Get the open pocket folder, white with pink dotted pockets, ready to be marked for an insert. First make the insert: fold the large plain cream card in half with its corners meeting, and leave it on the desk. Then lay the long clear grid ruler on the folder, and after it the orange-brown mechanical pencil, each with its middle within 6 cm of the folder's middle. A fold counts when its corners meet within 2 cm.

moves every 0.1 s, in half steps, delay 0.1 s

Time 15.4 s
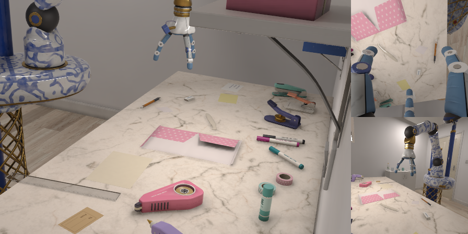C523 R510603620500600500460500591142t500418647i571541647m429541647e436506628

hold
R494504487500502500500t500506500i495497500m505497500
R487508468500508500500t500512500i490494500m510494500
R478514444500514500500t500511500i490494500m510494500
R469520424500518500500t500509499i491495499m509495499
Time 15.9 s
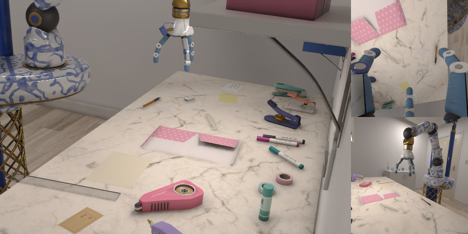C523 R508604615500600500463500593130t500427647i563536647m437536647e435506627

R465524412500520500500t500506500i491495500m509495500
R462526407500520500500t500505500i490495500m510495500
R462526405500522500500t500506500i490494500m510494500
R462526405500522500500t500507500i490494500m510494500
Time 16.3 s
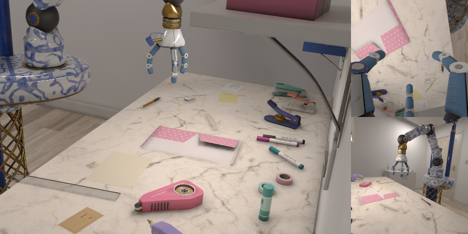C523 R501609598500600500476500597110t500435647i553531647m447531647e434506621

R462526405498522500500t500508500i490494500m510494500
R462526405498522500500t500508500i490494500m510494500
R464524407500522500500t500508500i490494500m510494500
R462524405500522500500t500508500i490494500m510494500
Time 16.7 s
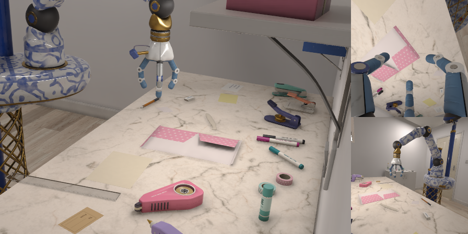C523 R492615575500600500495500600082t500445647i540523647m460523647e433509613

R462526405498520500500t500508500i496497500m504497500
R462526407498520500500t500511500i496498500m504498500
R464524407498522500500t500512500
R464526405500522500500t500504499i491495498m509495498
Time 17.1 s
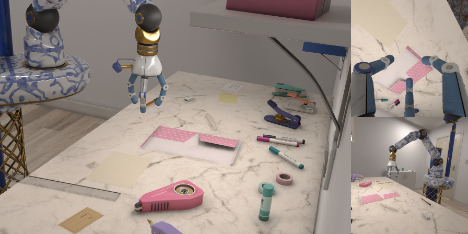C523 R484621554500600500511500599064t500457647i533519647m467519647e434513602

R462530405500520500500t500515496i478487492m522487492
R462534409498520500500t500504499i496498499m504498499
R465544415498516500500t500500501i507504502m493504502
R468554418498510500500
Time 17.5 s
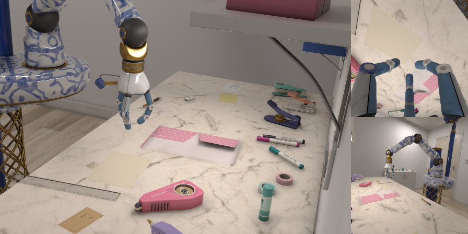C523 R476628534500600500526500597038t500467645i521512644m479512644e434522591

R471564425498506500500
R474570435
R480564448
R486548461
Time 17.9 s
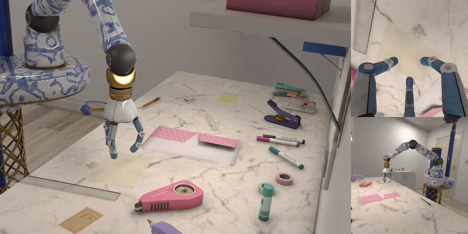C523 R470641519500600501530500595056t500463647i531518647m469518647e434535578

R493528479
R497510491
hold
hold
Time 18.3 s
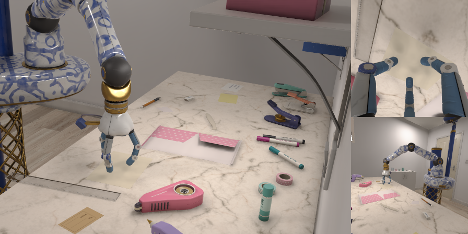C523 R468648514500600500530500596056t500463647i531518647m469518647e434542574

hold
R500502500
R500508500
R502510498
R502510498
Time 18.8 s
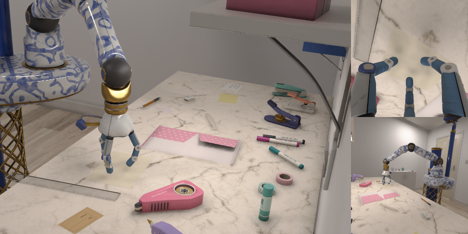C523 R468649514500600500530500596056t500463647i531518647m469518647e434542574

R500510498
R500510498
R500510498
R500510498
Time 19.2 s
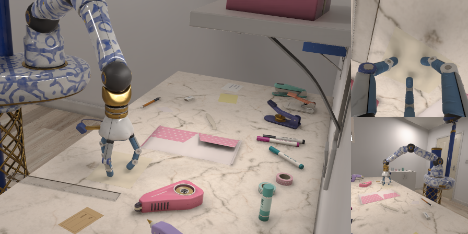C523 R468651513500600500530500596056t500463647i531518647m469518647e434544573

R500512500
R500512500
R500500500
Ri501501500m499501500
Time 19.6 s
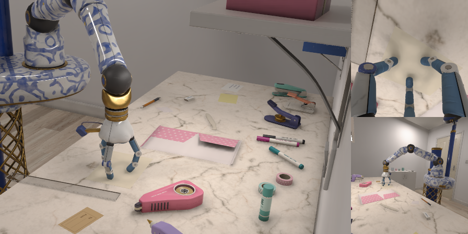C523 R468653513500600500530500596056t500463647i531518646m469518646e434546572

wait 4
Ri501500501
R495500503500506500500
R487502508500514500500
R477504515500524500500
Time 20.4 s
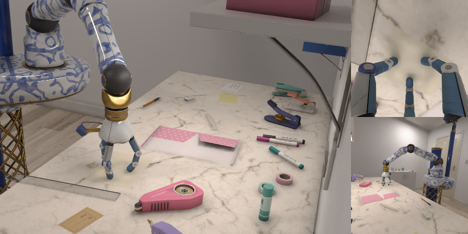C523 R468653513500600500531500595057t500463647i531518646m468518646e434545573

R471504520502532500500i502501501
R468502523502536500500i503502501
R466502525500538500500
R468504525500538500500i504502501
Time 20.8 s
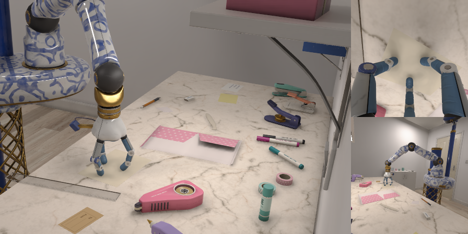C523 R462653517500600501551500586056t500463646i530517646m468519646e433540574

R468504525500538500500
R468502525500538500500i504502501
R465504527500538500500i505503501
R467504527502538502500
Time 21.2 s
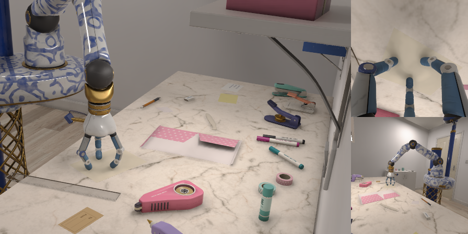C523 R455653522501600500574500568056t500463646i531518646m468519646e432534578

R469504528502538502500
R469502528500538500500
R469502528500538500500i505502501
R470502526500536500500
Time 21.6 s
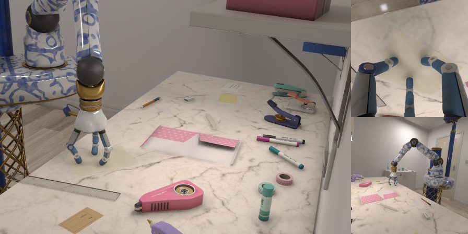C523 R449653528500600500590500544057t500464646i531519646m468519646e431530581

R472502526500536500500
R473504528502538500500
R473502530502538502500i503501501
R473502530500538502500
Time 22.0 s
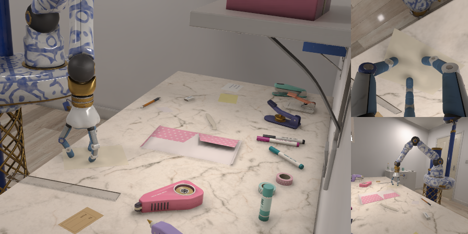C523 R442652534501600500598499517058t500464646i533519647m468519646e430526583

R473502528500538500500i502500501
R473502528500538500500
R473504528502538502500
R475504528502538502500i501499501
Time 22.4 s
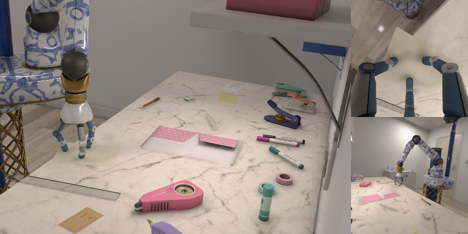C523 R437652540501600500599499489059t500463647i533520647m468519646e430523586

R477502529500536500500
R480502525500530500500i501498501
R485504518500524502500
R492504511500516502500
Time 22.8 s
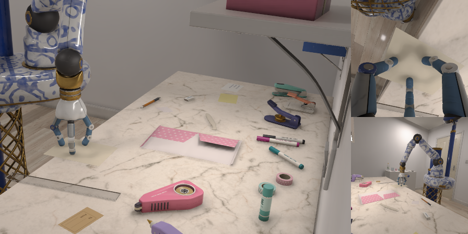C523 R432652546501600500593499463059t500463647i533520647m468519646e429520588

Ri501498500
R498504500i501498500
Ri501497500
hold
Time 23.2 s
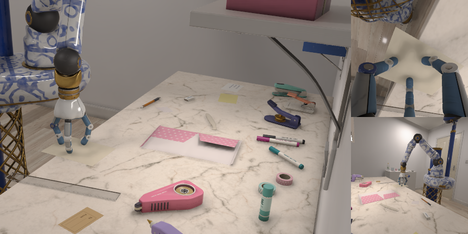C523 R431652547501600500590500456058t500463647i533518647m468519646e429520589

R500500500i500498500
R500498500t500501500i499499500m500499500
R500494500500498500500m501499500
R500488500498494498500i498500500
R493486505495494491500t500502500i496499499m502499500
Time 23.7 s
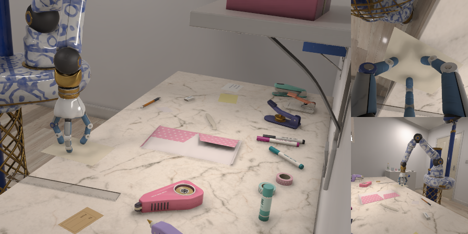C523 R431652547500600500590500457057t500464647i532517647m468518646e429519589

R484486512491498482500t500509498i488494496m511494497
R473488514490500474500t500503500i497499500m502499500
R465492517488500472500t500507498i492496498m508495498
R463496514488500474500t500499501i502502502m498501502
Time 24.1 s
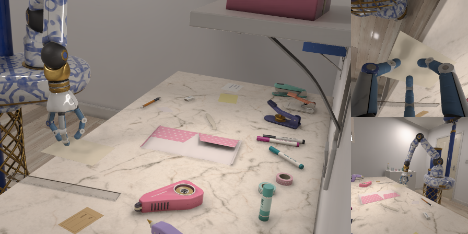C523 R427649549515599493590483460044t500470646i525514645m474515645e415513587

R467502515489500478500t500504499i495497499m505497499
R473508514493500481500t500498501i503502501m498501501
R476508510493500481500i502501501
R483502503493500483500t500498501
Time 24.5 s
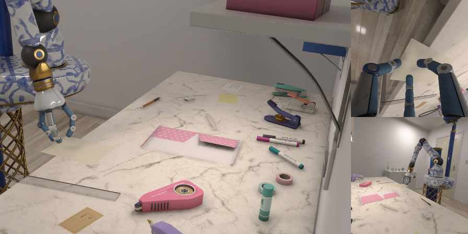C523 R421650552530594487586467461040t500471646i524514646m476514646e380514580

R492498499e445518503
Re502498500
hold
Re514494500
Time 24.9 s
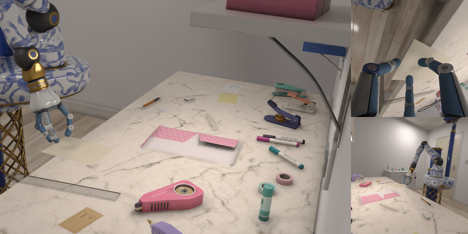C523 R420650552536592484584461463044t500470646i526515647m474515646e365519580

R498500502
R500500502
Re516494501
hold
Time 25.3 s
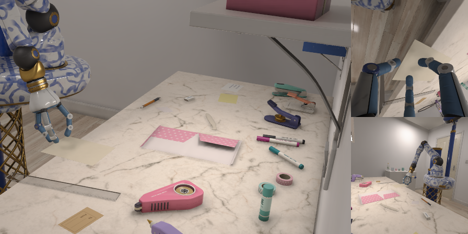C523 R419650552536592484584461462044t500470646i526515647m474515646e366518580

R500500500
Re516494501
R498500500500500502500
R500500500
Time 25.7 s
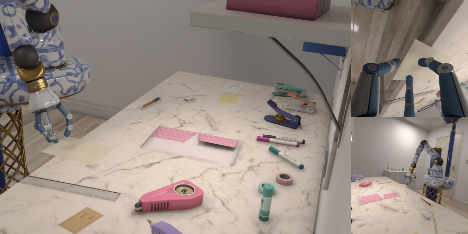C523 R419650552536592484584461463044t500470646i526515647m474515646e369517580

Re516494501
Re522492499
R500500500e526492500
R494508501496500487500e517504493
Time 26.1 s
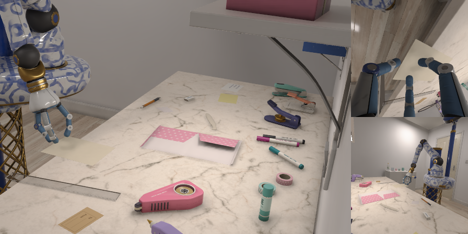C523 R420650552536592484584461463044t500470646i526515647m474515646e373516580

R487518506488500474500t500501500i499500500m501500500e491524478
R489520508485500467500t500503499i496497498m503498499e464540470
R491518503483500465500t500501500i499499500m500500501
R500514500483500465500t500503499i496498499m503498499
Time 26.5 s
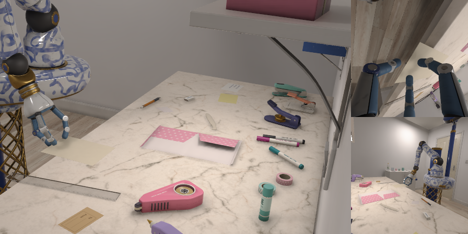C523 R418652553550584478577446466042t500471646i525514646m475514646e372520576

R505508497483500465500t500510497i488493495m512493495
R509506495483500465500t500502501i499500501m502499501
R511506496483500465500t500506498i492495497m508495497
R507504497483500465500t500496502i504503503m496503503e454574483
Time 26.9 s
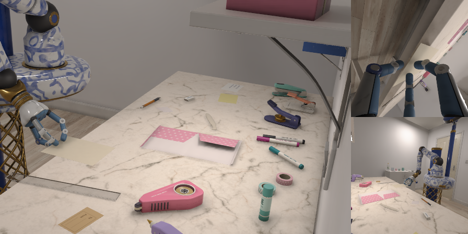C523 R420654552572562468556421475028t500477645i518511645m481511645e358534571

R502504500485500465500t500503499i496498499m504498499e466574483
R500504500485500465500t500511496i487493494m513492494e477576480
R498506500483500465500t500501501i501500501m500500501e481580481
R498506502485500467500t500501501i498498500m503498500e484578485
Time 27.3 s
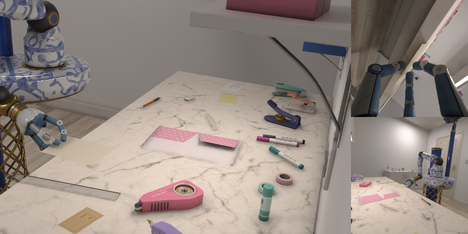C523 R421654552585537462533407485012t500483643i511507642m488506642e350550567

R495504503486500472500t500495503i508504504m492505504e494570487
R498504502491500482500
R500502500497500493500t500498501i505503502
R500500500500500498500m498501501
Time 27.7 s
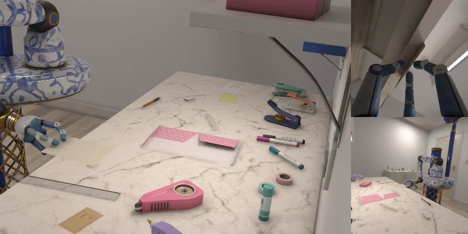C523 R420655552590518460517402493025t500479646i517510646m482510646e348564564

hold
Rt500501500i499500500m501500500
R498500502i498499499m502499499
R493500503t500503499i496498499m504498499
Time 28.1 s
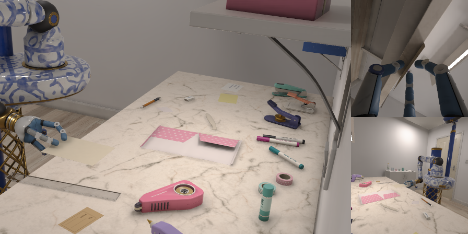C523 R420655552590518460516402493026t500479646i518511646m482511646e348564564

R493500503t500503500i498499500m503498500
Rt500504501i498499501m503498501
Rt500501500i499499500m501499500
R500500500i500500501m500500501
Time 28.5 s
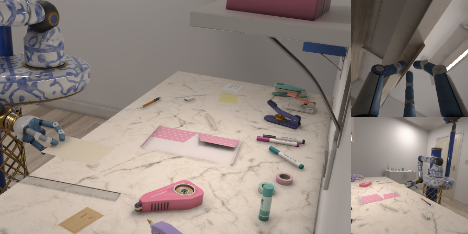C523 R419655553590518460516402493019t500483647i516509646m485509646e348564564

Rt500503500i496498500m503498500
R500502500t500504499i497498498m504498498
Rt500500501i499499500m501499500
Rt500499500i499500500m501500500
Rt500502499i497498499m503498499
Rt500502500i498499500m501499500
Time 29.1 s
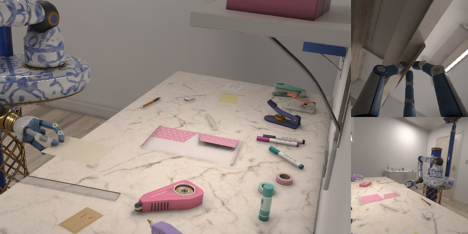C523 R419655553590518460516402493015t500484646i513508646m487507646e348564564

Rt500503499i498499499m503498499
Rt500499501i501501501m499501501
Rt500501500i499499500m501499500
Rt500499501i501501501m499501501
Rm501500500
Rt500503499i497498499m504498499
Rt500503500i498499500m501499500
Rt500503499i497498499m503498499
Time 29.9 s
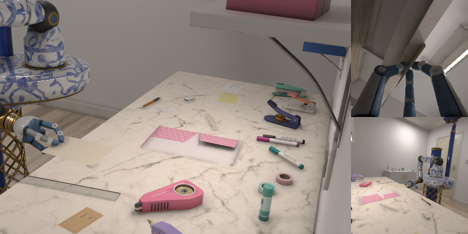C523 R419655553590518460516402493009t500487646i511507646m490506646e348564564

Rt500500501i501500501m499500501
Rt500501500i499499500m501499500
Rt500502499i497498499m503498499
Rt500503498
Rt500503499
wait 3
R500488500501500504500t500502499
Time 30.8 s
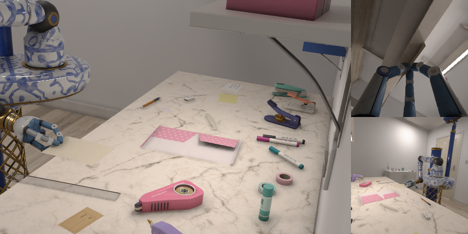C523 R419655553590518460516402493002t500490646i508505646m493505646e348564564

R502474500504500511500t500501500i500499500m501499500
R504464499508500515500
R505456497509500520500m500499500
R509446493510498524500
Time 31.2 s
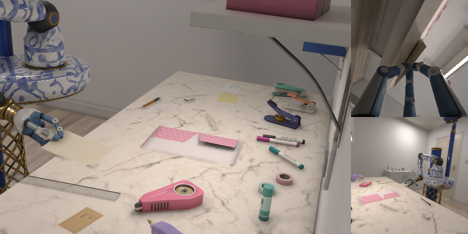C523 R420649552588528461525404489003t500490647i508505646m493505646e351555565

R515436492514498528500
R520432489513498530500
R522432487513500530500
R527436484513500530500
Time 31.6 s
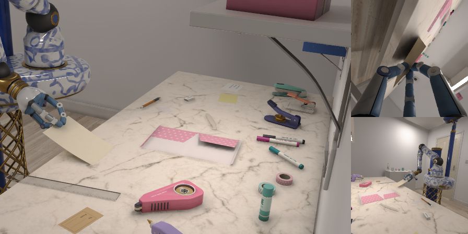C523 R423636550580550466546413480003t500490647i508505646m492505646e365527573

R533440483513498530500
R536444479513498530500
R536446477513498530500
R540450476513498532500i500500501
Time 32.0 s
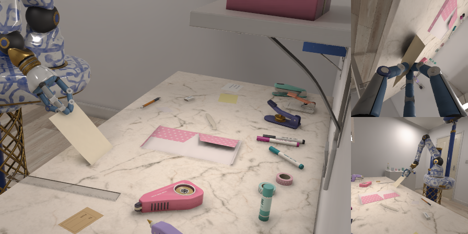C523 R428626547568568472563427473003t500490647i508505646m492505646e382506591

R543454474513500532500
R545460473513500530500
R547464473513500530500
R549470471513500530500
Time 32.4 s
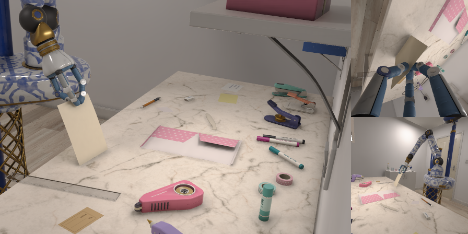C523 R438615542547586482580450468003t500490647i508505647m493505646e393499603

R549476471513500530500
R549484471513500532500
R549488471513500532500
R549494471513500532500e582536479
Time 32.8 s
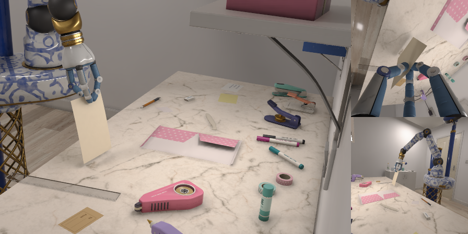C523 R448611535525597491590474465003t500490647i508505647m493505646e407501603

R547498473513500532500e596548481
R551502472511500532500e602560480
R547506473509498530500e591566478
R529506484505498519500
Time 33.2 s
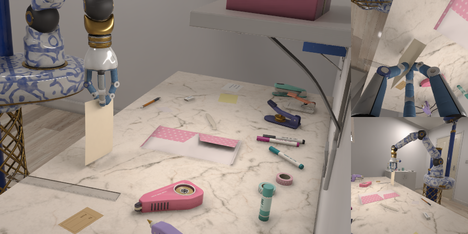C523 R458610529500600500593500464003t500490647i508505647m493505646e426511598

R511502496501500506500
hold
hold
hold
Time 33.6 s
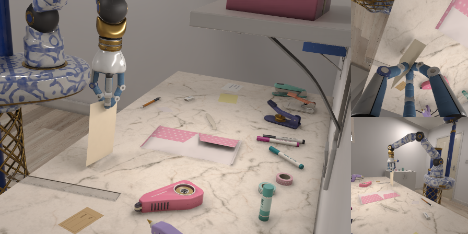C523 R460611528494600502593506464003t500490647i508505647m493505646e433517596

hold
hold
hold
hold
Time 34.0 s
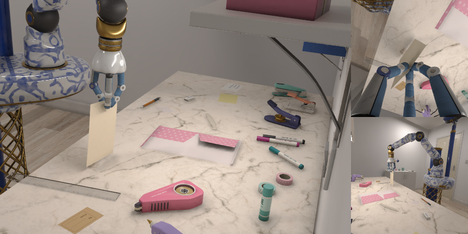C523 R460611528494600502593506464003t500490647i508505647m493505646e433517596

hold
hold
hold
hold
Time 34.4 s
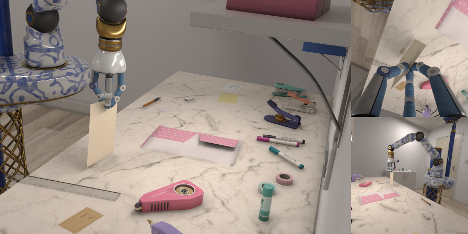C523 R460611528495600502593506464003t500490647i508505647m493505646e433517596

hold
hold
hold
R509510495509500495500e509518483
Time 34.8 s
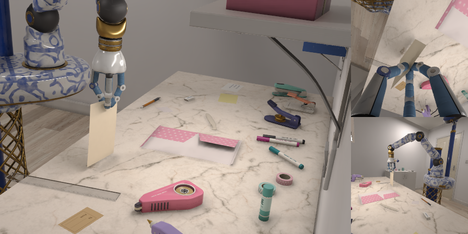C523 R460611528495600502593506464003t500490647i508505647m493505646e433517596

R520520489514498490500e515534470
R523520485506498485500e511524481
R518514489495500481500i500499499e504502503
R511510496488500474500e495482517
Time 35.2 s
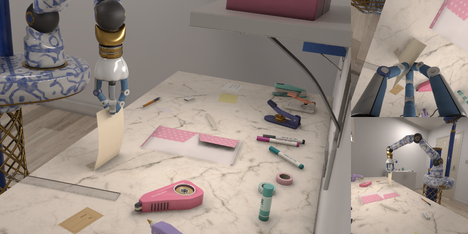C523 R464615526503600507594500465003t500490647i508505647m493505646e435522592

R505508497483500467500e480468521
R496506499481500465500
R487508504483500465500
R485508508483500465500
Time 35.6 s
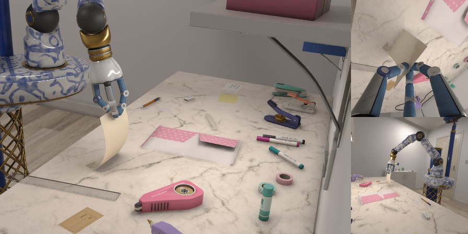C523 R466617525527596495590473467003t500490647i508505646m492505646e431516596

R485510508483500465500
R485512508483500465500
R487516506483500465500
R489518506483500467500
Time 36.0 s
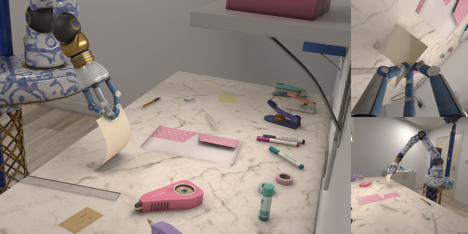C523 R463619526551584484579446472003t500490647i508505646m492505646e418509594

R491522505483498465500
R495526503483498465500
R496526499483500467500
R498516500487500480500
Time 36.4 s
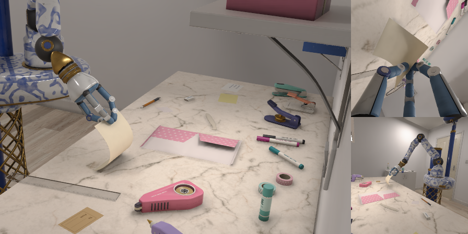C523 R462624527571566475563425480003t500490647i508505646m492505646e408512586

hold
R500500500498500498500
hold
hold
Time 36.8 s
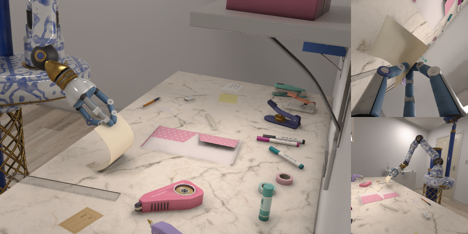C523 R462625527575560471558420483003t500490647i508505646m492505646e407515582

R497516504494496487500
R493530505486494472500
R491536503483498465500
R493536505483500465500
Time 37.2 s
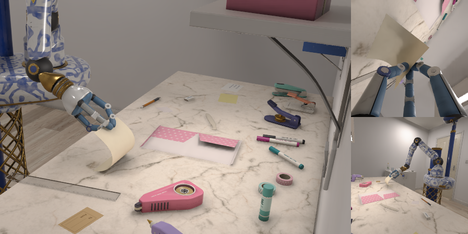C523 R461628527583547470547412489003t500490647i508505646m492505646e406520576

R495536505483500465500
R498532502483500465500
R502522500486500472500
R508514499489500478500
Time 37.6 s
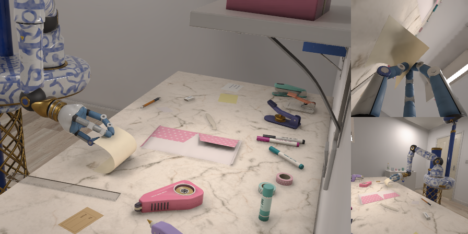C523 R461635528592521465522403501003t500490647i508505646m492505646e402539562

R515512496493500481500e488556476
R519514493495502483500
R522510491498504488500
R524508492499504492500
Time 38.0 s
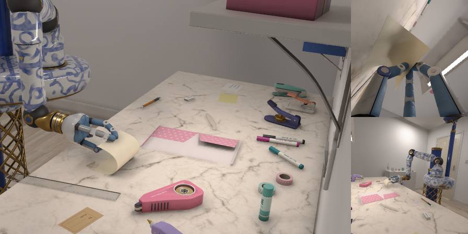C523 R464637527593506464509401506003t500490647i508505646m492505646e400551557

R515510494501502494500
R507512497502502498500
R502508498502502500500
hold
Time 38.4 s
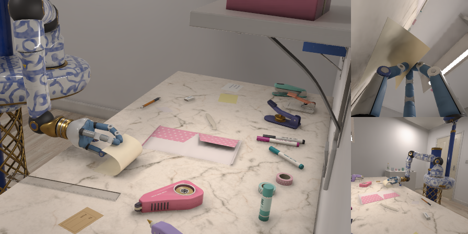C523 R467639526592503462506400505003t500490647i508505646m492505646e401556556

hold
hold
R487500506504500503500
R476500512507500507500t500499500i501500500m499500500
R473502514511502518500t500493500i506503500m493504500
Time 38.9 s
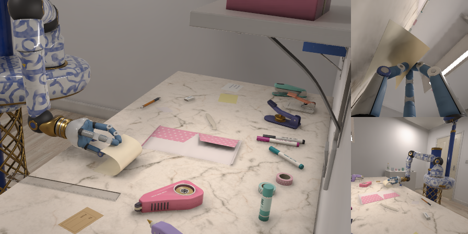C523 R465639526592506462507400503003t500490647i508505646m492505646e401555556

R480508511516502527500t500498500i503501500m497502500
R489508506517502531500t500494500i507503501m493504501
R496504501517504533500t500498500i503501501m497501501
R498504500517504533500t500492500i507504500m493504500
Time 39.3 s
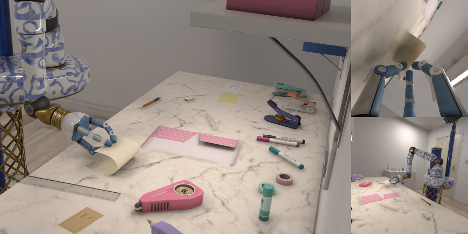C523 R462642528588528462527404491015t500484647i513508646m487508647e402544560

R500504502517504531500t500498500i502501500m498501500
R500502502517504531500t500494500i506503500m494503500
R500502502517504533500t500498500i502501500m498501500
R500502500517502535500t500493500i507504500m493504500
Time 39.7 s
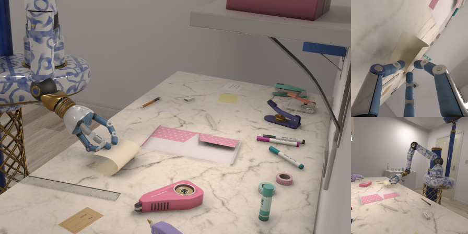C523 R461643529577553465548415478026t500479647i518510647m482511647e408532567

R502500500517500533500t500493500i507504500m493504500
R502500500515500533500
R502500500515500533500
R504500501517500533500
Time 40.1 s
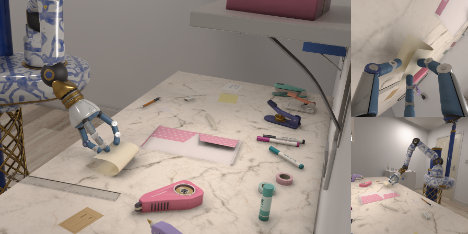C523 R461644529561574473567433469040t500472647i524514646m476514647e412523575

R502500498515500535500
R503498496513500532500
R505500497513502530500
R506502499515502533500
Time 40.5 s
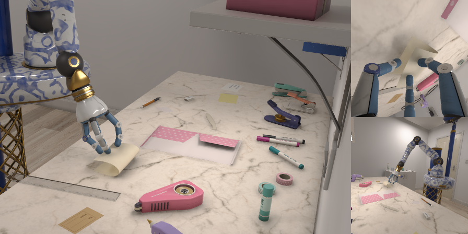C523 R461645529544588481580452464042t500471647i525514647m475515647e414520579

R506502499517500535500
R506500499517500535500
R504502501515500535500
R506502501515500533500
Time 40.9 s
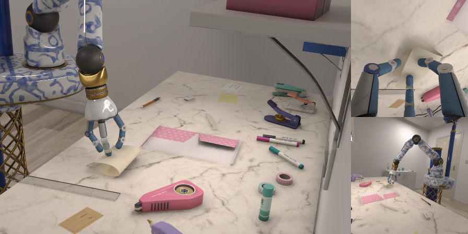C523 R461645528518598492589481460042t500471647i525514647m475515647e436525589

R506502499515502533500
R506500499515502535500
R506498499515500533500
R502500500509500520500e526542502
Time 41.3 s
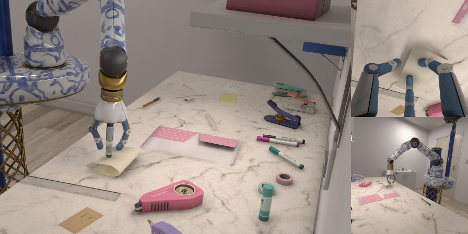C523 R462645528492600503591509458042t500471647i525514647m475515647e449536592

R500502500
hold
hold
R502500500500498498500t500502500i498499500m502498500
R502500500500496498500t500504499i496498499m504497499e505504505
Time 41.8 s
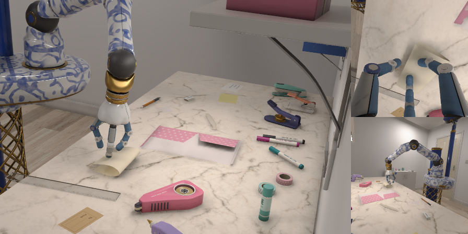C523 R462645528486599506590515458042t500471647i525514647m475515647e452542592

R502500498t500502500i498499500m502499500
R502502498t500505500i496498500m504498500
R502502498m504498500
R504502501498498498500t500505500i496498500m504498500
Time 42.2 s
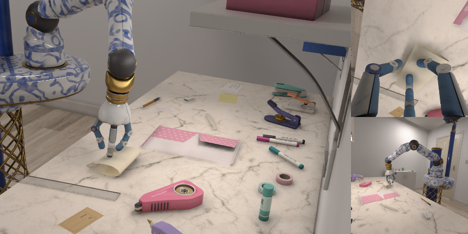C523 R462645528487599506591514460035t500475647i522513646m478513646e453542593

R504504501t500505500i496498500m504498500
R502504498498500498500t500505500i496498500m504498500
R502504498t500505500i496498500m504498500
R502504498498500498500t500505500i496498500m504498500
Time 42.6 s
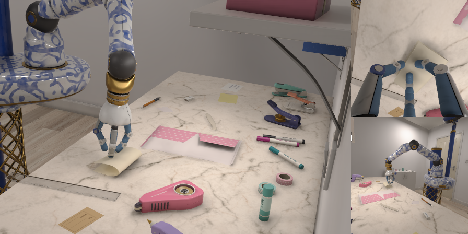C523 R463646528489599505591512461024t500481647i518510646m483510647e453542593

R502504498499500496500t500504500i496498500m504498500
R502504498499500496500t500505500i496498500m504498500
R502506498499500496500i496497500m504498500
R502506500499500496500i496497500m504498500
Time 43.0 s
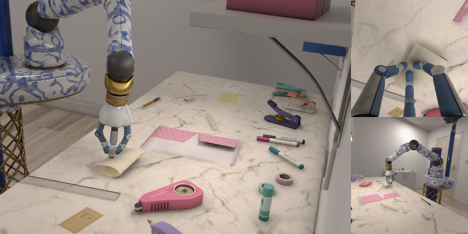C523 R463647527491600504591510460013t500487647i514508647m487508647e452542593

Rt500502499i497498499m503498499
Rt500504499i496498498m504498498
Rt500500501i499500500m501500500
Rt500499501
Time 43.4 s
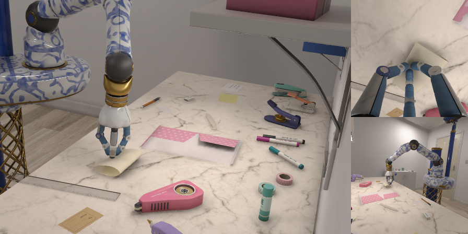C523 R464648527493600503591508460005t500490646i510505646m491505646e452542592

Ri500500501
hold
R500502500498500498500
R498504500497500495500
R498508500497500495500
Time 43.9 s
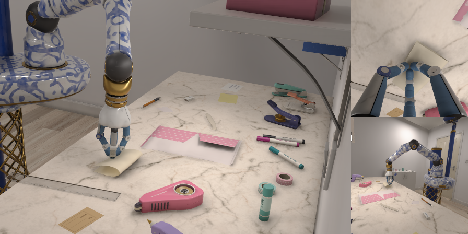C523 R464648527494600503592507460005t500490647i509505647m491505646e452542592

R498510500497500495500
R498510502499500494500
R498508502497500491500
R498508500495500491500
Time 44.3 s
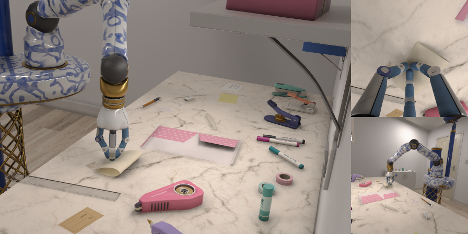C523 R464650527499600501592502460005t500490647i509505647m491505646e451540592

R500508500497500493500
R498508500499500496500
R498508500499500496500
R500506500
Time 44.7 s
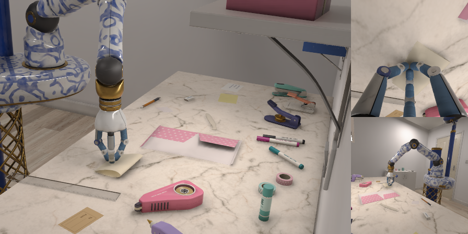C523 R463652527503600499592497460005t500489647i509505647m491506646e450539591

R500506500
R500508500
R500500500t500499500m499499501
hold
hold
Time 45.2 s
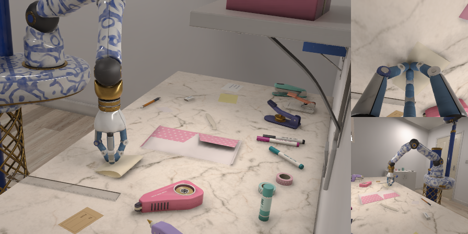C523 R463652527504600498592496460005t500490647i509505647m491506646e449539591

hold
R500500500m499500500
hold
R500500502499500496500
R498504502494502489500
R498504502492502487500t500497500i502502500m497502500
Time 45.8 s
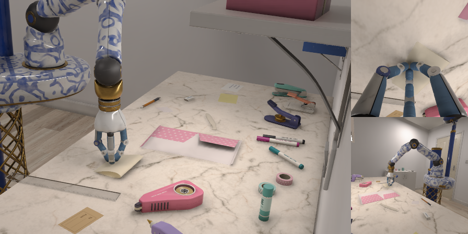C523 R463652527505600498592494460005t500489646i509505647m491505647e449538591

R500504500496500489500m496502500
R502504498499500494500t500493501i504502500m494503500
R506504499499500496500t500492502i504502500m494503500
R506504499498500498500t500490502i505502500m493504500
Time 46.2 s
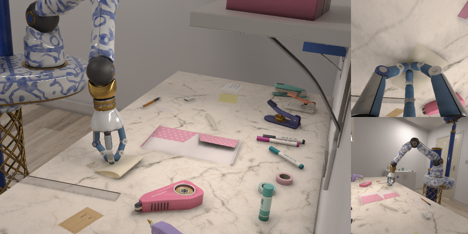C523 R463652527513599494590486460009t500489645i511506646m488506646e446535590

R507504497498500498500t500489503i504502501m494504501
R507504497t500487503i505503501m493504501
R506504499498500498500t500487503m494504501
R506506499499500496500t500485502i505503500m493504500
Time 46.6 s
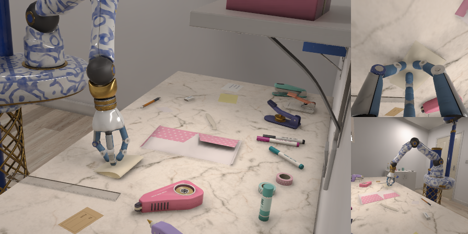C523 R465652527514599493590484460021t500483645i515508647m482510646e445535590

R504506499t500486503
R504504499500500498500t500484503i505503500m494504500
R504504499498500498500t500485503
R504506499t500483503i505503500m495504500
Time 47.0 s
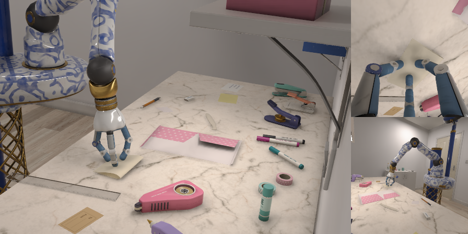C523 R466652526516598492590482460034t500476645i520511646m475514646e445534589

R504506499500500498500t500485503m498502500
R504506499t500483503i505503500
R504508499m501499500
R504508499t500483502i505503500m499501500
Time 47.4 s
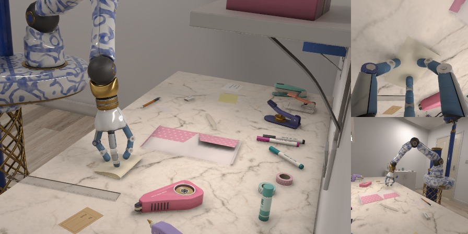C523 R467651526517598492590481460046t500469645i525514646m472516646e445534589

R504506499t500484502i503502500
R504506499t500483502i504503500m497502500
R504508499t500485502i503502500
R504506499t500484501i505503500m495503500
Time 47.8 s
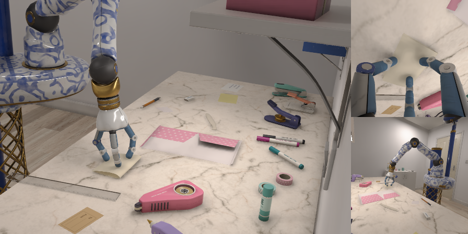C523 R468651525517598492590481460054t500462646i529516646m471517646e446535590

R504506499
R506506499t500485501i505503500m495503500
R506506499t500488501
R506506499t500488501i504503500m496502500
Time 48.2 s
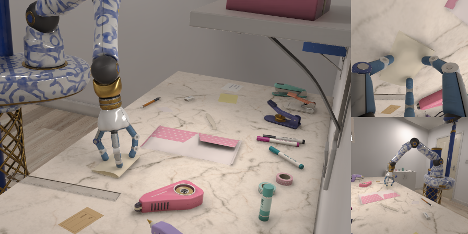C523 R469650525517598492590482460067t500453646i534519647m466520646e446535590

R504506499t500491501i503502500
R504506499t500491500i504503500m495503500
R506506499t500493500
R507506497t500492500i505503500m495503500
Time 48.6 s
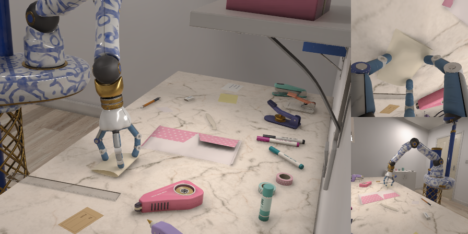C523 R470650524516598492590482460077t500448647i538522646m462522646e447536590

R507506497i504502500
R506506499500500500500t500496500
R506510499503500507500t500499500
R506510499506500511500t500501501
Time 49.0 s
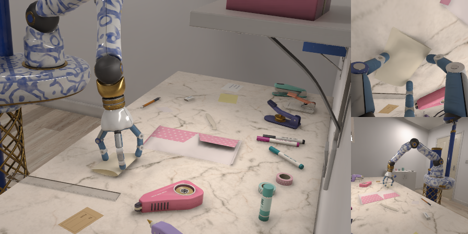C523 R471650524516598493590483460087t500444646i542525646m458524646e447537590

R506510499506500513500t500502501
R504508499506500513500t500504501
R504508499506500513500t500502500i497498500m503498500
R502506498504500511500t500503500i495497500m505497500
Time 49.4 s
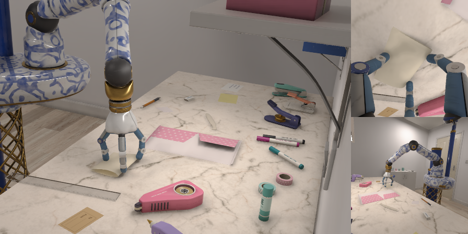C523 R472651524506600497591493460087t500444647i543525646m458525646e452544591

R502506500503500507500t500503500
R502504500501500504500t500504500i496497500m505497500
R500504500t500505500i496497500m504497500
Rm504497500
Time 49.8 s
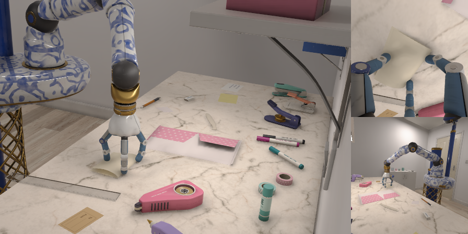C523 R472653524499600500591501460080t500447647i539523646m461523646e454548590

hold
hold
hold
R498504500498500498500m501499500
R496504501495500491500
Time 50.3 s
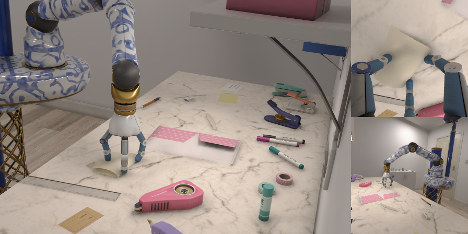C523 R472653524499600500591501460076t500449647i538522646m463522646e453548590

R494502501492500485500t500504500i496498500m503497500
R491504503491500480500t500503500
R491506503491500478500t500504500i496497500m504497500
R491508503493500483500t500504500i496497499m505497499
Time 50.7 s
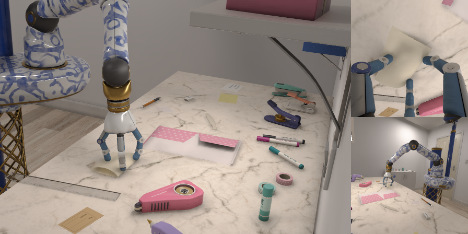C523 R471651524510599495591489460070t500452646i535521647m465521647e451542591

R494512501t500504500i496497499m505497499
R498514500498500498500
R502514498500498502500t500501501m502497500
R504514499503498509500i499499500m501498500
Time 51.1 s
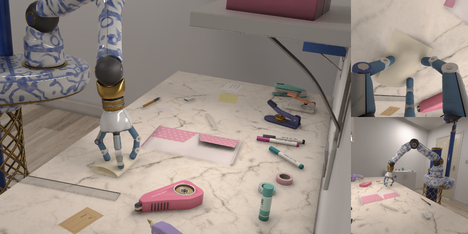C523 R470651525513599494590486459062t500457645i531519646m469519646e449538590

R507512497506500511500
R507512497506500513500
R504512499504500511500
R504510499505500509500
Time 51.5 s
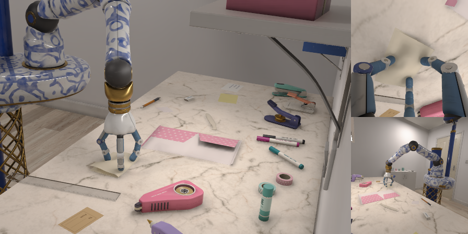C523 R470652524503600499591497459060t500457646i531517646m469517646e452544591

R502510498505500509500i500501501
R502510500503500509500
R502510500i500501501
R500510500502500502500i508506501m493505501
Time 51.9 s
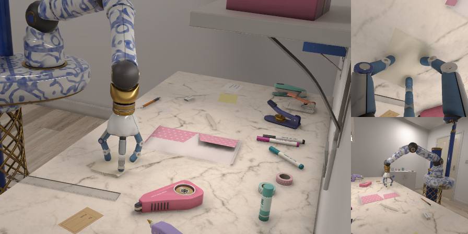C523 R471653524497600501591504459060t500457646i530516645m468517646e454548591

Ri509507501m492507501
R502500500500500500500i510508501m491507501
Ri511508502m490507502
R500502498i509505501m491505501
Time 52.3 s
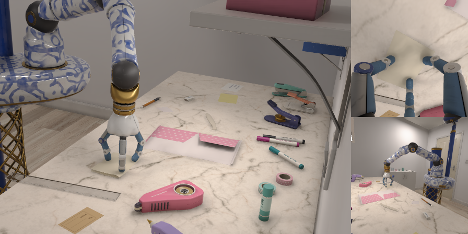C523 R471652524497600502591503459069t500457646i536522646m464521646e454548591

Rm493504501
Ri505502501
hold
R500502500i504501501m495502501
R500500500i503500501
R500492500m497500501
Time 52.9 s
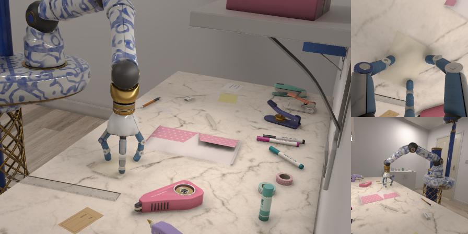C523 R471652524497600502591503459074t500457646i539524647m461524647e454548591

R500484500498500500500
R500472500498500498500i499499500m500499500
R500460500499500496500i496498499m504498499
R500458502499498496500
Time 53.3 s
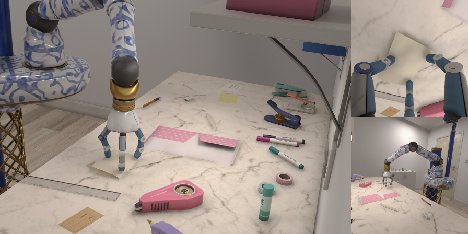C523 R471649524498600501591502459077t500457646i542524647m458524648e454546592

R502462502498498498500m504498499
R500474500
hold
hold
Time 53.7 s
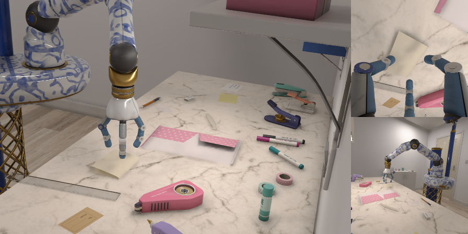C523 R471641524500600500592500460072t500457646i538522646m462522647e452540594

hold
R496510489502496502500
R492522476501494504500
R490534472503496507500
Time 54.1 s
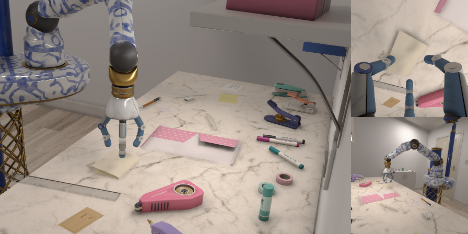C523 R470641523499600500592501461071t500457646i538522646m462522646e452542593

R491538478503498507500
R496536487
R499530496
R500522500
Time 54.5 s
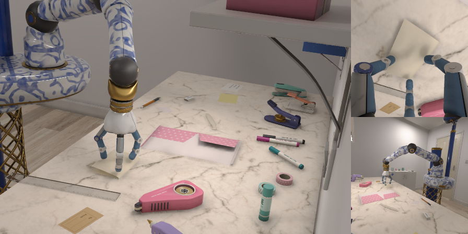C523 R469649519495600502593506463071t500457646i538522646m462522646e453550588

R500514500e497502495
R500510500i499500500
R500510500
R500510500
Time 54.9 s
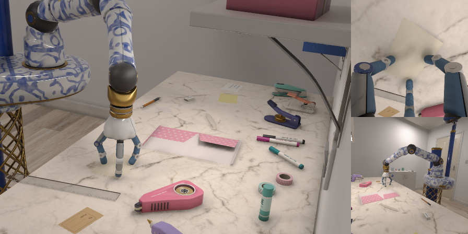C523 R469652519495600502593505463071t500457646i538521646m463521646e452551587

hold
R498500502i498501501m500501501
R500490502
R503476507i498500501
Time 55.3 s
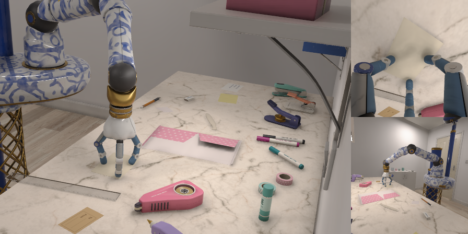C523 R469652519496600502593504463071t500457646i538522646m462521646e452551587

R506468513
R511478530i500499500
R516494541i501500500
R513514534
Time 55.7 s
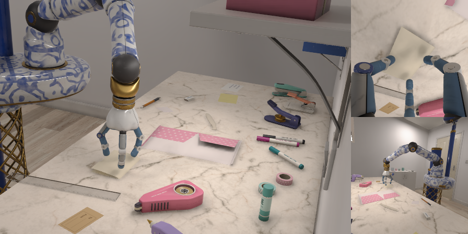C523 R471647523495600502593505463070t500457646i536521647m462522647e453547590

R507526519
R503526507
R502518502
R500514500
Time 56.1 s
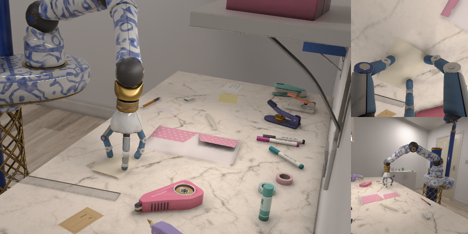C523 R472652527495600502593505463070t500457646i537522647m462522647e455548593

R500512500
hold
Rm500501500
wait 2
R498502502m501501500
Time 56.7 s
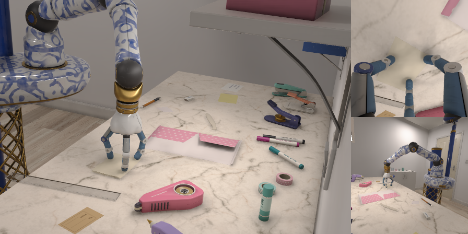C523 R472652527496600501593504463070t500457646i537521646m462521646e455548593

R498494502i501502501
R500482502500500500500m501501500
R500468500498500498500e491474505
R497458493497500495500i500499500e486466502
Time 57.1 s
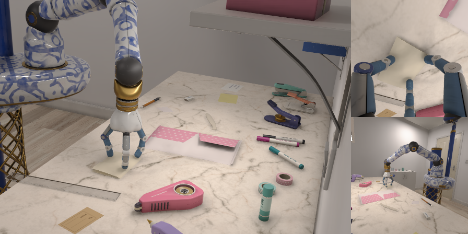C523 R472650527496600501593504463071t500457646i538522647m463522646e455547594

R492456485497500495500m500499500
R489458478499500496500
R490466476
R493482483
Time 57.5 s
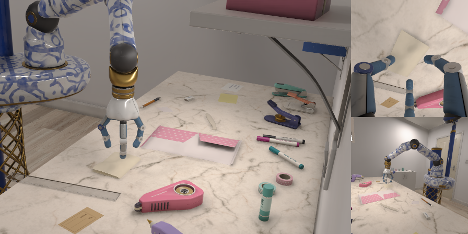C523 R471641523500600500593500463071t500457646i538522647m463522646e452540594

R497494493
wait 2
Rt500498501i501501500m498501501
Rt500490503i508505502m490506503
Rt500478503i517510502m482510502
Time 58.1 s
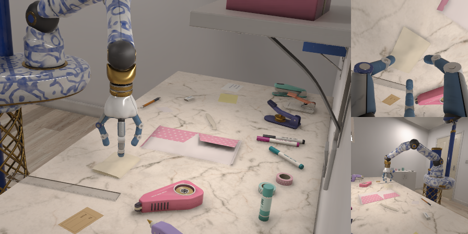C523 R470639522500600500593500463071t500456646i538522647m462522647e451540592

Rt500468500i527516500m473516500
Rt500475498i525515498m475514498
Rt500485498m484509497
Rt500494499
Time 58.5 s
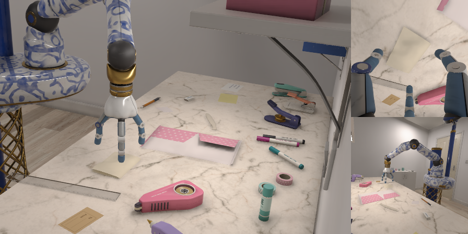C523 R470639522500600500593500463132t500425648i564537649m436537649e451540592

Rt500496499
hold
Rt500505500i498499500m502499500
R494500497500492500500t500513500i493496500m507496500
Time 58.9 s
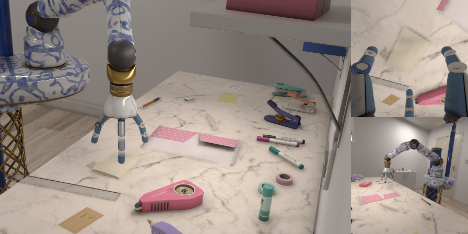C523 R470639522500600500593500463142t500418647i570541647m429541646e451540592

R489500492500484500500i491494500m511494500
R484498487500476500500t500509499i491495499m510494500
R482498483500468500500t500505499i492495499m510494499
R480498483500466500500t500504500i491495500m510494500
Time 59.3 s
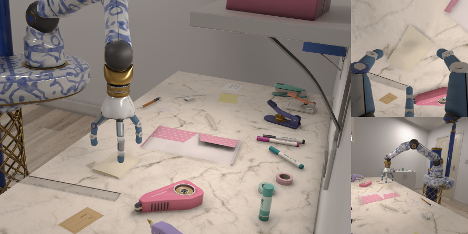C523 R468639521500600500596500470125t500431647i562536647m439535647e450540591

R477498482500464500500t500505500i490494500m510494500
R477498482498464500500t500506500i490494500m511494500
R479498480498464500500t500507500i490494500m511494500e479494480
R478498482500464502500t500508500i490494500m510494499
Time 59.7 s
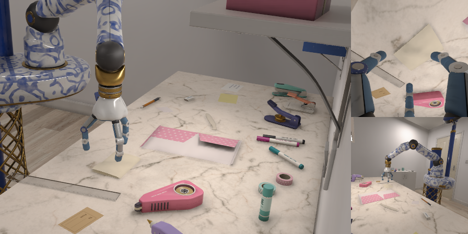C523 R463639516500600500600500500100t500438647i549528647m452528647e446539587

R477498482500464502500t500508500i490494498m510494495
R477498482500464500500t500508500i490494494m510494491e494506489
R478498482500464500500t500508500i490494490m506497494
R479498480500464500500t500509498i495497494m504498494
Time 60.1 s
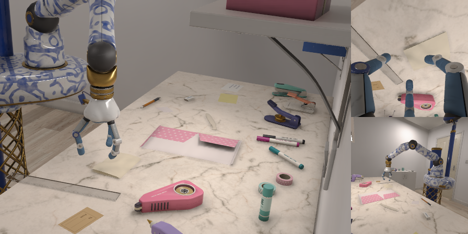C523 R458638512500600500596500528074t500448647i537521644m466520642e443539584

R477498480500464500500t500512493i497498495m502499497
R477498482500464500500t500512490e496508489
R478498482500464502500t500505499i496498497m503498498e497508493
R478498482498464502500t500499501i500500499m500500499
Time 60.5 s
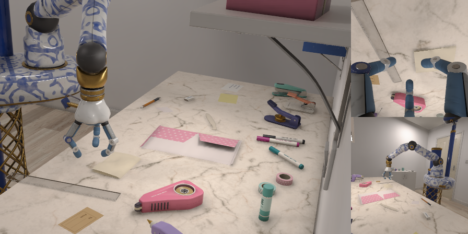C523 R453638508500600500585500553056t500462640i530517637m470518636e441540581

R477500482498464500500t500501497m499500500
R477498482500466500500t500502498i498499500m502499500
R479498480500464500500t500501498i501501501m499500501e492510487
R477500480500464500500t500501498
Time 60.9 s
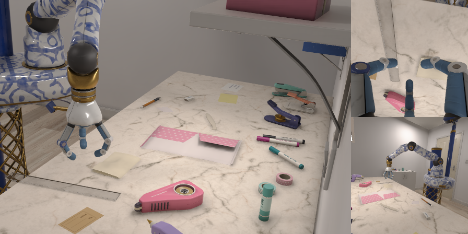C523 R448638504500600500567500574053t500464638i529517636m470517636e437541577

R477502480500464502500
R475504482500464502500
R475508480500464500500e490516486
R473518478500468500500e491524482
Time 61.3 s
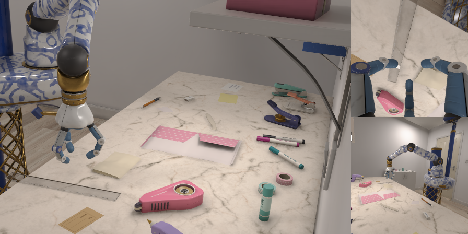C523 R443638500499600500544500590054t500465636i530517636m470517636e435543574

R472530475498472500500
R475538480498482500500
R484536485
R493524495500500500500
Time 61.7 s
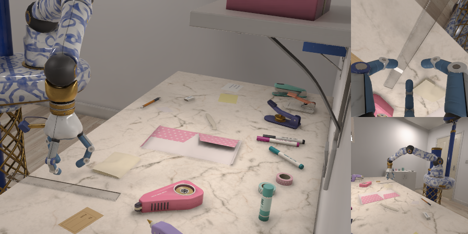C523 R438643495500600500526500597054t500465636i530518636m470517636e432549570

hold
hold
hold
R498516502
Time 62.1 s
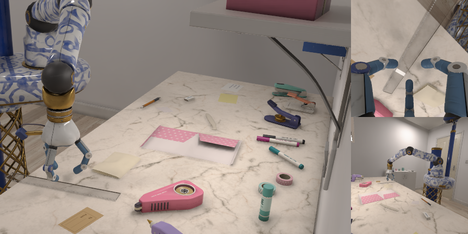C523 R437647494500600500525500597054t500465636i530518636m470517636e431551568

R496532501
R496534501
R498526502
R500514502
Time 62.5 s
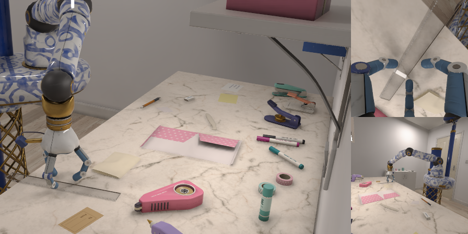C523 R436653495500600500525500597054t500465636i530518636m470517636e432554568

R500504500
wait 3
R500500500
R500502500
R500504500
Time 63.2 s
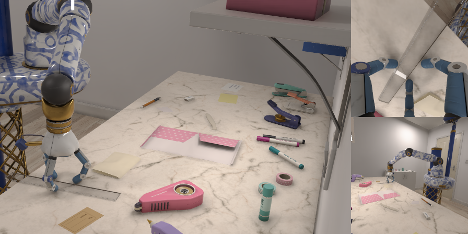C523 R436655495500600500525500597054t500465636i530518636m470517636e432555567

R500504500t500502498i498499497m502499497
R500504500t500503498i498499499m502500499
R500506500t500503499i496497499m504498499
R500506500t500503499i496497499m504498499
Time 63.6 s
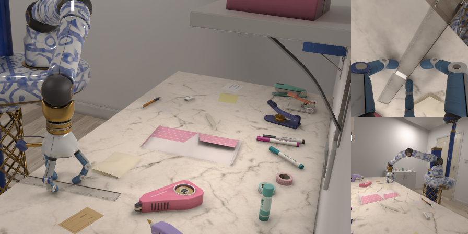C523 R436655495500600500525500597051t500466635i529517635m471516635e432555567

R500506500i497498499m503498499
Rt500502499i497498499m503498499
Rm502498499
Rt500504498i498498499m502498498
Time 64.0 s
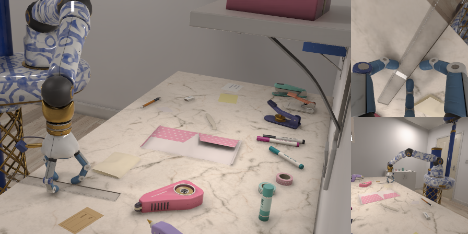C523 R436656495500600500525501597046t500467634i526516634m474516634e432556567

Rt500506497i496497497m503496497
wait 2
R500494502i499496498
R502486502
R506474503t500506497i501495500m501495499
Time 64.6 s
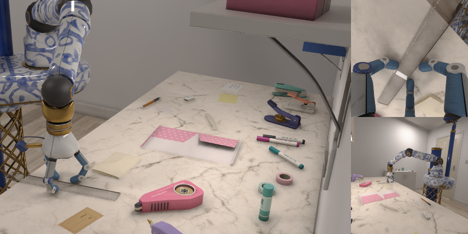C523 R436655495500600500525501597044t500467634i524516632m476516632e432555567

R511466508
R523452520
R538440530
R554442543
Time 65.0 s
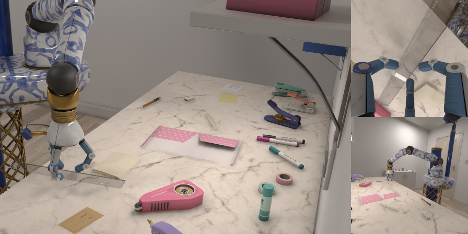C523 R440647498500600499525501597044t500467634i524515632m476516632e434550570

R567456553502502500500m499495499
R577478561
R583494566500502500500e539480549
R586500568500502500500e537484548
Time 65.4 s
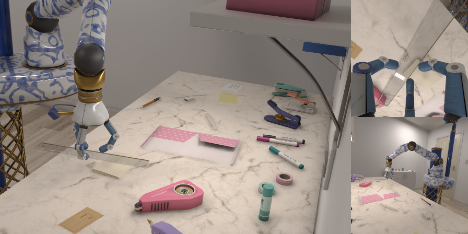C523 R455639509500600499526501597044t500467634i524515632m476515632e442541581

R584502568502504500500
R586502568
R584504568500502500500
R586502568500502500500
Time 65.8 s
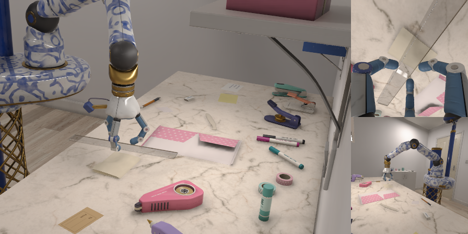C523 R473640525500600499528501596044t500467634i524515632m476515632e450539592

R587502566502502498500
R587502566502502498500e526508541
R586502568500502500500e526510541
R584502568500502500500e526514541
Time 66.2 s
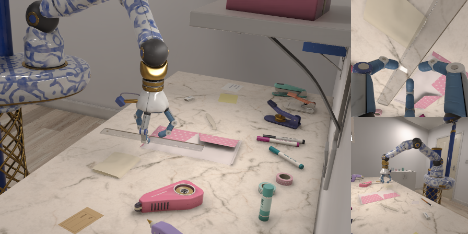C523 R492640539500600500530500596044t500467634i524515632m476515632e457540602

R584504568e524520538
R585502566500502498500e525524534
R581506563500504498500e524528530
R561526550
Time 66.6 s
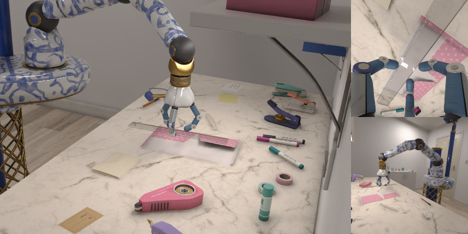C523 R511641554499600499531501595044t500467634i524515632m476515632e463545611

R541548533
R520554515
R507548505
R500534500
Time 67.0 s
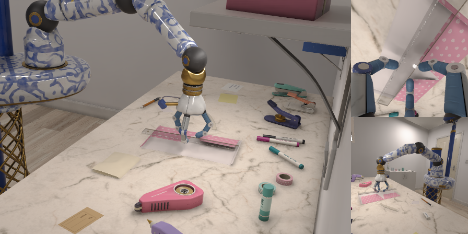C523 R519651560500600500532501595044t500467634i524515632m476515632e467553614

R498522498
Ri498497498m503497498
R500502500
hold
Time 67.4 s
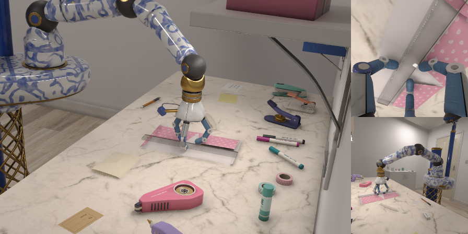C523 R519655560500600500532500595044t500467634i524515632m476515632e468556613

hold
hold
R500498500t500506498i499497499m501497499
R500496500t500504501i502499502m498498502
R500494500t500499505i507501506m493501506
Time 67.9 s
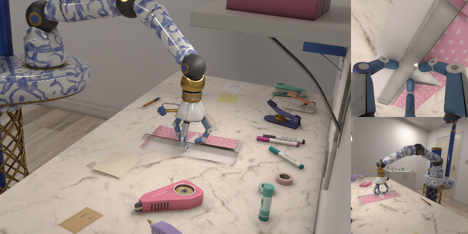C523 R519655560500600500532500595043t500467634i523516632m477516632e468556613

R500494500t500496505i510503508m490503508
R500496500t500491506i509504507m491504507
R500496500t500494503i505503503m495503503
R500494500t500498501m498501501
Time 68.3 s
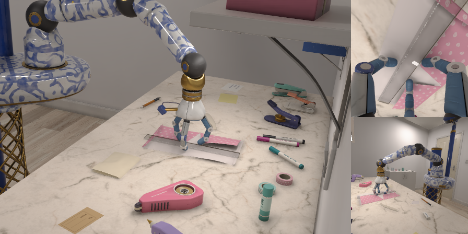C523 R519654560500600500532500595060t500461641i533519640m468519640e468556613

Rt500499500
R500498500t500501499
hold
hold
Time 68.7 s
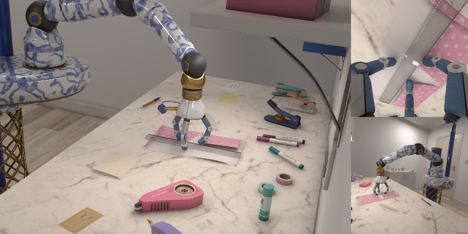C523 R519653560500600500532500595062t500461641i534520640m467519640e467555613

hold
R500478500
R497454504t500501500i498499500m501499500
R493436517500494500500t500500499i499499499m500500499
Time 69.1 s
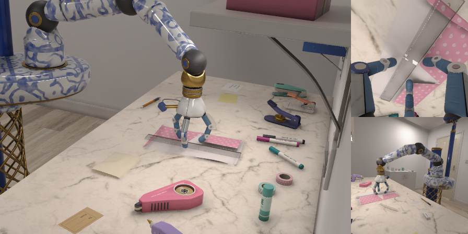C523 R519650560500600500532500595061t500462640i534520640m467519640e467554614

R487434532500484502500t500501498i498499498m501499498
R479454553500474502500t500503500i496498499m503498499e482434540
R473480567500468500500t500501499i499499498m501499498
R472494575500464500500t500501500i499499499m502499499
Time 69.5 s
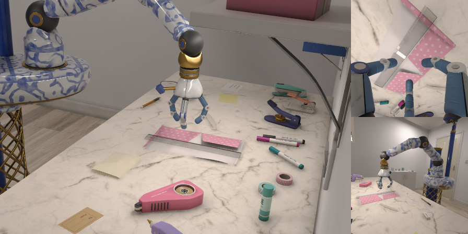C523 R515639569500600499518501598056t500464639i531518639m469518639e464542620

R472498575502464502500t500502500i497498499m504498499
R472498575502464502500t500501497i500500498m501500498
R472498575500464502500t500501499i498499499m502499499e484466552
R472498575500464502500t500499499i500500498m499501498e484470552
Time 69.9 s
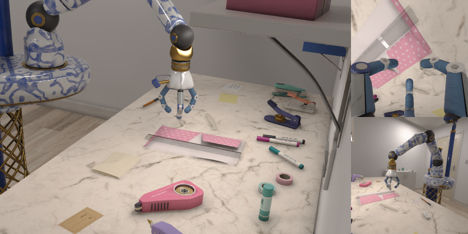C523 R509638585501600500490500600052t500465637i529517637m471517637e460531630

R472500575500464502500t500502497
R472498573500464500500t500502499i498499499m502499499
R472498573502464500500t500501499i499500498m501500498
R472498575502464502500t500502499i500501500m500500499
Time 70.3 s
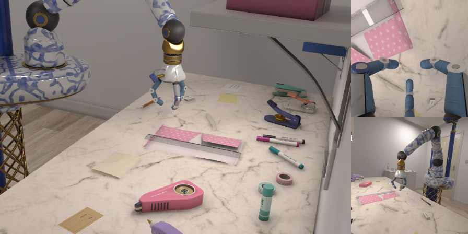C523 R503638602501600500463501593050t500466636i528516635m472517636e455523640

R474498575500464502500i498499499m502498499e475478543
R472498575500464500500t500501498i500499498m501499498e475480543
R472498575500464500500t500499500i499499499m501499499e472478534
R472498573500466502500t500502499i497498498m503498498e473480530
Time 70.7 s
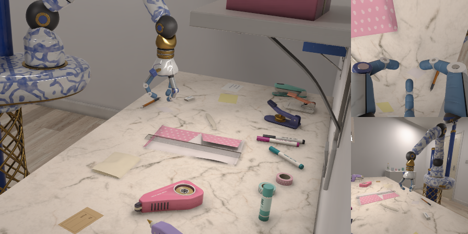C523 R497638616501600500442501581047t500468634i527516634m473515634e449518649

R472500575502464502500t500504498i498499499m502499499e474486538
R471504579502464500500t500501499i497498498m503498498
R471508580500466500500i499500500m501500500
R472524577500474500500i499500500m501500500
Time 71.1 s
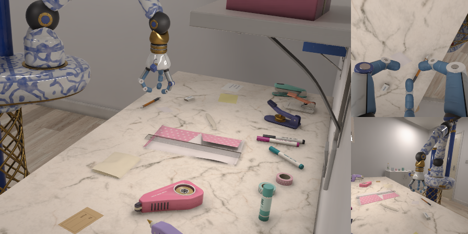C523 R490638635501600500420500560042t500470633i525514632m476514632e443514656

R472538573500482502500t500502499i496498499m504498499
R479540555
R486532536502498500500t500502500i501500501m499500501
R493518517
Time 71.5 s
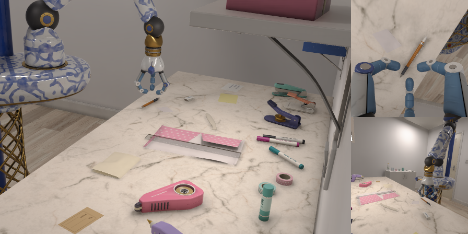C523 R485646649500600500414500551036t500471632i521513631m479512631e441515663

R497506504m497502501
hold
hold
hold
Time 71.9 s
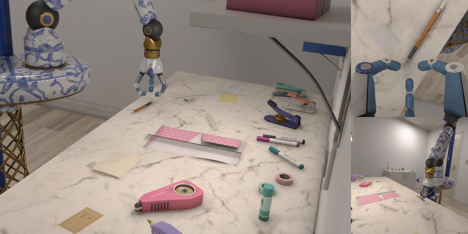C523 R484647650500600500414500551040t500471633i524514633m476514633e442516664

R496512489500498500500
R489524482500496500500
R491528482
R494526489500498500500
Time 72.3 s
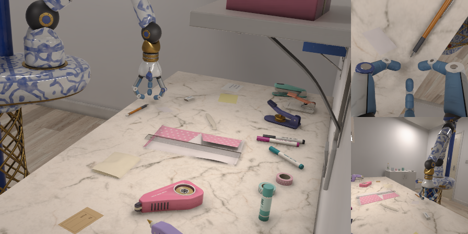C523 R483651648500600501413499549041t500471633i524514633m476514633e444517662

R497524495
R498520498
R498512500
hold
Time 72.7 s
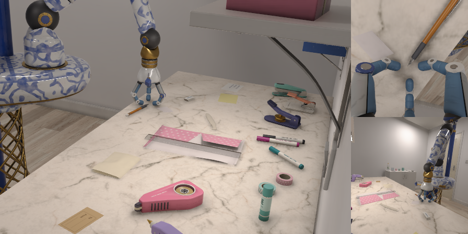C523 R482656647499600501413499549041t500471633i524514633m476514633e448520660

hold
hold
R500482500
R499464496
R484464473
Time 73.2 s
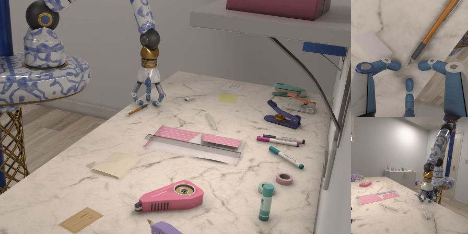C523 R482654647500600501413499549041t500471633i524514633m476514633e447519660

R472474447
R464486432500502500500
R464496432
R470500445
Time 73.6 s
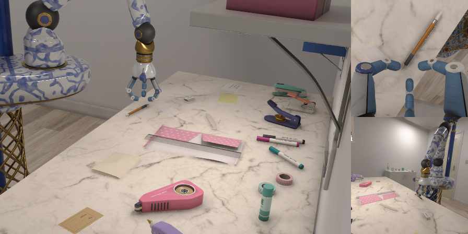C523 R477648637500600501413500549041t500471633i524514633m475514633e443513654

R480500460498502500500e499494467
R487500480
R495500493
hold
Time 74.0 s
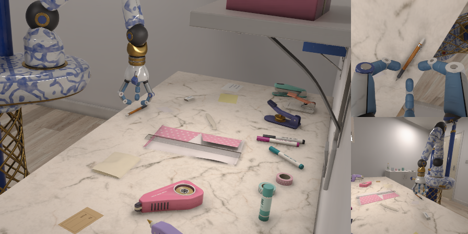C523 R472648628500600500413500550041t500471633i524514633m475514633e443512646

hold
R500512502
R500524502500502502500
R500526502
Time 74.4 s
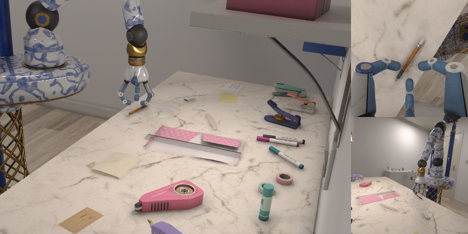C523 R472649628500600500413500550041t500471633i524514633m475514633e444512646

R500522502500502500500
R500518500
R502514498
R500508500
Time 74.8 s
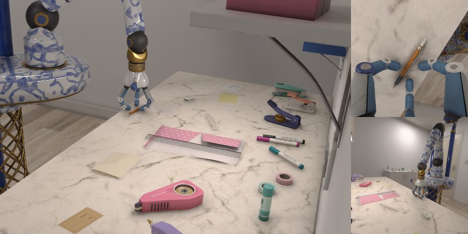C523 R472655628499600500414499552041t500471633i524514633m475514633e448516645

R500502500
hold
hold
hold
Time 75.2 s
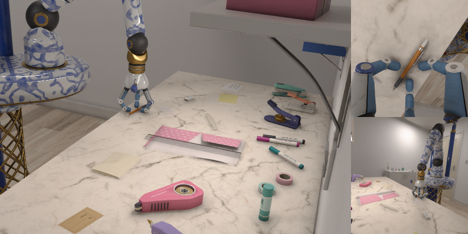C523 R472656628500600500414500551041t500471633i524514633m475514633e448517645

R500500500
hold
R500502500
Rt500504500i497499500m502498500
Rt500506500i495498500m504497500
Rt500506500
Ri495497500m504498500
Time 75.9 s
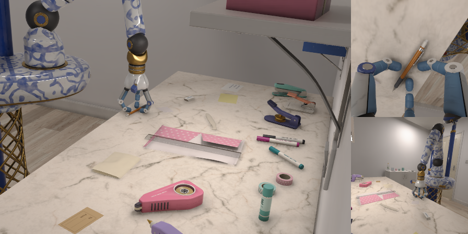C523 R472656628500600500414500551036t500475633i522513633m477513633e449517644

Rt500503500i495497500m504498500
Ri495497500m504498500
Rt500503500i495497500m504498500
Rt500504500i495497500m504498500
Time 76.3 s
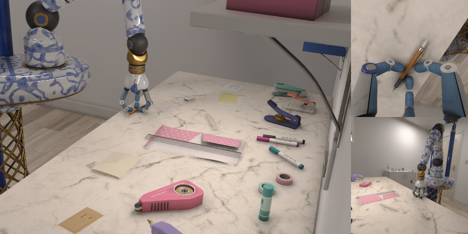C523 R472656628500600500414500551025t500479633i516510633m482510633e449517644

Rt500504500i495497500m504498500
Rt500504500i495497500m504498500
Rt500504500i495497500m504497500
Rt500505500i495497500m504497500
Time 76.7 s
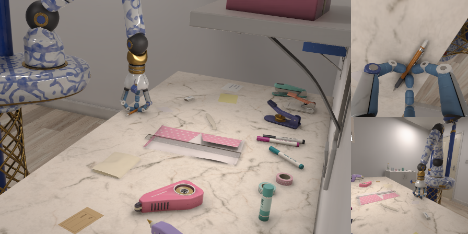C523 R472656628500600500414500551014t500484633i511506633m486508633e449517644

Rt500500499i499499499m504497500
R500502500t500499499m505497500
Rm505497500
Rm505497500
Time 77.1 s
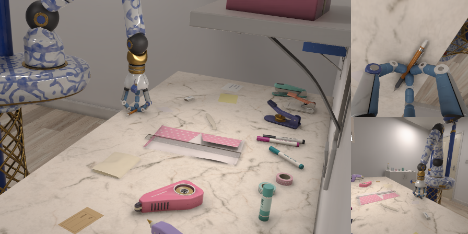C523 R472656628500600500414500551008t500484633i508505633m490506633e449517644

Rm503498500
Rt500503498i497498498m502498497
Rt500505498i495497497m503497496
hold
hold
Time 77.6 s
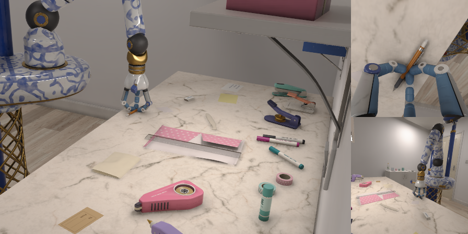C523 R472656628500600500414500551005t500484632i507504632m494504632e449517644

Rt500504498
Rm504497497
hold
R500492500
R500484500
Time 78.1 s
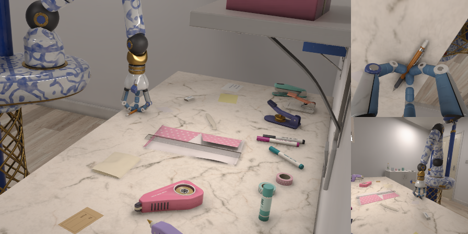C523 R472656628500600500414500551005t500485632i507504632m494504632e449517644

R502476498
R505468493
R515450482
R527438472500504500500
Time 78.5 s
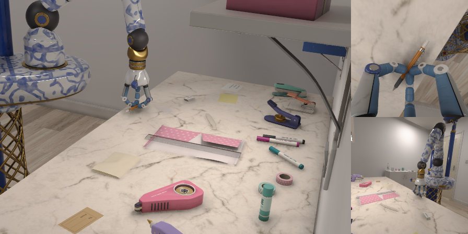C523 R473651627500600500414500551005t500485632i507505632m494504632e445514646

R539446460500516500500
R549460449500528500500
R549480447500534500500
R546494451500536500500
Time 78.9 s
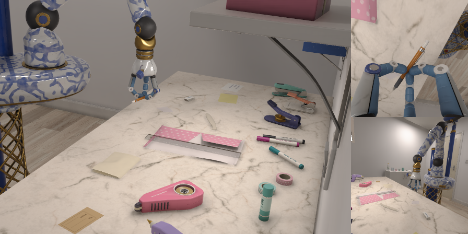C523 R481640619500600500421500561004t500485632i507505632m494504632e442511648

R546502453500538500500
R544504452500538500500e533530485
R544502452500538498500
R544502452500538498500
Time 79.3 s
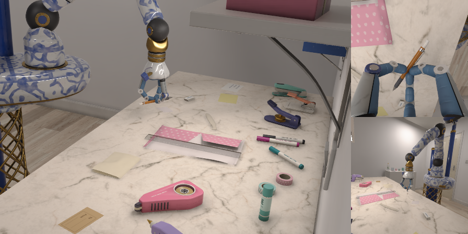C523 R490639610499600500438499579004t500485632i507505632m494504632e449518646

R544502454500538500500
R544502452500538500500
R544502454500536498500
R544502452500536498500
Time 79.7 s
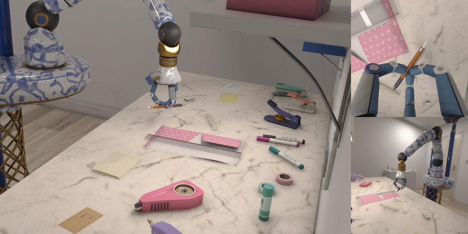C523 R501640598499600501467499594004t500485632i507505632m494504632e457526643

R544502454500536500500
R544502452498538500500
R544502454498538498500
R544502452500538498500
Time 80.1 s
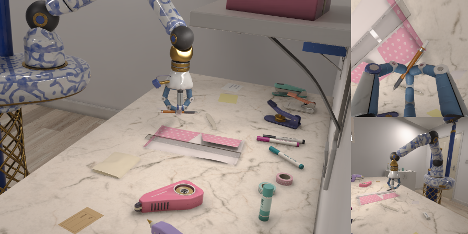C523 R511640588499600501495499600004t500485632i507505632m494504632e463535638

R544506452500536498500
R542512454500534498500
R534530465500528498500
R524550475500520498500
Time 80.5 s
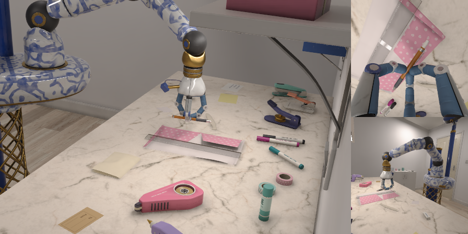C523 R520642577500600501523500597004t500485632i507505632m494504632e468547630

R512554488
R503548496
R500534500
R500522500500502500500
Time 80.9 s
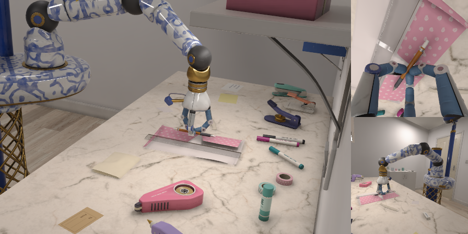C523 R523653574500600501531499595004t500485632i507505632m494504632e470556626

hold
hold
hold
R500500500
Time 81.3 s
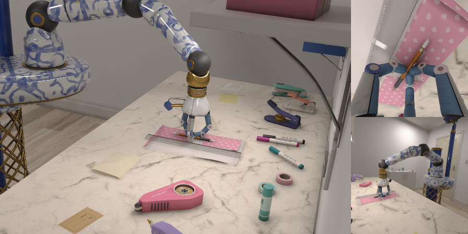C523 R523656574500600501532499595004t500485632i507505632m494504632e471558626

Rm503497497
Rt500501499i501500499m499500499
R500498500t500496500i508504500m492504500
Rt500492500i512506501m487507500
Rt500492500i512506501m487506501
Rt500495500m492504501
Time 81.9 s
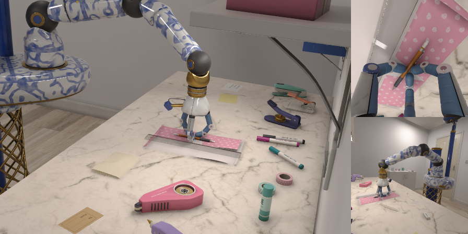C523 R523655574500600501532499595016t500481632i513508632m488508632e471558626

Rt500499500
Ri501501500
hold
hold
R500498500
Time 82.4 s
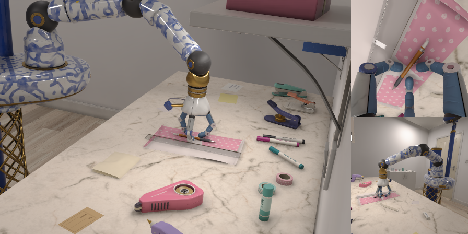C523 R523655574500600501532499595030t500477633i520512632m480511633e471558626

hold
R500498500
R500496500
R500492500t500499500i501500500
R500478500
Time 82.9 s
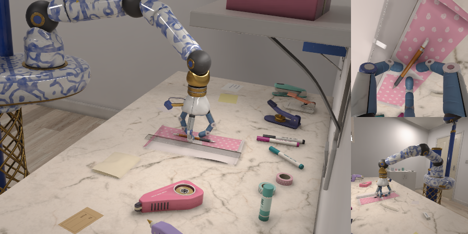C523 R523655574500600501532499595030t500477633i520512632m480511633e471558626

R500460500t500497500i502501500m498501500e492470501
R498438502t500492500i507504500m493504500
R495420503500500500500t500498500i502501500m498502500
R486412514t500495500i505503500m495503500
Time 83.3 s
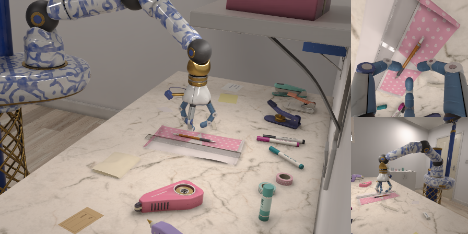C523 R523644574500600501532499595039t500472633i524514632m476513633e469552626

R474412526t500496501i504502501m496503501
R461420540t500492506i509505508m491505508
R451430551i503502502m497502502
R449438555t500495505i505503506m494503506
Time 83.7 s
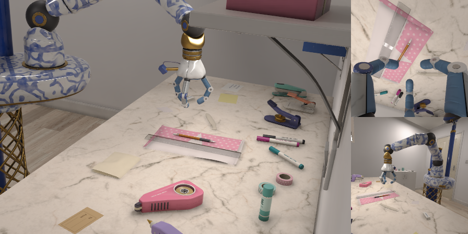C523 R517626581501600500532499595054t500466636i531517637m470518637e464537634

R449442553t500497503i501501501m499501501
R461456542t500496505i506504508m494504508
R473470530t500492506i509506507m491505507
R486484514t500484505i513508506m487507506
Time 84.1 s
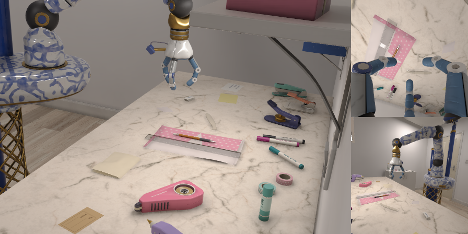C523 R507615591501600500532499595065t500460642i535521642m465521643e455523645

R495494505t500483503i514508503m485508502
Rt500482501i515508501m485508501
Rt500488500
hold
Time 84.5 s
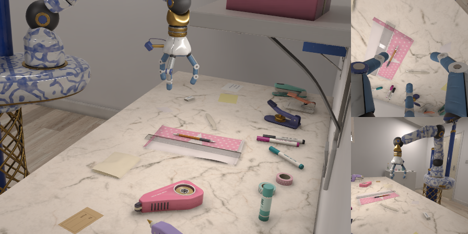C523 R506613592500600500532499595105t500440647i552530647m448530647e453522647

hold
hold
hold
hold
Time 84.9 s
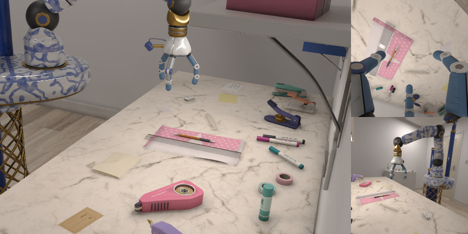C523 R506614592500600500532499595112t500436646i556532647m444532647e453522647

hold
hold
hold
hold
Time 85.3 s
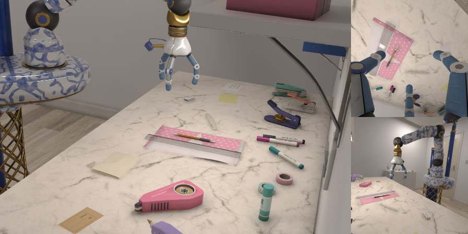C523 R506614592500600501532499595112t500436646i556532647m444532647e453522647

hold
hold
hold
hold
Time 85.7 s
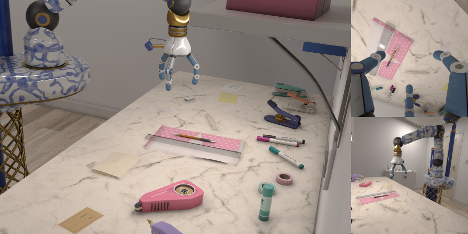C523 R506614592500600501532499595112t500436646i556532647m444532647e453522647

done
